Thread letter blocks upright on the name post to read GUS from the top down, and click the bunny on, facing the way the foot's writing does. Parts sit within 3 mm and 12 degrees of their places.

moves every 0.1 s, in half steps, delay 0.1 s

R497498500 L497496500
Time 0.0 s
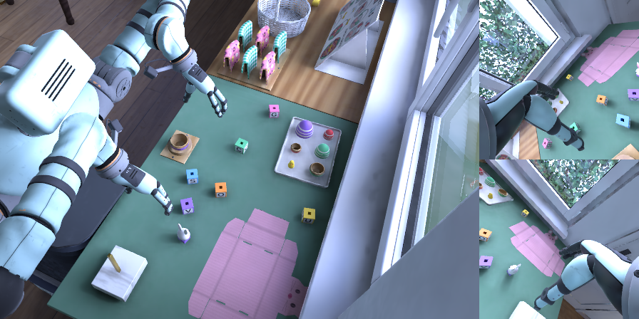C555 R463686352500600500592500460081t513490603i518589604m503590605e423637289 L488685419500600500408500540081t513510603i518411604m503410605e461660500

B498501497
B492505488
B484511476
B477517464
B471522453
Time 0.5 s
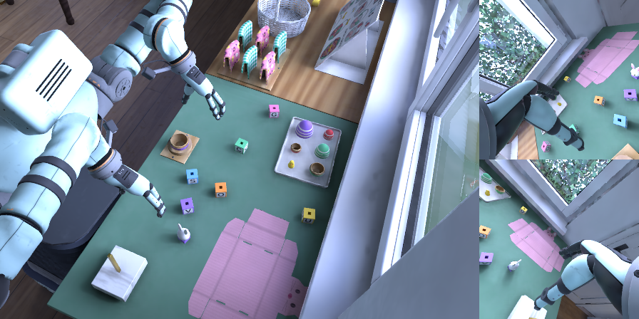C555 R456686352500600500589500454081t513490603i518589604m503590605e411637293 L485685417500600500411500546081t513510603i518411604m503410605e464660501

B465526444
B460530436
B457533430
R499496501 B455536426
B454537424
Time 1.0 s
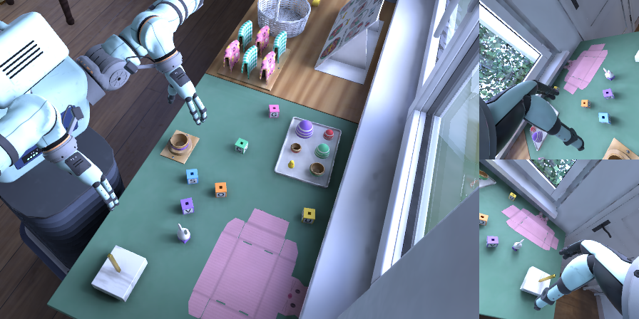C555 R433686357500600500576500435081t513490603i518589604m503590605e381637306 L476685414500600500424500565081t513510603i518411604m503410605e473660501

B454536424
B455535427
B457533431
B461529437
B466525446
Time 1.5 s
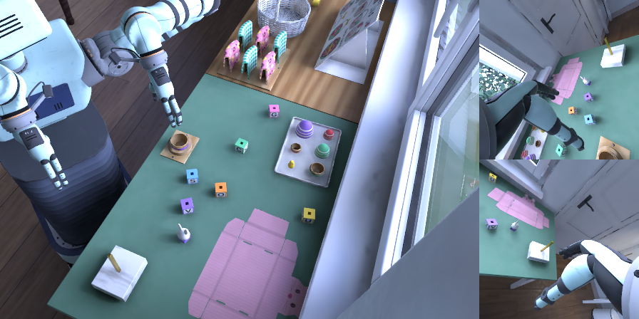C555 R405686372500600500554500416081t513490603i518589604m503590605e336637342 L463685414500600500446500584081t513510603i518411604m503410605e486660496

B472521455
B479516466
B486510478
B493504490
hold
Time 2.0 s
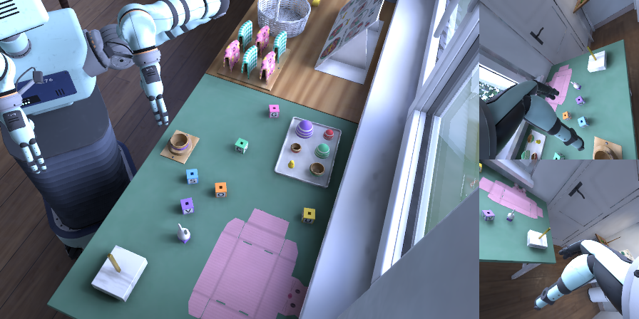C555 R396686380500600500544500410081t513490603i518589604m503590605e325637357 L458685415500600500456500590081t513510603i518411604m503410605e490659494

hold
hold
hold
hold
hold
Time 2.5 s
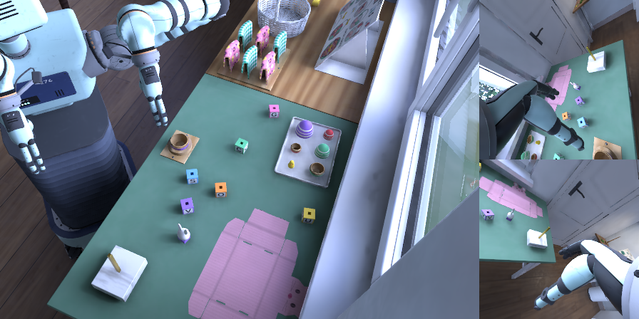C555 R395686380500600500544500410081t513490603i518589604m503590605e324637358 L458685415500600500456500590081t513510603i518411604m503410605e490660494

hold
L511514498497504505500t500499500i500501500m500502500
L526534496494508511500t500493501i500507501m500507500
L542554493492510518500t500488501i500512501m500512500
L552566489490514522500t500486501i500514501m500512500
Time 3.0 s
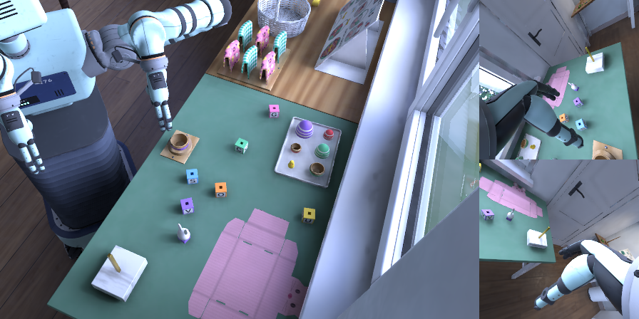C555 R395686380500600500544500410081t513490603i518589604m503590605e324637358 L462690413494600497460500592078t513506604i518416605m503415605e493668496

L559574488490516525500t500496500i500501500m499500500
L562578485490516525500t500489500i500506500m500503500
L562580485490516525500t500498500i500501500
L559582485493516525500t500498500i500503500m500505500e479608494
L552586486494514524500t500496500i500501500m500501500e475600484
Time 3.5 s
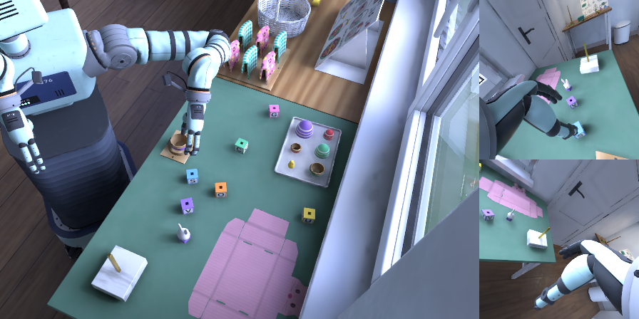C555 R395686380500600500544500410081t513490603i518589604m503590605e324637358 L478712409468594492474500597056t513493605i518426606m503424605e492702501

L542588487494512521500t501482498i500510499m500505499e473586481
L520582490496508514500t500501500i500501500m500502500e474568486
L502570493498504507500m500502500e475554490
L495550497i500496500e481538493
L492530499
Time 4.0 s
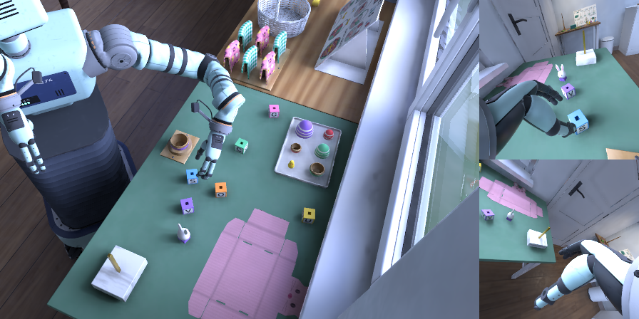C555 R395686380500600500544500410081t513490603i518589604m503590605e324637358 L485735406453588492483500599051t513491605i518428606m503427605e485724498

L493514501
hold
hold
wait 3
L497492503
hold
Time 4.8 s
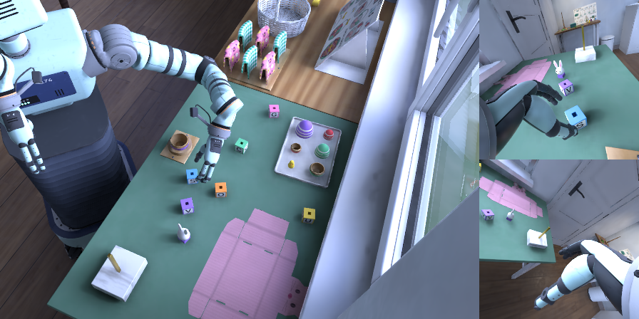C555 R395686380500600500544500410081t513490603i518589604m503590605e324637358 L484738406453588492483500598054t513494605i518428605m503428605e483727498

hold
L490512498t500499500i500501500m500501500
L483528496t500495500i500505500m500505500
L480532496
L482530497i500505500m500505500
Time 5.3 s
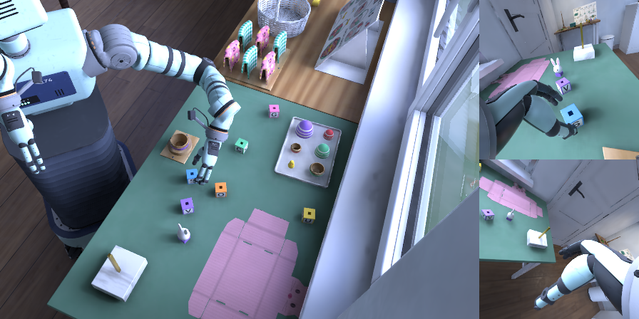C555 R395686380500600500544500410081t513490603i518589604m503590605e324637358 L482742405453588492482500598048t513491605i518431605m503430605e482729498

L486522499500502497500t500496500i500505500m500505500
L489514499t500496500i500505500m500505500
L492506499500500500500t500496500i500505500m500505500
Lt500496500i500505500m500505500e496510493
Lt500495500i500505500m500505500
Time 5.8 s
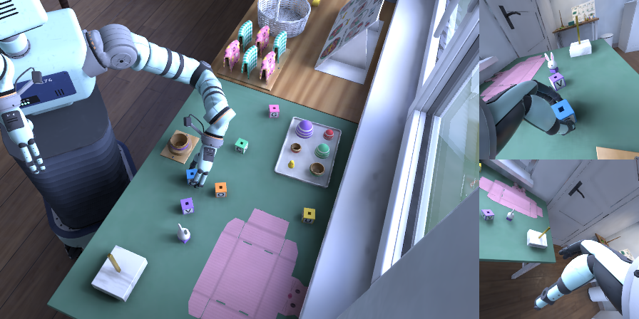C555 R395686380500600500544500410081t513490603i518589604m503590605e324637358 L479747405454588492483500599035t513486605i518438605m503438605e479732498

Lt500495500i500505500m500505500
Lt500498500i500506500m500505500
L499494501t500496499i500503499m500501499
L499484501t500489498i500505498m500502499
L499468501500502500500t501482495i500508497m500503498
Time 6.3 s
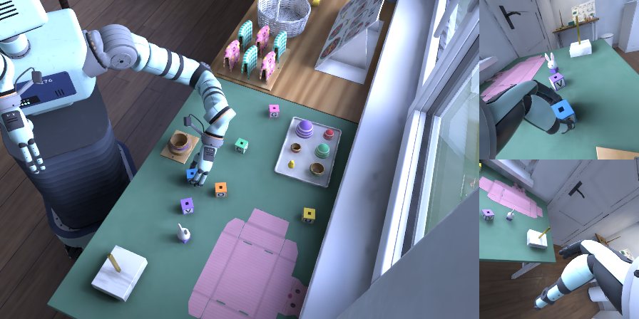C555 R395686380500600500544500410081t513490603i518589604m503590605e324637358 L479746405454588492483500599029t513483605i518442605m503442605e479733498

L496448498500506500500t501482496i500510498m500505499
L493432493500508500500i499511498
L486418475500510500500i499512497m500506498e543452462
L474412456500514500500t502484496m500507498e548448439
L465420440500516500500e543448422
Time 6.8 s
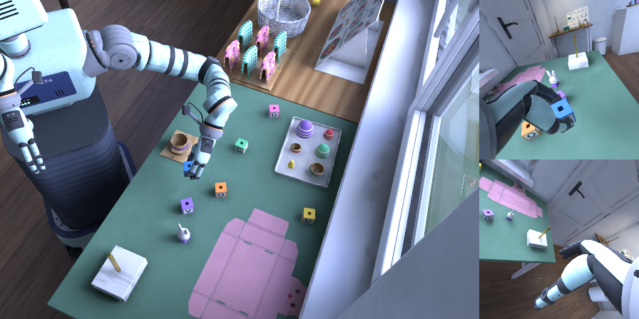C555 R395686380500600500544500410081t513490603i518589604m503590605e324637358 L477730401454589496490500600027t512482604i518442606m503442605e487723494

L460432428499516501500e534456409
L458438422499516501500e526464400
L455442419499516501500e515470393
L453448416497516500500e503476388
L450456413497516500500e490482383
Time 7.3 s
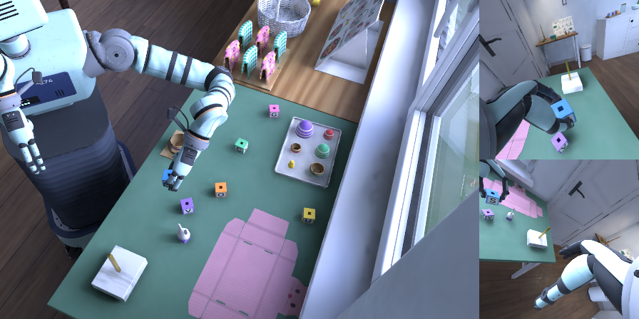C555 R396686380500600500544500410081t513490603i518589604m503590605e324637358 L467713380453588504506499600027t513482604i518443605m503442605e495711469

L447466410497518500500e479488383
L448474408497518500500e469490383
L446484406497518500500e459492387
L445490405497518500500e449490391
L443496406497518500500e440486396
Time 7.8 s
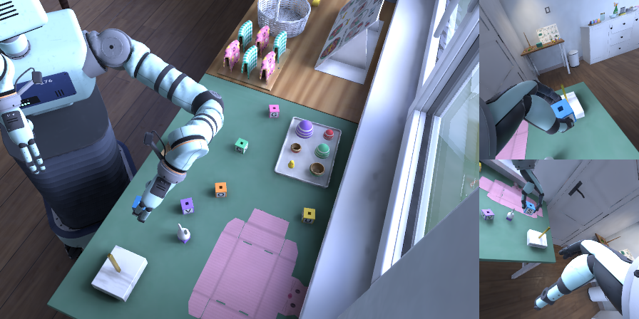C555 R395686380500600500544500410081t513490603i518589604m503590605e324637358 L453706356454588512524499597027t513482604i518443605m503442605e489706438

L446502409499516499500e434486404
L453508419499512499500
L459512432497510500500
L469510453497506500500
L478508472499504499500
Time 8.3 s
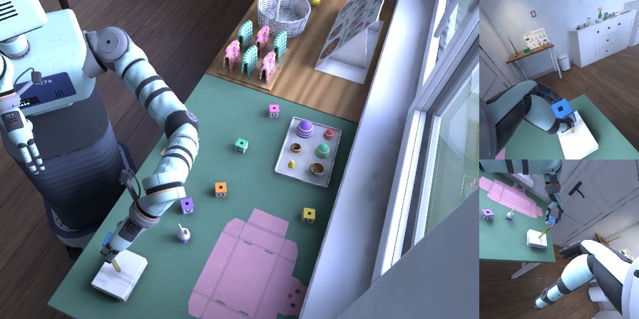C555 R395686379500600500544500410081t513490603i518589604m503590605e324637358 L441708333456588518537499593027t513482604i518443605m503442605e471700413

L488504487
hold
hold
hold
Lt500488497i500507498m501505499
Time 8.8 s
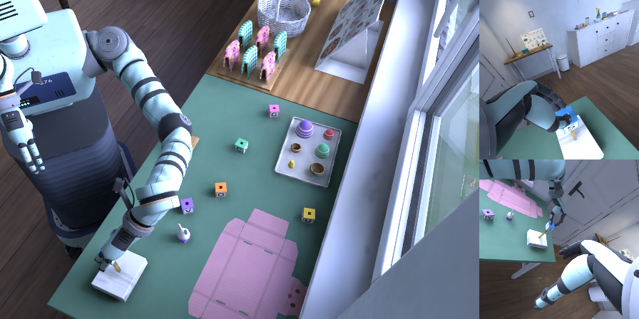C555 R395686380500600500544500410081t513490603i518589604m503590605e324637358 L440709331456588518537500593010t514471602i517451603m503445605e469699411

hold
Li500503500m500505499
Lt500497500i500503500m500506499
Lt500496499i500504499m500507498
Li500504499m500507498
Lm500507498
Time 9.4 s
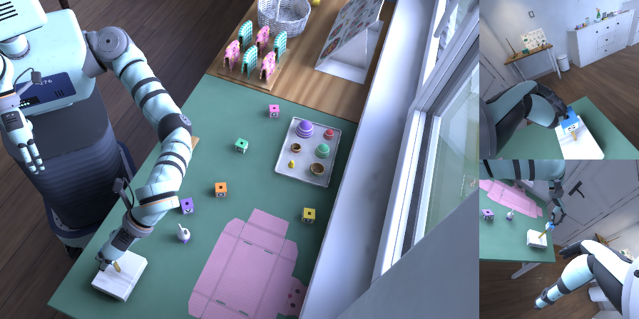C555 R395686380500600500544500410081t513490603i518589604m503590605e324637358 L440709331456588518537500593000t514464601i517455603m504447605e469700411

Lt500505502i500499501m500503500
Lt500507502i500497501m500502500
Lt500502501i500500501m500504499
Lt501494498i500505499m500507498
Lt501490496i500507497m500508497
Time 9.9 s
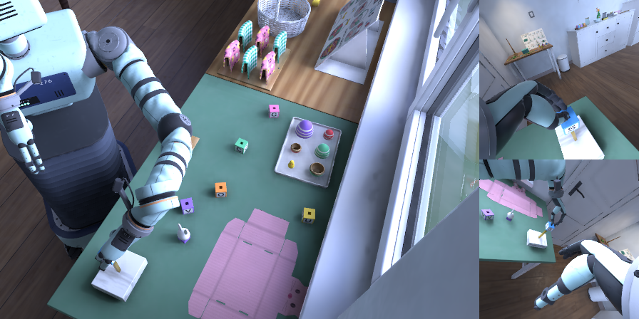C555 R395686380500600500544500410081t513490603i518589604m503590605e324637358 L440709331456588518537500593005t513468603i518454604m503447606e469699411

Lt501491497i499506497m501508497
Li499505498
Lt499501501i500498501
Lt498513503i500496500m500507498
Li500496500
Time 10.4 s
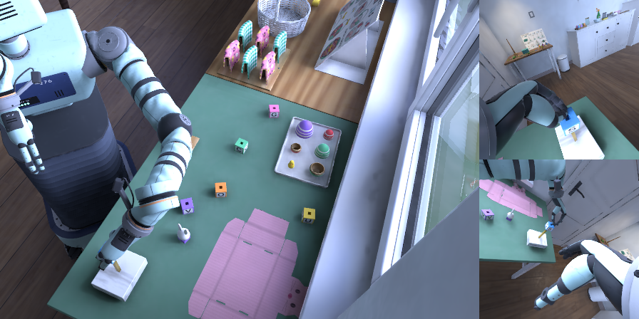C555 R395686380500600500544500410081t513490603i518589604m503590605e324637358 L440709331456588518537500593000t513465602i517456604m504449605e469699411

Lt498513502i499496500
Lt498513501i499496500
Lt499514501i500495501
Lt500514500i501494501
Lt501514500i501493501
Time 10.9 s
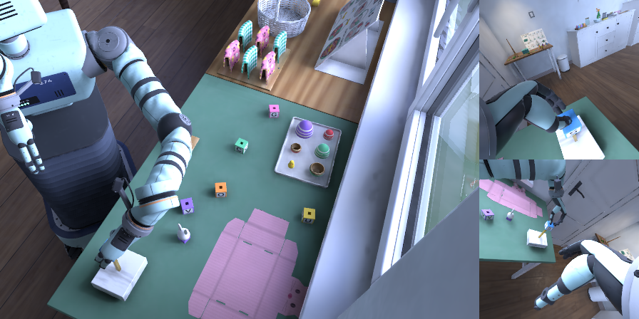C555 R395686380500600500544500410081t513490603i518589604m503590605e324637358 L440708331456588518537500593012t512477604i516450603m504454604e469699411

Lt501514500i500493501
Li500493501
Lt500510500i500493501
Lt500509500i501493500
hold
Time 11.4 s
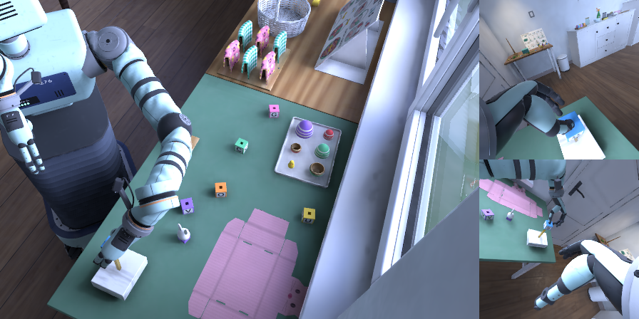C555 R395686380500600500544500410081t513490603i518589604m503590605e324637358 L440708331457588518537500593024t514484603i517440605m504456603e469699411

Lt498510501i500497500
L497502503t497512501
L496502498t496512501
L496504496t496512501
L496506496t495512500
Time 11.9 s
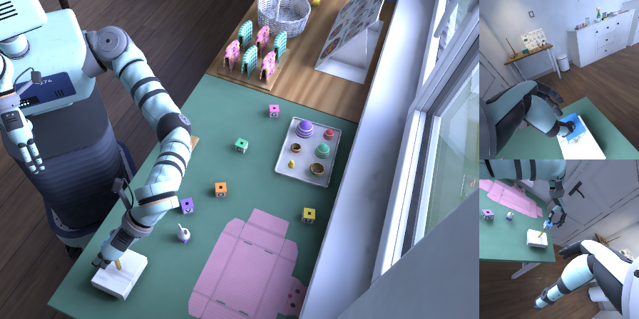C555 R395686380500600500544500410081t513490603i518589604m503590605e324637358 L439708330457588518537500593030t513487603i518434605m504456603e469699411

L496506496
L496506496t495512500
L497506497t495510500
L497506500t495508499
L499506501
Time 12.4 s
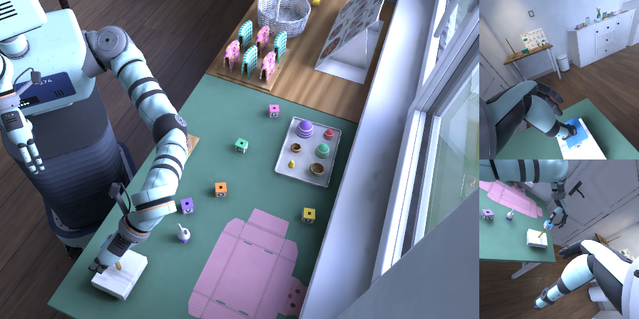C555 R395686380500600500544500410081t513490603i518589604m503590605e324637358 L438709328456588518537499593035t511493605i518434605m504456603e467698409

hold
Lt496507499
hold
hold
L500504503
L499504499
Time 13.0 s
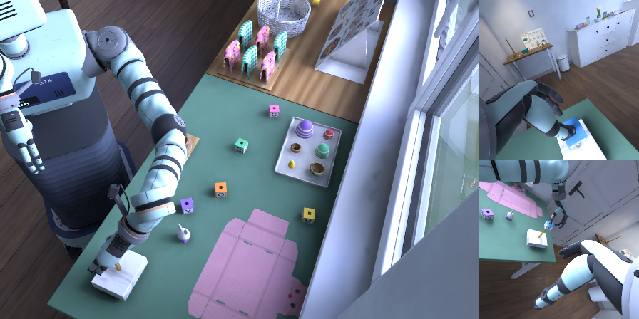C555 R395686380500600500544500410081t513490603i518589604m503590605e324637358 L438709327457588518537499593034t511491604i518434605m504456603e466697408

L497504497
L497502497
L499498499
L500494503
L500490506t498507500
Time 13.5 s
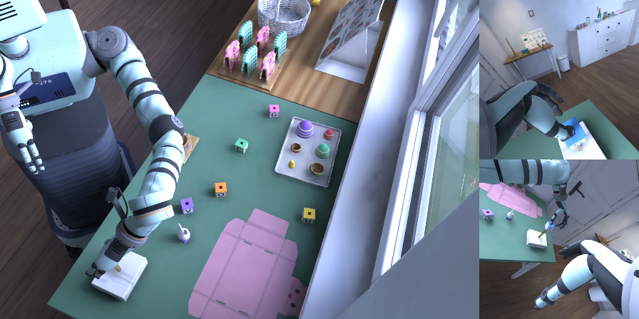C555 R395686379500600500544500410081t513490603i518589604m503590605e324637358 L437709325456588518537499593034t509492604i518434605m504456603e465697407

L500486506
L498488504
hold
hold
hold
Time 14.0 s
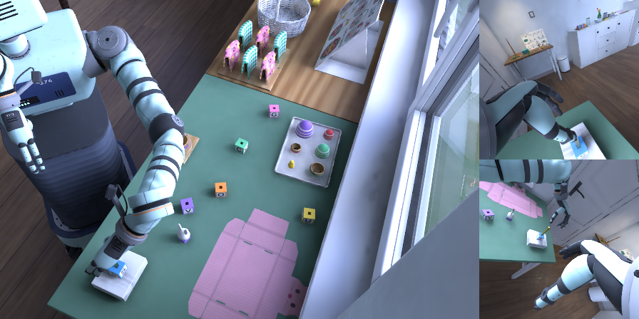C555 R395686380500600500544500410081t513490603i518589604m503590605e324637358 L437707326456588518537500593041t507499604i518434605m504456603e465696407

hold
hold
L498498504
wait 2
L520498514500492500500t504493500i500499500m500495501
L544500525500482500500t505495501i500493500m500472502
L567502537499472501500
L584502543499466501500
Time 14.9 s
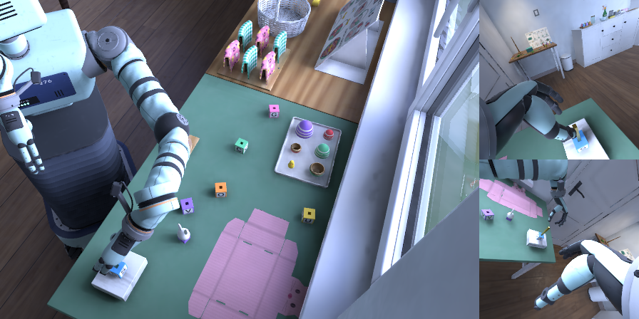C555 R395686380500600500544500410081t513490603i518589604m503590605e324637358 L442708328456588515531500595042t510494604i518432605m504447605e469698411

L593502548501462501500t501500500m500493500
L598504550501460501500
L599504551500460500500
L597504553501460501500
L596504551501460501500
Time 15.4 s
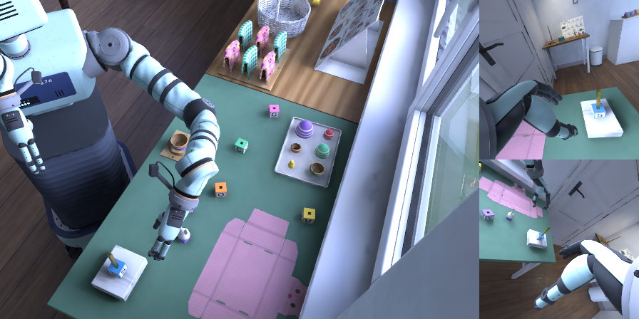C555 R395686380500600500544500410081t513490603i518589604m503590605e324637358 L468710340453588497495500600053t513494605i518428605m504428605e486704431

L598504550500460500500e526508560
L598504550500460500500
L595506550500460500500
L593508548500460500500
L595510550500460500500
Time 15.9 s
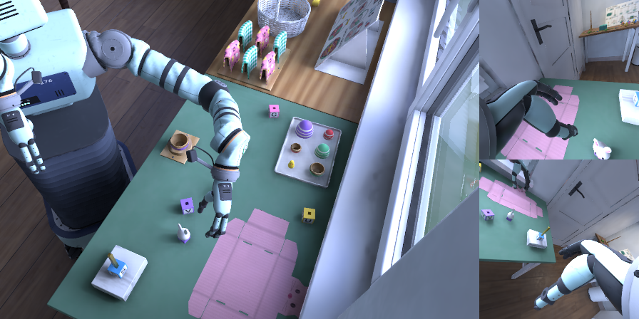C555 R395686380500600500544500410081t513490603i518589604m503590605e324637358 L498712354457587477454500589053t513494605i518428605m504428605e495705453

L595514550500460500500
L593516548500460500500
L593516548500460500500
L593518548501460499500
L593518548501460499500
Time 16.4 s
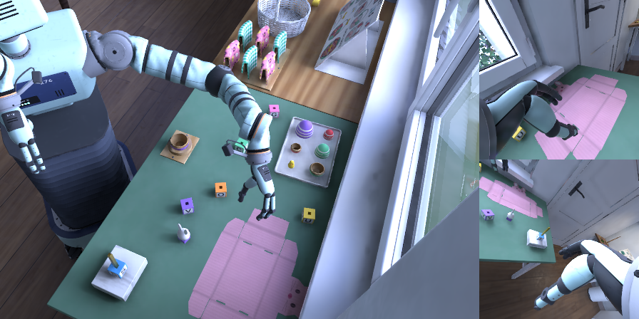C555 R395686380500600500544500410081t513490603i518589604m503590605e324637358 L523716365466587464427500568054t513494605i518428605m504428605e497704464

L593518548500460500500e499506511
L591520548499458499500
L591520545499458499500
L589526544501460499500
L584536538501462499500
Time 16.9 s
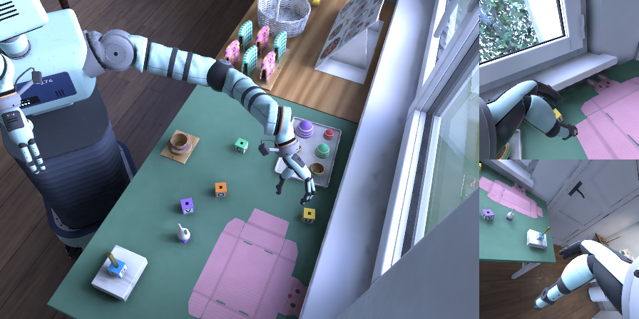C555 R395686380500600500544500410081t513490603i518589604m503590605e324637358 L550722378482586453407499535054t513494605i518428605m504428605e497704468

L561550521500472497500
L532558503500484497500
L512550495501492499500
L498534491
L495514494499498499500
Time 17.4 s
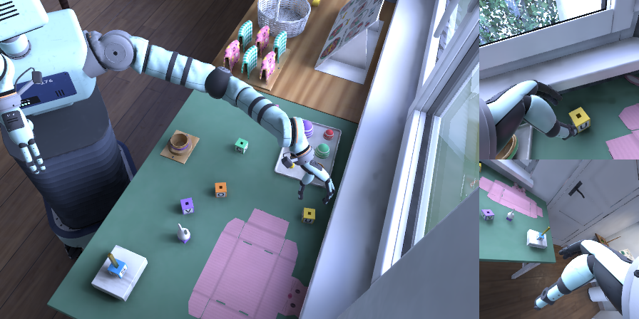C555 R396686380500600500544500410081t513490603i518589604m503590605e324637358 L565736382492587451401499515054t513494605i518427605m504428605e496707464

hold
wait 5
L496494501
hold
hold
L496510490t500497500i500503500m500503500
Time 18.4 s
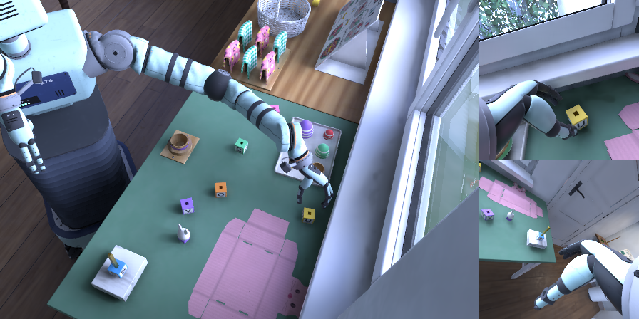C555 R395686380500600500544500410081t513490603i518589604m503590605e324637358 L565738381493587450401500514054t513494605i518427605m504428605e496708463

L496524480t500495500i500505500m500505500
L494530478t500495500i500505500m500505500
L494526481t500495500i500505500m500505500
L494520487t500496500i500505500m500505500
L493510493t500496500i500505500m500505500
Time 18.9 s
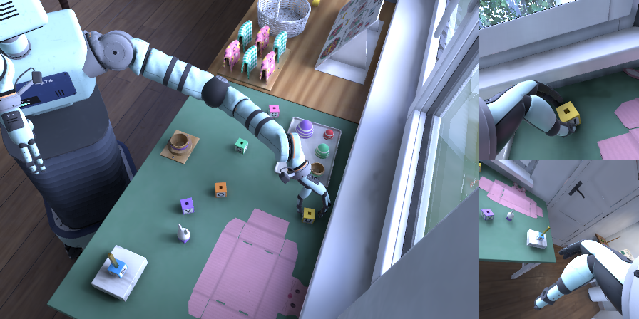C555 R395686380500600500544500410081t513490603i518589604m503590605e324637358 L564745376493586450401500514042t513488605i518434605m504434606e494711457

L495504497t500496500i500505500m500505500
Lt500496500i500505500m500506500
Lt500496500i500505500m500506500
Lt500495500i500505500m500506500
L497494503t500500499i500505500m500500499
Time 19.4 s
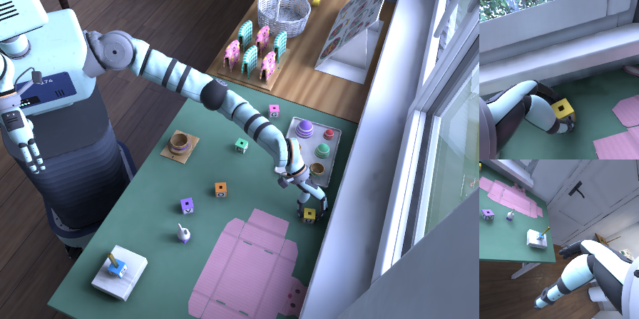C555 R395686380500600500544500410081t513490603i518589604m503590605e324637358 L564747376493587450401500514030t513484605i517441605m504441606e493712456

L497492503t500495499i500502499m500502499
L497482503500504500500t501488497i500505498m500504498
L496468501500510500500t501482496i500508497m500506498
L494448500500516500500i500510497
L487430498500522500500m500506498
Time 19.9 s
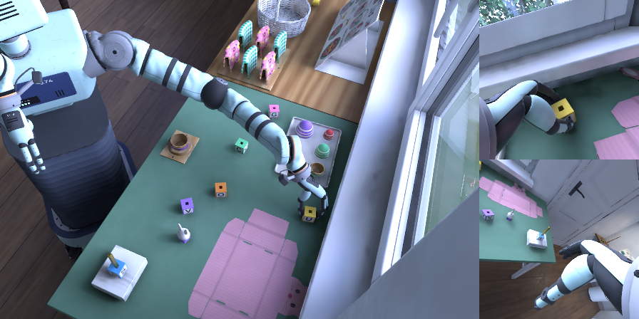C555 R395686380500600500544500410081t513490603i518589604m503590605e324637358 L564743376490587451402500519027t513482604i518443605m504442605e494709457

L468420491500530500500
L446420481500536500500i499509498
L426432474500538500500
L411448469500536500500
L406456466500536500500
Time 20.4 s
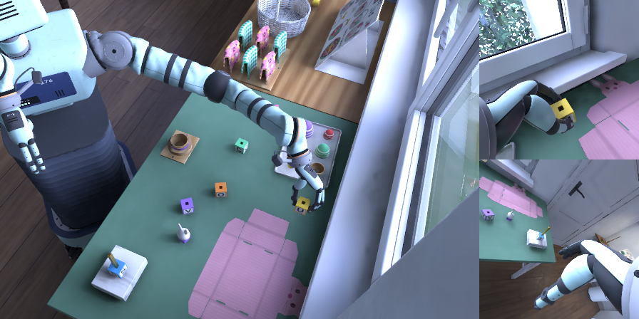C555 R395686380500600500544500410081t513490603i518589604m503590605e324637358 L551724371477587456412500547027t513482604i517443605m504442605e496705459

L406460466500536503500
L404460467500536503500
L404460467499536501500
L406462466499536501500
L404464464501536501500
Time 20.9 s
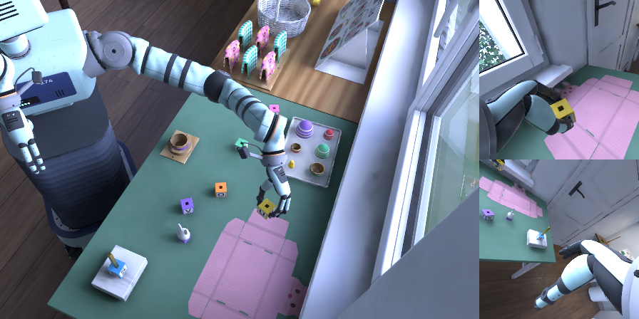C555 R395686380500600500544500410081t513490603i518589604m503590605e324637358 L528715363465587465430500571027t513482604i517443605m504442605e496704457

L402468464501536501500
L400472463499536501500
L400478463499536501500
L400484463501536501500
L397488463501538501500
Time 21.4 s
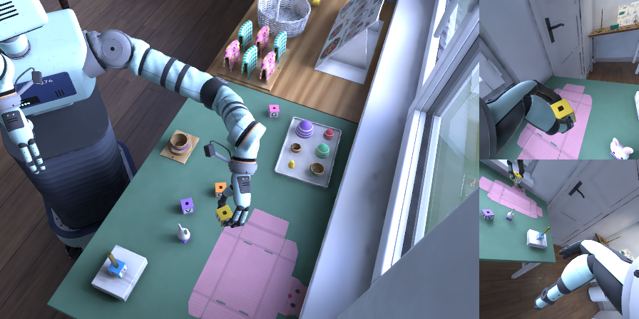C555 R395686380500600500544500410081t513490603i518589604m503590605e324637358 L501708353455587478457500590027t513482604i517443605m504442605e494703448

L397490463499538501500
L399490464499536501500
L399490464500536500500
L397492463500538500500
L399494464499538501500
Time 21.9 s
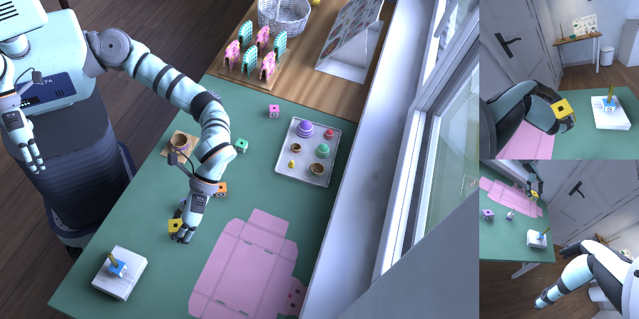C555 R395686380500600500544500410081t513490603i518589604m503590605e324637358 L474706343451587496491500600027t513482604i517443605m504442605e488703433

L399498464499538501500
L402502464500538500500
L414506469500534500500
L428510476500528500500
L447508483500520500500
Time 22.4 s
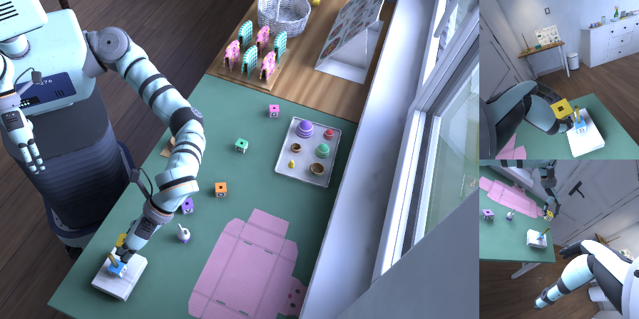C555 R395686380500600500544500410081t513490603i518589604m503590605e324637358 L445708333452586515530499596027t513482604i517443605m504442605e473700414

L467504489499514501500
L482500497
L494498502499502499500
hold
hold
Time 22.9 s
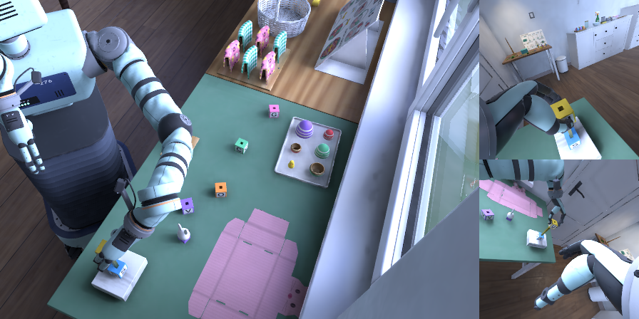C555 R395686380500600500544500410081t513490603i518589604m503590605e324637358 L439709331454587519538500592027t513482604i517443605m504442605e469700411

L499496501
hold
L498500504
L498504504496500498500
L498506504
L498506504
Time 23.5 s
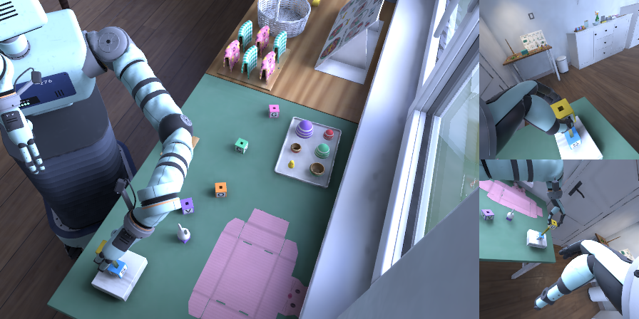C555 R395686380500600500544500410081t513490603i518589604m503590605e324637358 L439710331455587518538501592027t513482604i517443605m504442605e470701412

L500506503
L500506503
L499506501
L497506503
L498506504
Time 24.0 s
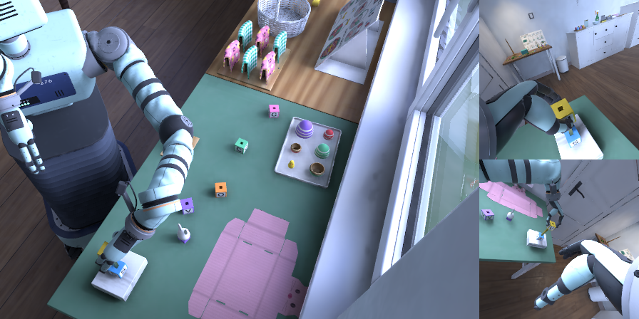C555 R395686380500600500544500410081t513490603i518589604m503590605e324637358 L439713331455587518538501592027t513482604i517443605m504442605e470702412

hold
hold
L499496501
hold
hold
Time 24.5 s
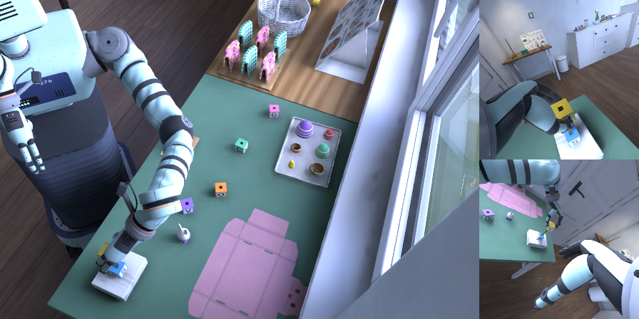C555 R395686380500600500544500410081t513490603i518589604m503590605e324637358 L439714331455587518538501592027t513482604i517443605m504442605e470703413

hold
hold
L500498503
L501498504
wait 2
L500506503
L500516503
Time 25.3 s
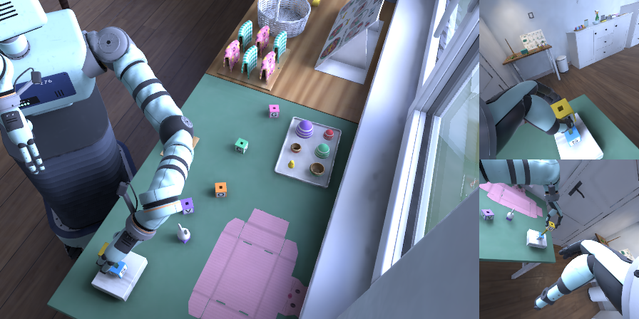C555 R395686380500600500544500410081t513490603i518589604m503590605e324637358 L439714332455587518538501592027t513482604i517442605m504442605e470703413

L500528503
L500538503
L500544503
L500544503
L500538503
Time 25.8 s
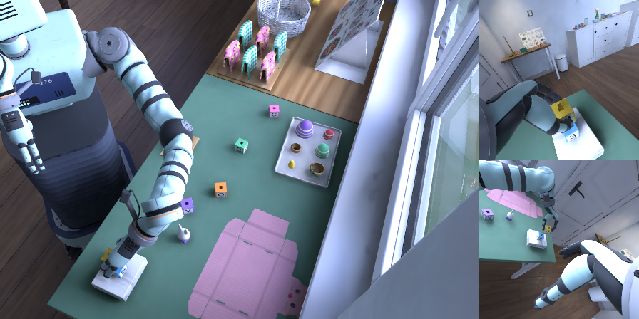C555 R395686380500600500544500410081t513490603i518589604m503590605e324637358 L439723332455587518538501592027t513482604i517442605m504442605e469708414

L500528503
L500518503
L500508503
L500502503
Le490504495
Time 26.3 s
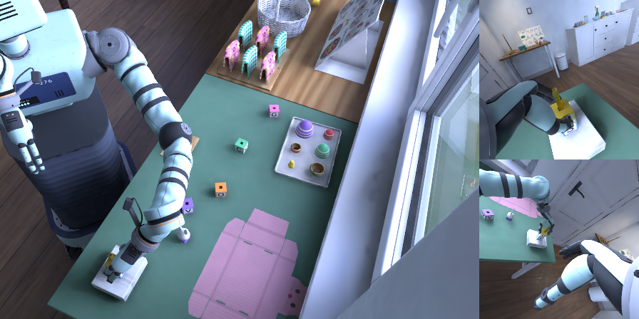C555 R395686380500600500544500410081t513490603i518589604m503590605e324637358 L439731332455587518538501592027t513482604i517442605m504442605e468712415

hold
hold
L500496503t501488498i500508498m500505499
L501494501t500496500i500503500m500502500
L501494501t500501500i500499500m500499500
L503490503t500501500i500499500
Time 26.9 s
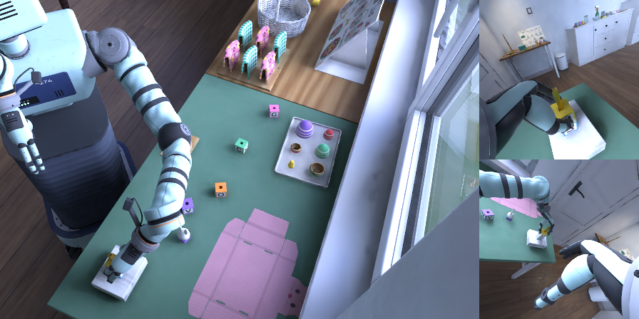C555 R395686380500600500544500410081t513490603i518589604m503590605e324637358 L440731331455587518538501592029t513483605i517442606m504442606e468713415

L508480501t500502500i500498500m500498500
L513470497t500502500i500498500m500498500
L517452495t500505500i500493500m500493500
L523434496t500510500i500488500m500488500
L531422510499500499500t500508500
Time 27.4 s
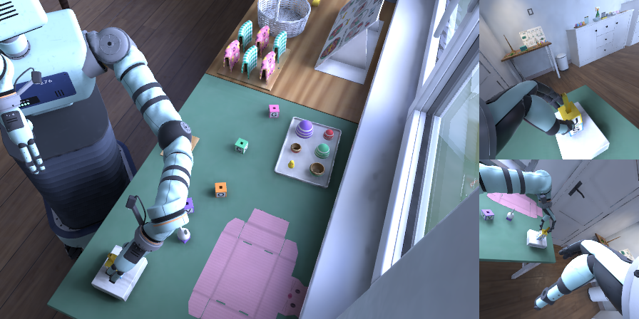C555 R395686380500600500544500410081t513490603i518589604m503590605e324637358 L443724330455587518538501592036t513486604i518438606m504438606e468708413

L538420531497498497500
L546446558498494494500
L554474583498492491500
L558490593498492491500
L559496594499492493500
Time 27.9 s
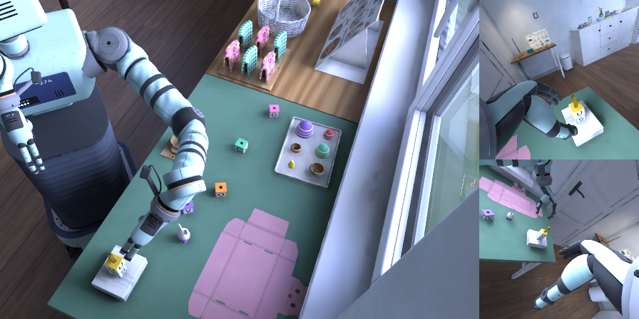C555 R395686380500600500544500410081t513490603i518589604m503590605e324637358 L455709341458590514534502594053t513493604i518428606m504428606e479703422

L558498593499492493500
L557498594499492493500
L557498594501494492500e533506586
L558498593501494492500
L557498591501492492500
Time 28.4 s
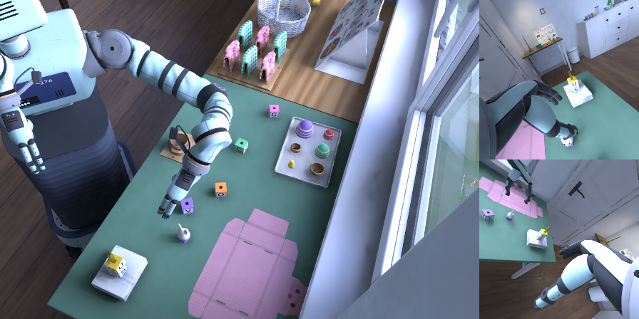C555 R395686380500600500544500410081t513490603i518589604m503590605e324637358 L471709366464593508527502596053t513493604i518428606m504428606e493706448

L555498593501492492500
L557498594501492492500e510494590
L558498593501492492500e502496587
L557500591501492492500e496496583
L555504593501492492500e491500580
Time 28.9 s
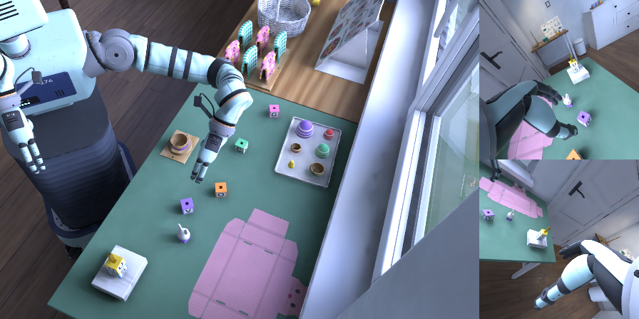C555 R395686380500600500544500410081t513490603i518589604m503590605e324637358 L490709393472596503518502598053t513494604i518428606m504428606e497704479

L555508593502492490500e487506576
L557510591502492490500e483512566
L557514591502492490500e479518561
L557514591502492490500e478518554
L555514593502492490500e477518547
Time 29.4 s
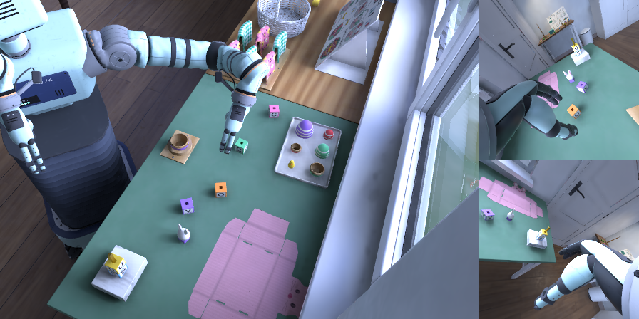C555 R395686380500600500544500410081t513490603i518589604m503590605e324637358 L506712418480598500510502600054t513494604i518428606m504428606e492709498

L557516594502492490500e476518545
L558516593502492490500e479516537
L557516591502492490500e481514530
L557514591502492490500e481510527
L555514593505490490500e485508522
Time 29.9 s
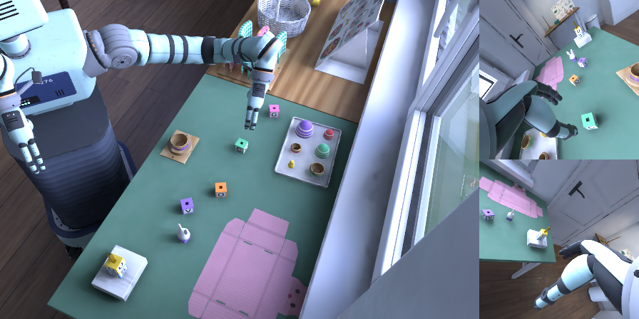C555 R395686380500600500544500410081t513490603i518589604m503590605e324637358 L521717440488599499503502600054t513494604i518428606m504428606e486713507

L555516593505490490500
L557518591502490490500
L554526588502492490500
L549538582503492492500e493520495
L535552560503494492500
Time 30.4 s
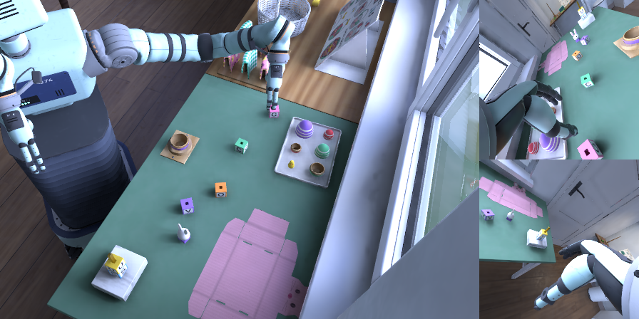C555 R395686380500600500544500410081t513490603i518589604m503590605e324637358 L537722464496600499495501600054t513494604i518428606m504428606e483715512

L519560537503496495500
L507552517
L500534506
L497516503
hold
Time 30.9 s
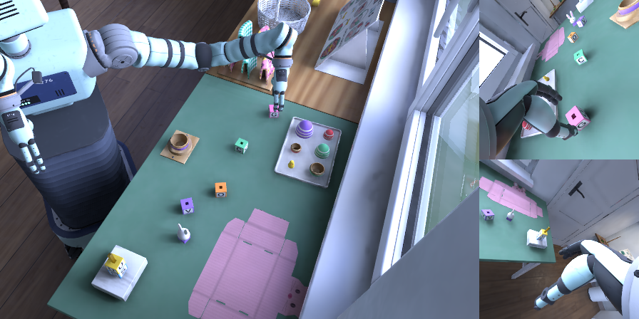C555 R396686380500600500544500410081t513490603i518589604m503590605e324637358 L543736473500600500492500600054t513494604i518428606m504428606e480723509

hold
L497496500
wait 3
L497496500
hold
hold
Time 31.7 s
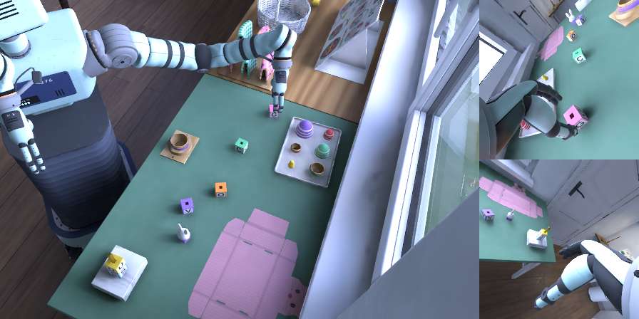C555 R395686380500600500544500410081t513490603i518589604m503590605e324637358 L543737473500600500492500600054t513494604i518428606m504428606e480723509

L497512500t500496500i500502500m500503500
L497530497t500494500i500504500m500505500e496526480
L497536497i500504500m500505500e494528476
L499532499t500495500i500504500m500506500
L497524500t500496500i500504500m500506500
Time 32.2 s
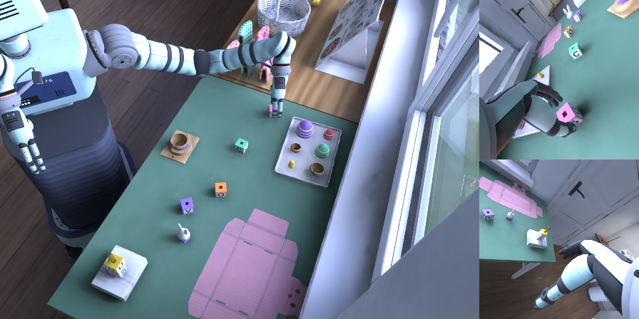C555 R396686380500600500544500410081t513490603i518589604m503590605e324637358 L543743473500600500491500600044t513488604i518431606m504432606e479728507

L496516501t500496500i500505500m500506500
Lt500496500i500505500m500506500
L499498501t500496500i500506500m500506500
Lt500496500i500506500m500506500
Lt500501500i500506500m500501499
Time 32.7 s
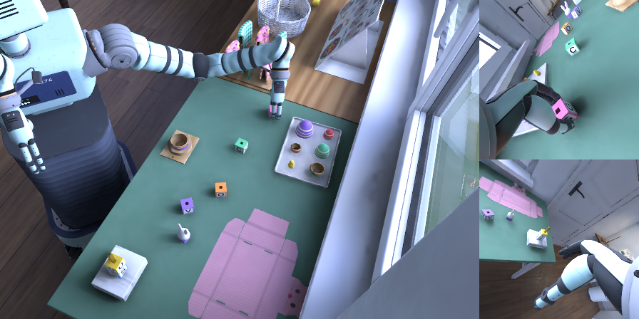C555 R395686380500600500544500410081t513490603i518589604m503590605e324637358 L543747473500600500492500600031t513483605i517439606m504441606e477730505

Li500506500
L497494500t500496499i500502499m500503499
L497482500500502500500t500488498i500505498m500505499
L497468500t501482496i500508497m500507498
L496448498499504499500t501481496i500510498
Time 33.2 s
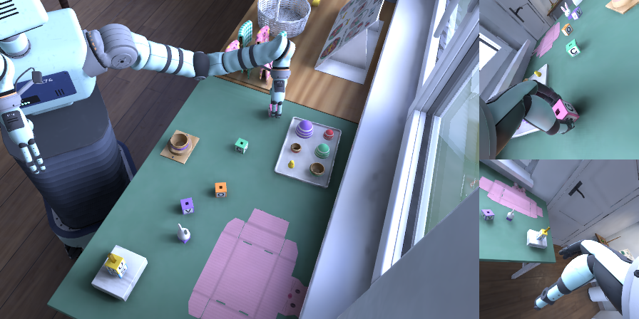C555 R396686380500600500544500410081t513490603i518589604m503590605e324637358 L543745472500600500492500600028t513483604i518443605m504443605e478729506

L489430491499506499500m500507498
L473422470500508500500t501483496e515464514
L459424448500508500500i499510497e512472508
L448442429499508501500e510482502
L440458420499508501500e507492496
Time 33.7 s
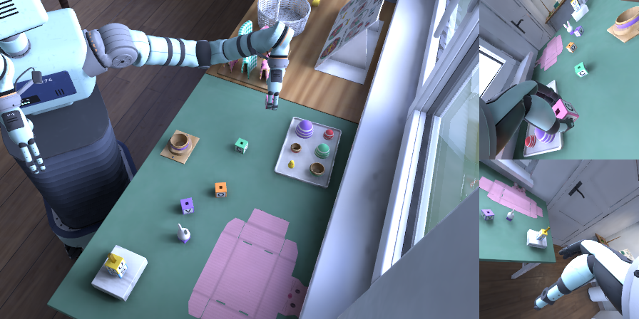C555 R395686380500600500544500410081t513490603i518589604m503590605e324637358 L537727464501600501498499600027t513482604i518443605m503443606e481720510

L436466415499508501500e509496489
L436468415499508501500e512496484
L436468415499508501500e517492477
L434470414499508501500e520488471
L434468414497508500500e523484469
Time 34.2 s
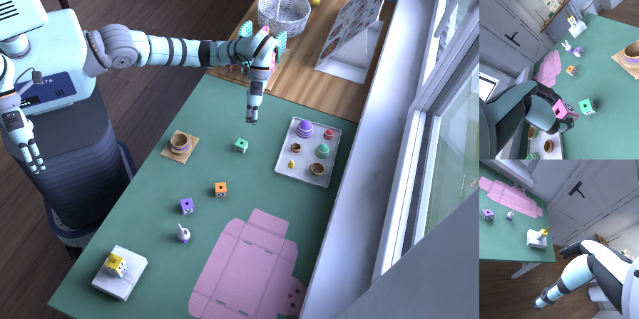C555 R395686380500600500544500410081t513490603i518589604m503590605e324637358 L520719441501600501506499600027t513482604i517443605m503443605e484718508

L436468415496506501500e526480463
L436468415497506503500e528476456
L436468415499508501500e529472451
L434470414497508500500e529470445
L434472414497508500500e528470441
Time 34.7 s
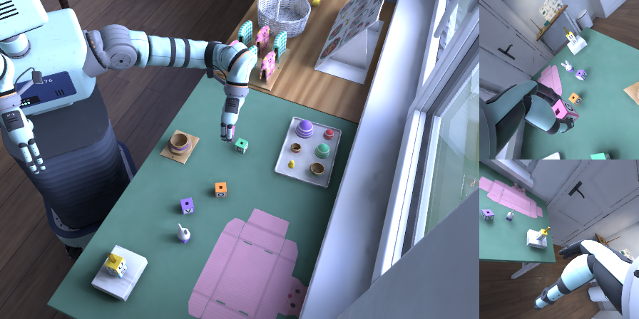C555 R395686380500600500544500410081t513490603i518589604m503590605e324637358 L502712417500600502512498599027t513482604i517443605m503443605e491710498

L436478412497506500500e524472433
L435482411496506501500e520474426
L433486412496508501500e516482419
L433490412496508501500e510492409
L433490409496508501500e503500401
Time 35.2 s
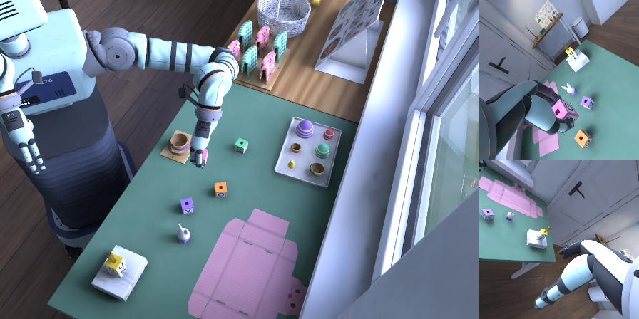C555 R395686380500600500544500410081t513490603i518589604m503590605e324637358 L485708394500600502519498598027t513482604i517443605m503443605e497701480

L432490411497508500500e495504395
L432490411497508500500e487508392
L432490411496508501500e478510391
L432490411496508501500e470508393
L432490411497508500500e463504394
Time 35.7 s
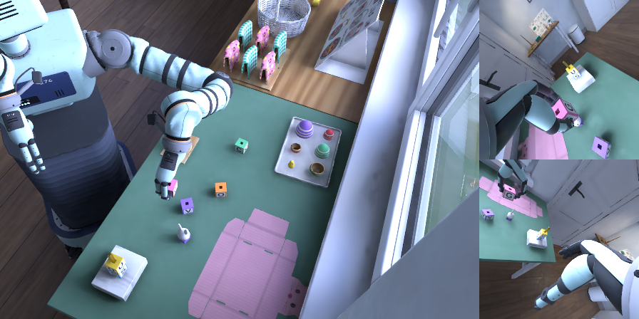C555 R395686380500600500544500410081t513490603i518589604m503590605e324637358 L467707369500600501526499597027t513482604i517443605m503443605e496701452

L432490411496506498500e455502398
L430494409496506498500e448502402
L432496411497508500500e440502409
L432502414497510500500
L440506423497510500500
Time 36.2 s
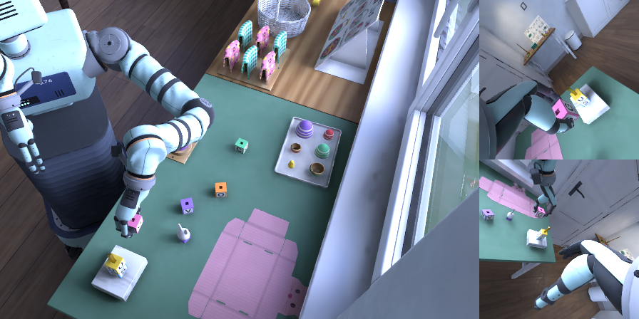C555 R395686380500600500544500410081t513490603i518589604m503590605e324637358 L449706345499600502533499594027t513482604i517443605m503443605e483700426

L450510437496508498500
L464508457496506498500i500509498m500508497
L475504472
L485500486
hold
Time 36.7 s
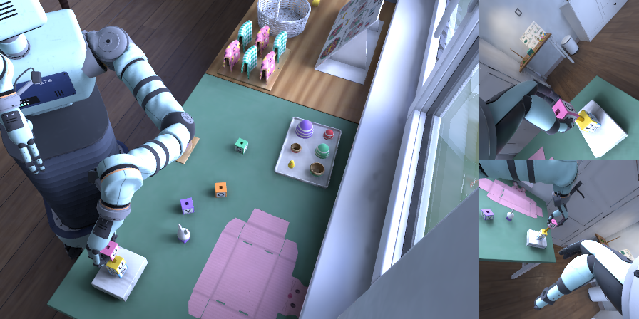C555 R395686380500600500544500410081t513490603i518589604m503590605e324637358 L439709331500600501538499593027t513482604i517443605m503443605e471700413

L499496501
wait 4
L500496503
hold
hold
L498500504500502497500
L497502505498504494500
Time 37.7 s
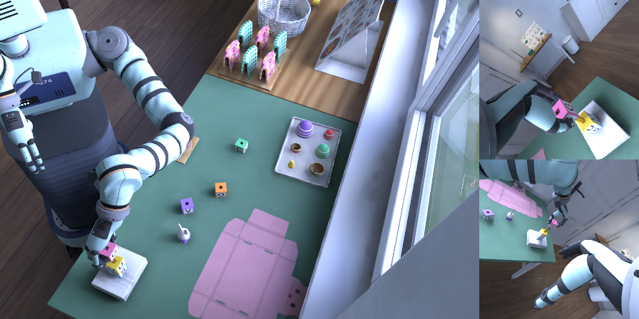C555 R395686380500600500544500410081t513490603i518589604m503590605e324637358 L439709331500600500538500592027t513482604i517443605m503443605e471700413

L496502504498506494500
L497504503498504494500
L499504501
L500504503
L498506504500502500500
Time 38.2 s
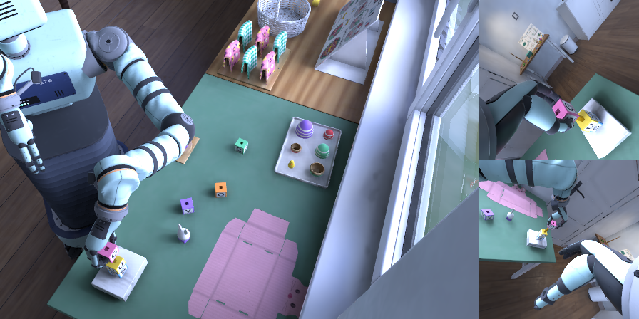C555 R395686380500600500544500410081t513490603i518589604m503590605e324637358 L439711331505600498541500591027t513482604i517443605m503443605e471701413

L498506504
L499506501
L499508501
L500508503
hold
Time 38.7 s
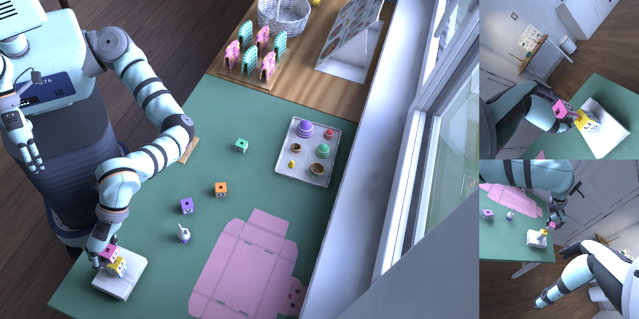C555 R395686380500600500544500410081t513490603i518589604m503590605e324637358 L439714332505600498542500591027t513482604i517443605m503443605e471703414

hold
hold
L500510503t499484496i500510497m501508497
L500522503
L500532503
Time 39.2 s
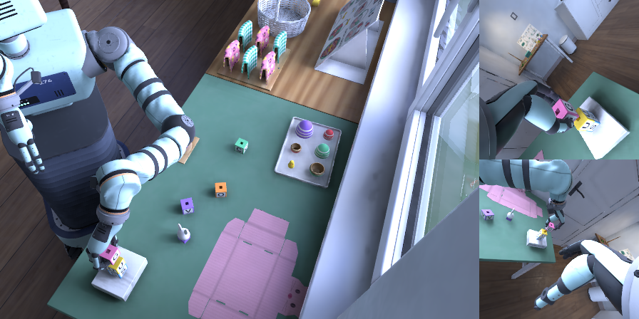C555 R395686380500600500544500410081t513490603i518589604m503590605e324637358 L439716332505600498542500591027t513482604i517443605m503443605e471704414

L500532503
L500524503
L500512503
L500504503
L500500503
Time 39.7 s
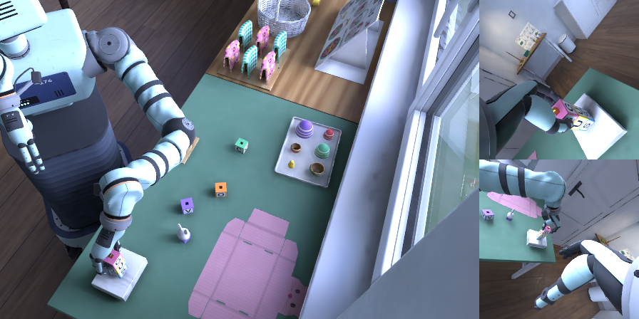C555 R395686380500600500544500410081t513490603i518589604m503590605e324637358 L439723332505600498542500591027t512482604i518443605m504443605e471708416

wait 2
L500496503t501492499i500505499m500504499
Lt501500500i500501500m500501500
L500494503t500501500i500499500m500499500
L500490503t500501500i500498500m500498500
L498480504t499502500i500498500m500498500
L497468503t499503500i500498500m500498500
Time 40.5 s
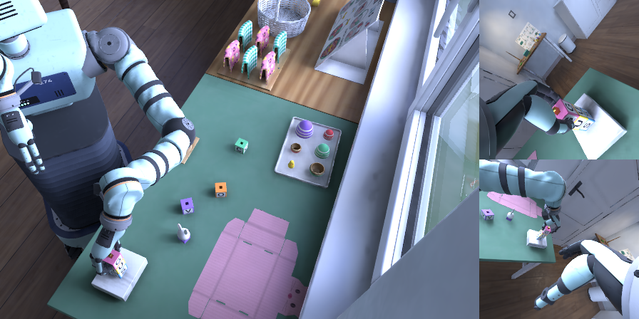C555 R395686380500600500544500410081t513490603i518589604m503590605e324637358 L439722332505600498542500591031t513484605i518440606m503441606e471707415

L497452503t500508500i500491500m500491500
L500440506t500509500i500489500m500488500
L521444521500504500500t500506500
L546456537501508501500e526488520
L565478549501510504500
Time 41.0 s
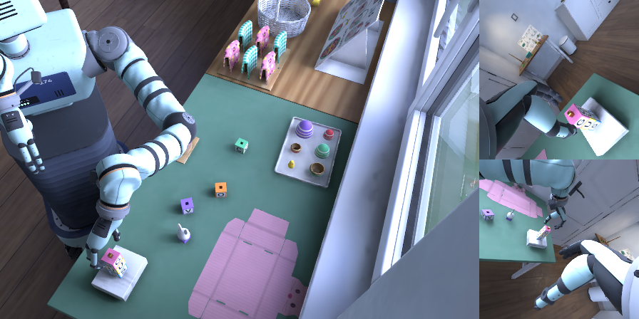C555 R395686380500600500544500410081t513490603i518589604m503590605e324637358 L441710334505600498543500590051t512493605i518430606m503430606e473701415

L575496554501512504500
L577512554503514503500
L576524553504514502500
L573534550503512500500
L568542547501510501500e517534546
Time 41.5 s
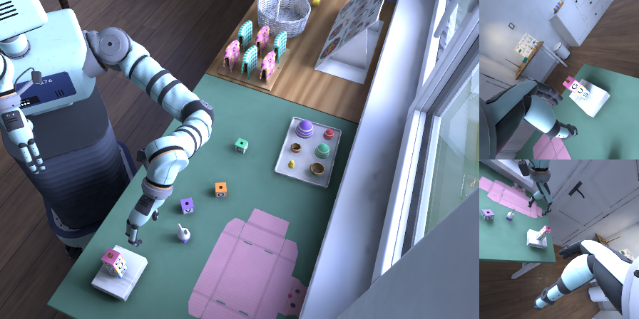C555 R395686380500600500544500410081t513490603i518589604m503590605e324637358 L463712348501600499554500584053t512494605i518429606m503428606e485705431

L560556543503510503500
L549566537503508500500
L532566525501504499500
L516560512500502500500
L505546506
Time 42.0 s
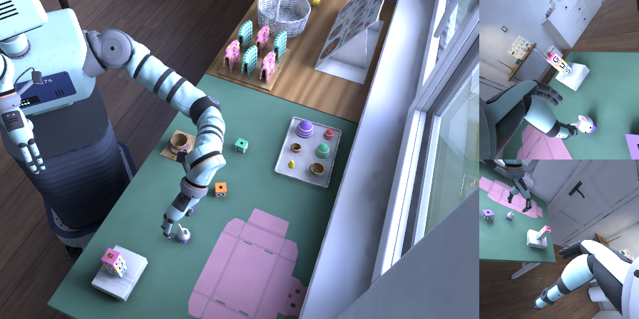C555 R395686380500600500544500410081t513490603i518589604m503590605e324637358 L476727357500600499559500581053t512494605i518429606m503428606e487713440

L500528503
L496512501501500499500
hold
hold
hold
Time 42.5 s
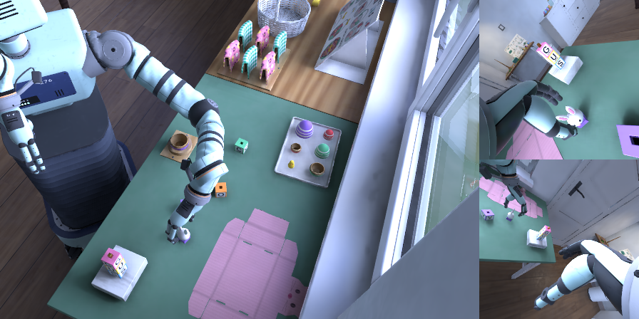C555 R395686380500600500544500410081t513490603i518589604m503590605e324637358 L477735358500600500560500580053t512494605i518429606m503428606e486718442

L497514500t501495500i500504500m500505500
L497532500
L499538501t500495500i500504500m500505500
L499538501t500495500i500505500m500506500
L499534501i500505500m500506500e485526498
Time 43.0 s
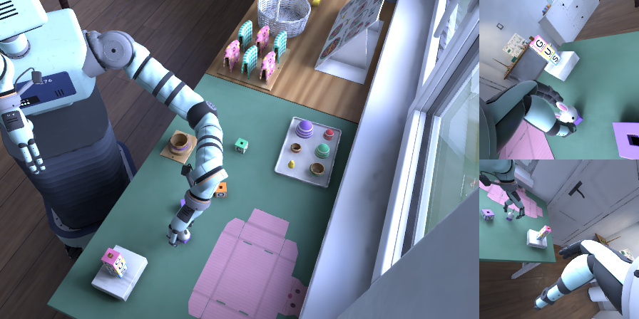C555 R395686380500600500544500410081t513490603i518589604m503590605e324637358 L477742358500600500560500580043t513489605i518433606m503433606e485721443

L497524503t500496500i500505500m500506500
L496516501500502500500t500496500i500506500m500506500
L497508500t500496500i500506500m500506500
L499502501t500495500i500506500m500506500
Lt500495500i500506500m500506500
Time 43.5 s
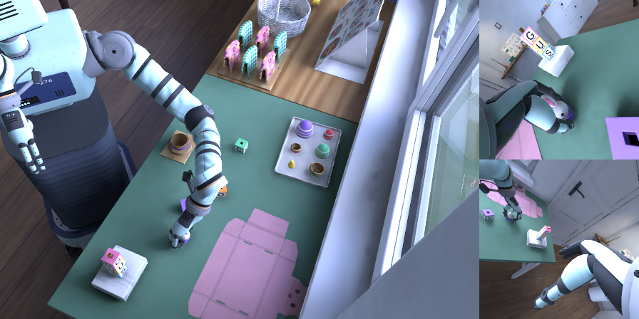C555 R395686380500600500544500410081t513490603i518589604m503590605e324637358 L477748358500600500560500580026t513482605i518443606m503444606e482725443

Lt500495500i500506500m500506500
Lt500499500i500506500
Lt500495499i500504499m500503499
Lt501486496i500508497m500505497
Lt502477493i499512495m500507496
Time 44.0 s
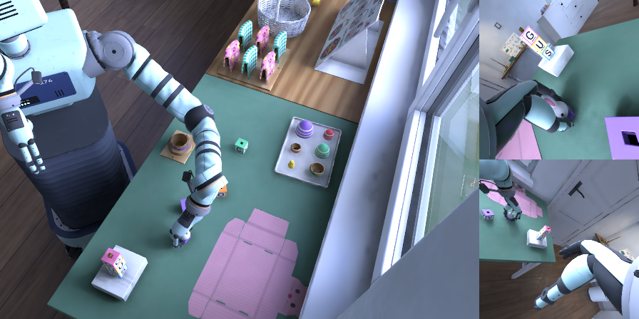C555 R395686380500600500544500410081t513490603i518589604m503590605e324637358 L477748358500600500560500580020t513480605i518448606m503448606e482725443

L499494501500498500500t502475491i499514494m500508496
L499482501500496500500i499515494m501509496
L497468500500492500500t502476492
L496446501500484500500
L494426500500474500500
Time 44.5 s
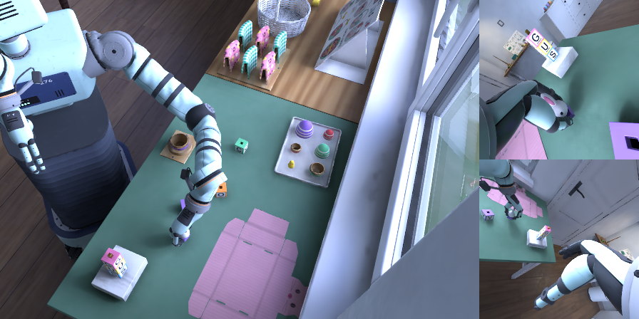C555 R395686380500600500544500410081t513490603i518589604m503590605e324637358 L476742357500600500555500584018t513479604i518448605m504448605e484722443

L486414493500462500500
L478410487500450500500e512460484
L471418483500446500500e507462475
L467430478500444500500e502460469
L466440477499444501500e498458462
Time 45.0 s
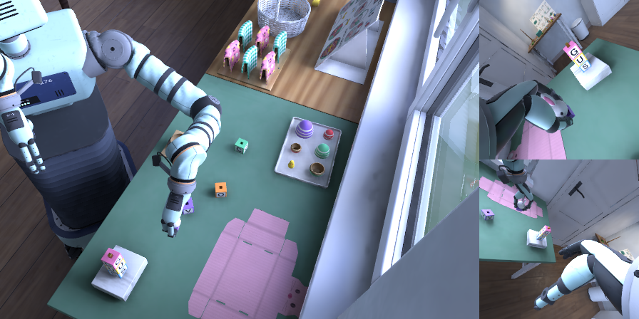C555 R395686380500600500544500410081t513490603i518589604m503590605e324637358 L471721353500600501512499599018t513479604i518448605m504448605e488711439

L466442477497446500500e494456457
L465450478500446500500e487456452
L465460478500444500500e482456449
L465470478499444501500e476460449
L465480478499444501500e472462447
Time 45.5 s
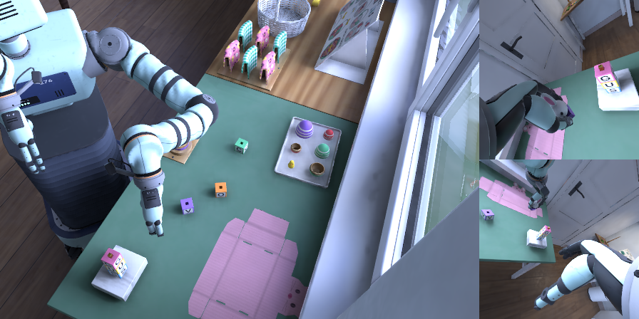C555 R395686380500600500544500410081t513490603i518589604m503590605e324637358 L463710347500600500465500594018t513479604i518448605m504448605e486700430

L466486479500444500500e466460447
L463488476500444500500e459460445
L455492470500444500500
L445500465499446499500
L440506462499452499500
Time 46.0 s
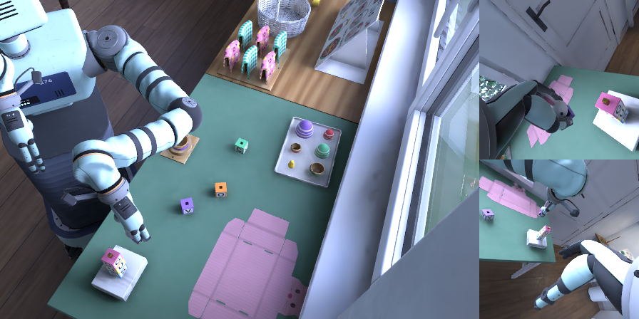C555 R395686380500600500544500410081t513490603i518589604m503590605e324637358 L452708340500600501422499563018t513479604i518448605m504448605e476688415

L443508462499460501500e430458448
L455506473499474501500e443470462
L470504484497484500500
L485502495
L496498501
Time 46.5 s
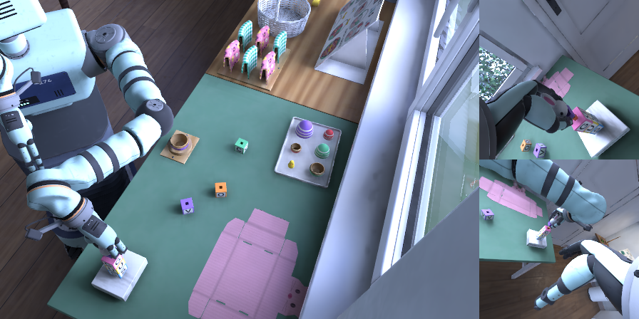C555 R395686380500600500544500410081t513490603i518589604m503590605e324636358 L440711332500600500408500539018t513479604i518448605m504448605e460679403

hold
L500496503500500500500
hold
hold
L497502503499502499500
L497508503497504497500
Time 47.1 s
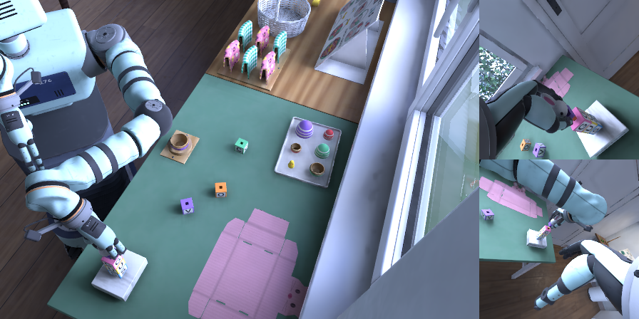C555 R395686380500600500544500410081t513490603i518589604m503590605e324637358 L440711331500600500408500539018t513479604i518448605m504448605e459679403

L498508504
L498506504
L500504503
L500504503
L498506504
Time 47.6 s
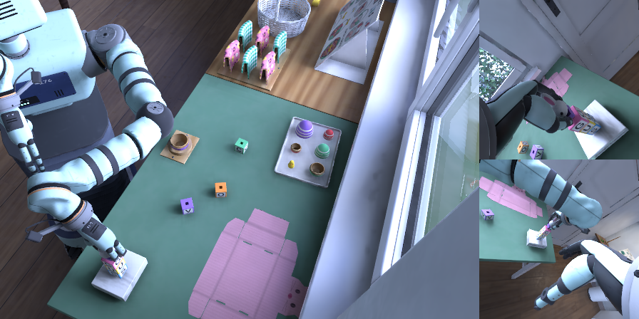C555 R395686380500600500544500410081t513490603i518589604m503590605e324637358 L440714331501600499409502540018t513479604i518448605m504448605e460681403

L498508504
hold
hold
hold
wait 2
L500502503
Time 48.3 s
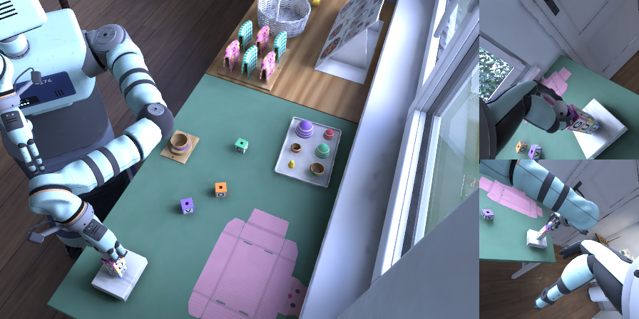C555 R395686380500600500544500410081t513490603i518589604m503590605e324637358 L440715331501600499409502540018t513479604i518448605m504448605e460682403

L500506503
L500508503
L500512503
L500516503
L499518501
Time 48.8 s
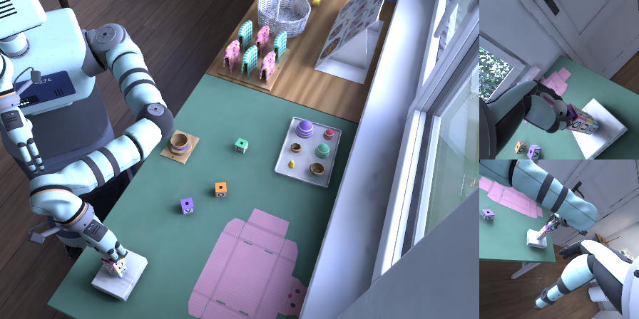C555 R395686380500600500544500410081t513490603i518589604m503590605e324637358 L440716331502600498409502540018t513479604i518448605m504448605e460683403

L499518501
L500516503
hold
hold
L500510503
L499504501
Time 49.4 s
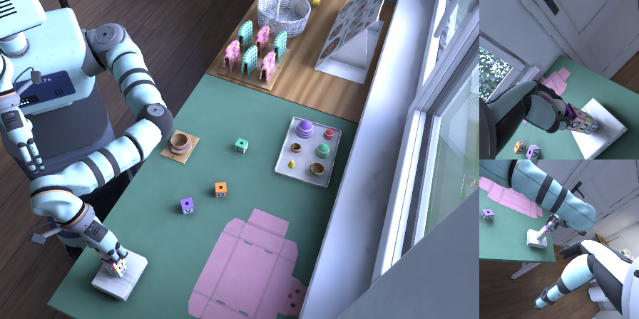C555 R395686380500600500544500410081t513490603i518589604m503590605e324637358 L440717331502600498409502540018t513479604i518448605m504448605e460683403

L499500501
L498494504
L498492504
L498492504
L498492504
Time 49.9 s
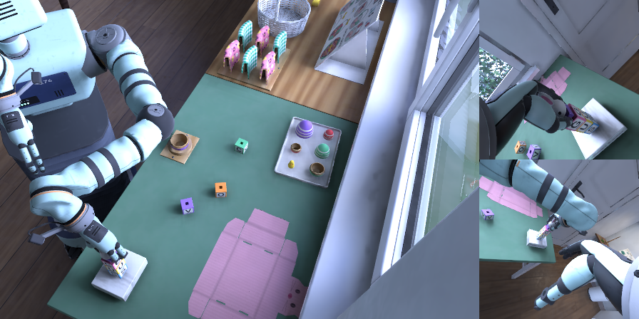C555 R395686379500600500544500410081t513490603i518589604m503590605e324637358 L440716331501600499409501540018t513479604i518448605m504448605e460682403

hold
L500496503
hold
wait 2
Lt501487497i500508498m500505499
Lt500499500i500501500m500501500
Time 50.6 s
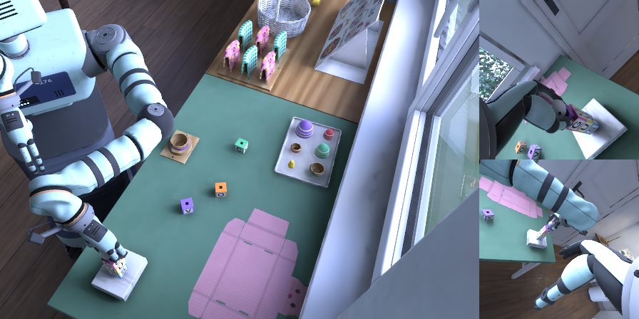C555 R395686380500600500544500410081t513490603i518589604m503590605e324637358 L440716331501600499409502540018t513479604i518448605m504448605e460682403

Lt500501500i500499500m500499500
L500496503t500501500i500499500m500498500
Lt500501499i500498499m500498499
L498494504t500502500i500497500m500497500
Lt500507500i500491500m500491500
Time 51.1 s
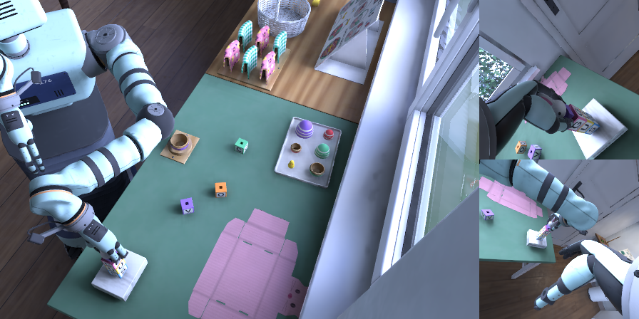C555 R395686380500600500544500410081t513490603i518589604m503590605e324637358 L440716331501600499409502540023t513482605i518446605m504446605e460682403

Lt500506500i500491500m500491500
Lt500503500
Lt500497500i500499500m499500500
Lt500492500i500505500m499505500
Lt500493500i500505500
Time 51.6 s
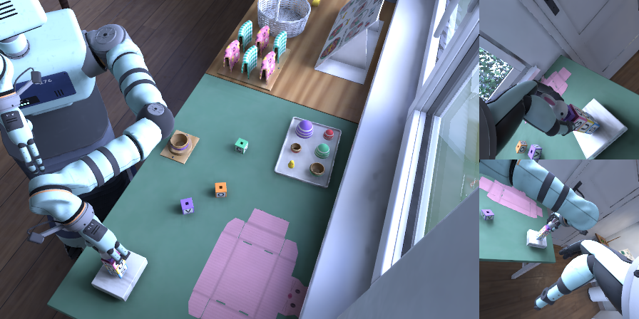C555 R395686380500600500544500410081t513490603i518589604m503590605e324637358 L440715331501600499409502540037t513486605i518437605m504437605e460682403

Lt500494500i500505500m500505500
Lt500495500i500504500m500505500
Lt500501500i500504500m500505500
Li500505500m500505500
Li500505500m500505500
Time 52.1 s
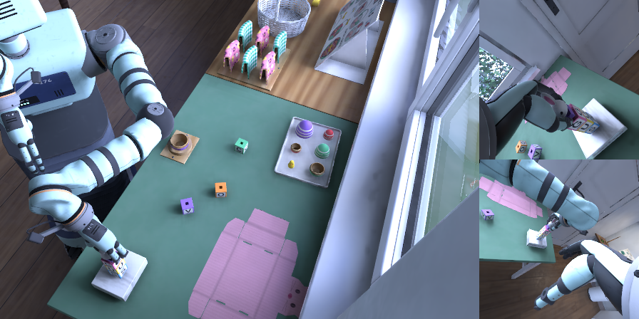C555 R395686380500600500544500410081t513490603i518589604m503590605e324637358 L440715332501600499409502540023t513480605i518444605m503445605e460682403

L500498503i500505500m500500499
Lt500493499i500502499m500502499
Lt501484496i499507497m500504498
Lt502476493i499512495m501507497
Lt502476492i499514495m501508497
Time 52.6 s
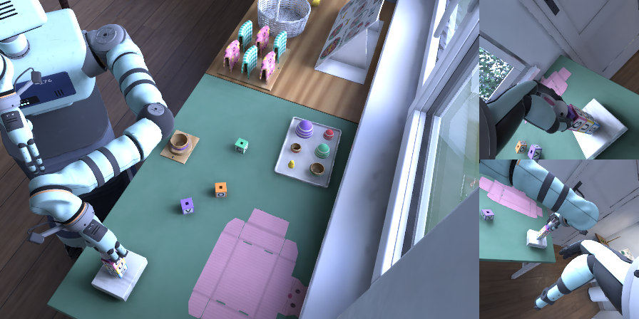C555 R395686380500600500544500410081t513490603i518589604m503590605e324637358 L440716331501600499409502540020t513479604i518447605m503447605e460682403

Lm500509497
Lm500509497
hold
hold
hold
hold
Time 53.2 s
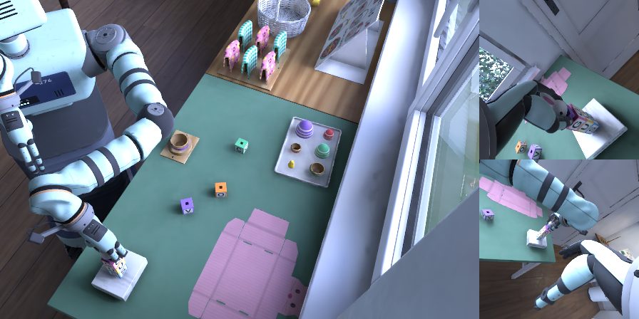C555 R395686380500600500544500410081t513490603i518589604m503590605e324637358 L440715331501600499409502540019t513478604i518447605m503447605e460682403

L500494503
L500490503
L500482503
L500474503
L498476504
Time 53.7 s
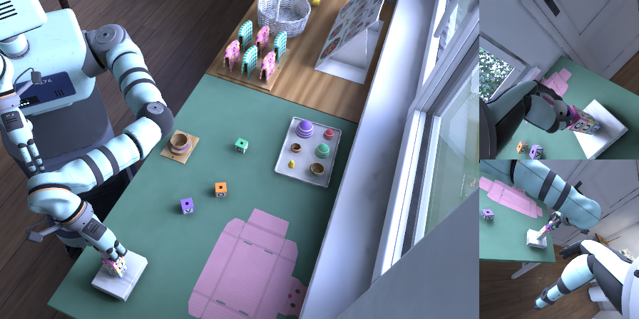C555 R395686380500600500544500410081t513490603i518589604m503590605e324637358 L440713331501600499409502540019t513478604i518447605m503447605e460681403

L498484504
L500488503
hold
hold
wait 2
L497504503500502497500
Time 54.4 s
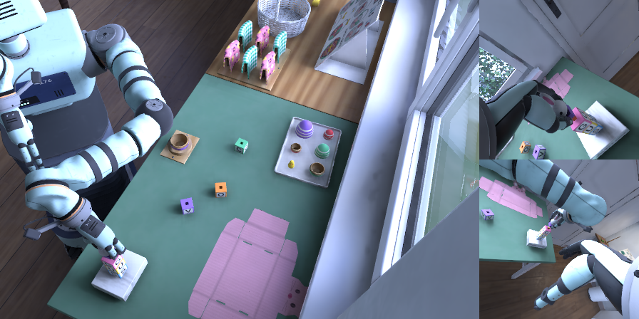C555 R395686380500600500544500410081t513490603i518589604m503590605e324637358 L440710331501600499409502540018t513478604i518447605m503447605e460678403

L497510503502504496500
L498510504
L498506504
L500504503
L500506503
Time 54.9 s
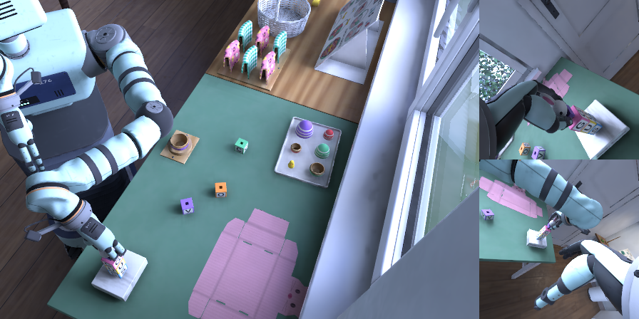C555 R395686380500600500544500410081t513490603i518589604m503590605e324637358 L440713332503600500409503542018t513478604i518447605m503447605e460680403

L498508504
L498508504
L500504503
hold
hold
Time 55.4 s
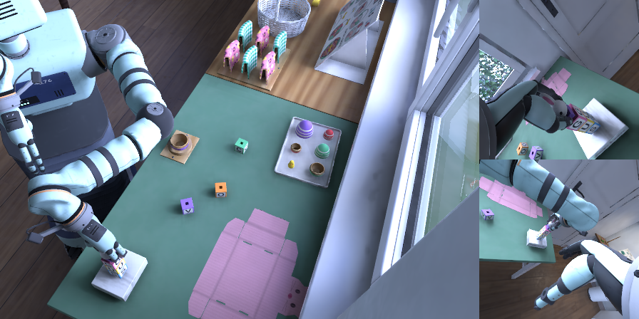C555 R395686380500600500544500410081t513490603i518589604m503590605e324637358 L440716332503600500409503542018t513478604i518447605m503447605e460682403

Lt501478493m500510496
hold
hold
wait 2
L500500503t503468487i499520491m501513494
L500504503t503465484i499523490m501514493
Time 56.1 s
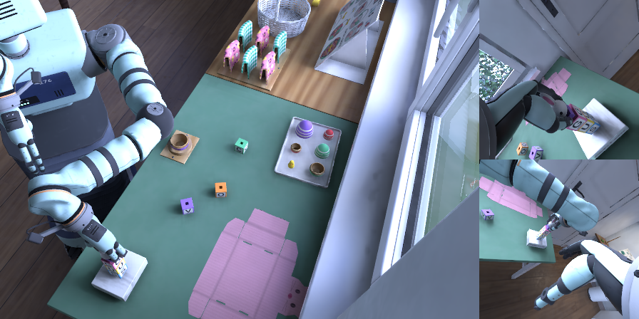C555 R395686380500600500544500410081t513490603i518589604m503590605e324637358 L440716331503600500409503542018t513478604i518448605m503448605e460682403

L500508503t504463483i499524489m501515493
L500512503
L501518504m502515493
L501522504t504463482
L501524504m502514494
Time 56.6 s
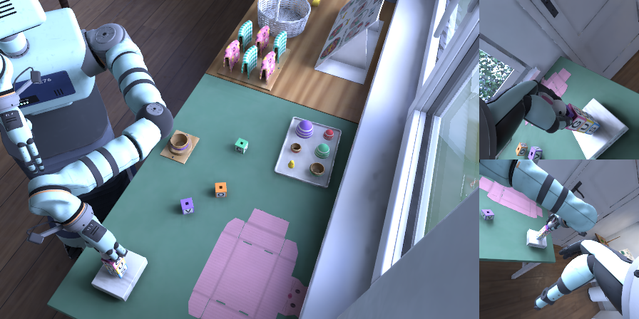C555 R395686380500600500544500410081t513490603i518589604m503590605e324637358 L440717331503600499409504542017t513478604i516448605m502449605e460683403

L500524503
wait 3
L501522504
L501520504
L501512504
L501506504
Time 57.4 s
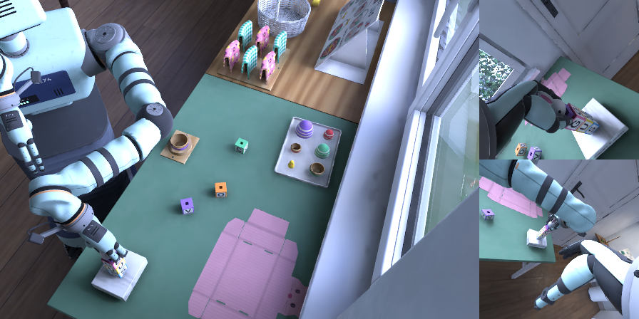C555 R395686380500600500544500410081t513490603i518589604m503590605e324637358 L440717332504600499409504542017t513478604i516448605m502449605e460683403

L500500503
L501494504
L500492506
Le496508498
L500492506
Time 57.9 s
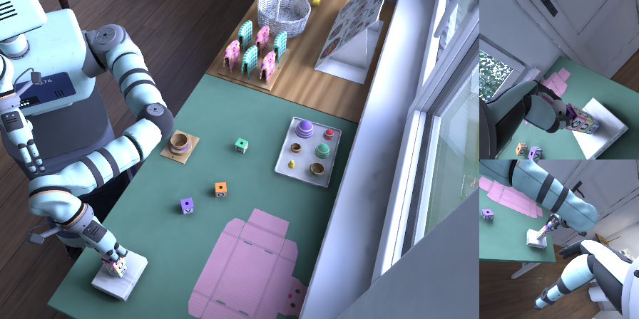C555 R395686379500600500544500410081t513490603i518589604m503590605e324637358 L440716331503600500409503542017t513478604i516448605m502449605e460682403

hold
hold
Lt502479493i501513495m501507497
L500494503t501500500i500501500m500501500
Lt500501500i499499500m500499500
Lt499501500i499498500m500498500
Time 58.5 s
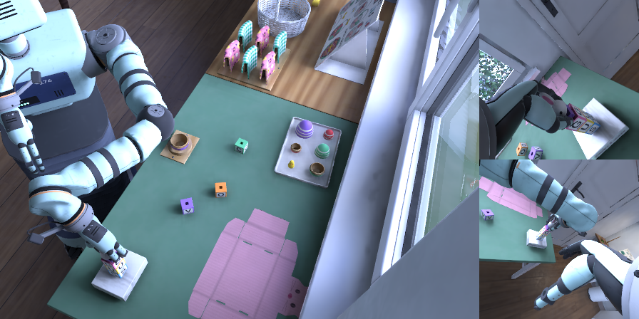C555 R395686380500600500544500410081t513490603i518589604m503590605e324636358 L440716331503600500409503542021t514480605i517447605m502448606e460683403

Lt499501500i500498500m500498500
Lt500502500i500497500m500497500
Lt500506500i500492500m500491500
Lt499510500i501487500m501486500
Lt499512500i501485500m501484500
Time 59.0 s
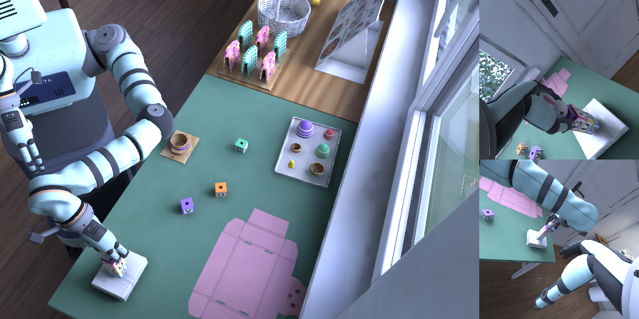C555 R395686380500600500544500410081t513490603i518589604m503590605e324636358 L440716332503600500409503542032t513485605i516440605m502441606e460683403

Lt500508500i501490500
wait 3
Lm501500500
hold
L498496504
L498494504
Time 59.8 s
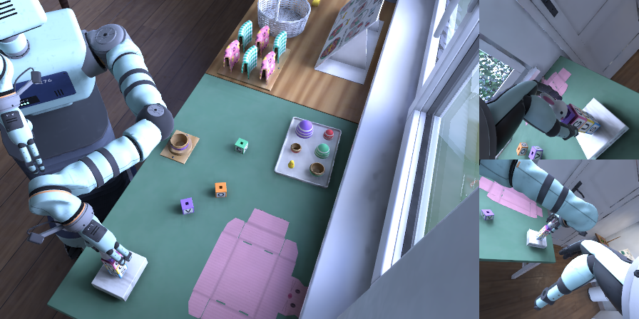C555 R395686380500600500544500410081t513490603i518589604m503590605e324636358 L440716332503600500409503542055t513495605i517428606m504427606e460683403

hold
hold
L500496503
L500494503
L500492503
L500486503
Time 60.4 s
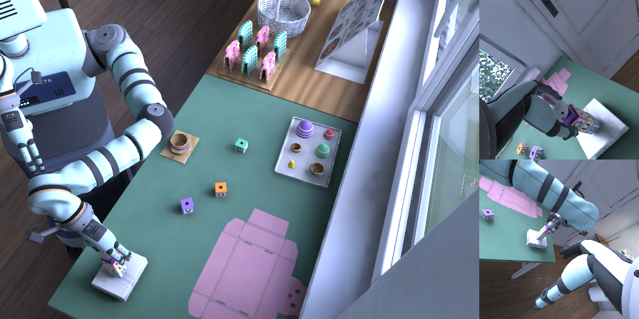C555 R395686380500600500544500410081t513490603i518589604m503590605e324636358 L440715332503600500409503542055t513495605i517428606m504427606e460682403

L497478503
L497466503
L497452503e494458500
L496434504500500497500e490440501
L497420505498500494500e486434502
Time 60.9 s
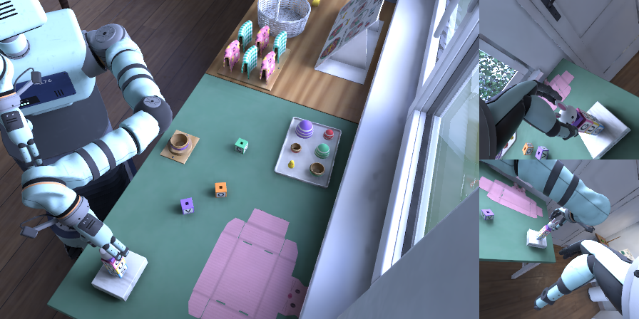C555 R395686380500600500544500410081t513490603i518589604m503590605e324637358 L440707332503600500409503542055t513495605i517428606m504427606e459676403

L493420519494500490500e495430512
L490432546493500483500e505418527
L492452563491500481500e511416536
L490466565494500484500e505424539
L491478553497500487500e495438531
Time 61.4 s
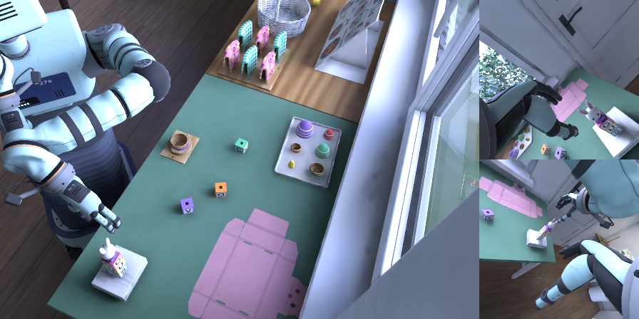C555 R395686380500600500544500410081t513490603i518589604m503590605e324637358 L438690341517598493411518542055t513495605i517428606m504427606e460654409

L493488538498498491500e494460521
L496492522e496480511
L498496510501500499500
hold
hold
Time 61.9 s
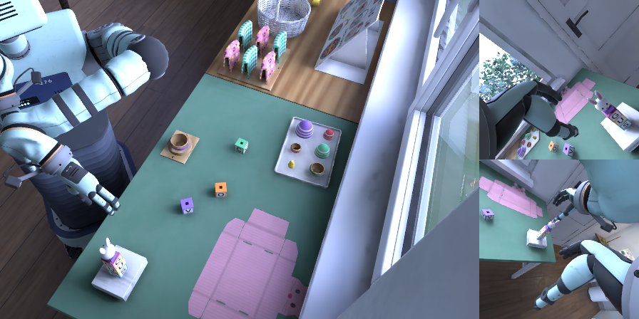C555 R395686380500600500544500410081t513490603i518589604m503590605e324637358 L438688348522597491412524541055t513495605i517428606m504427606e459643415

hold
hold
hold
hold
hold
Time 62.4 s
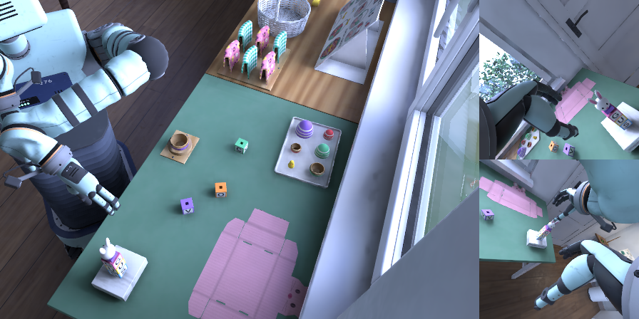C555 R395686380500600500544500410081t513490603i518589604m503590605e324637358 L438688348522597491412524541055t513495605i517428606m504427606e459643415

hold
hold
hold
hold
hold
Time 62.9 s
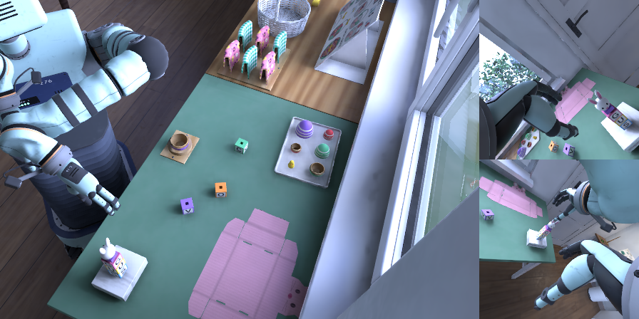C555 R395686380500600500544500410081t513490603i518589604m503590605e324637358 L438688348522597491412524541055t513495605i517428606m504427606e459643415

done
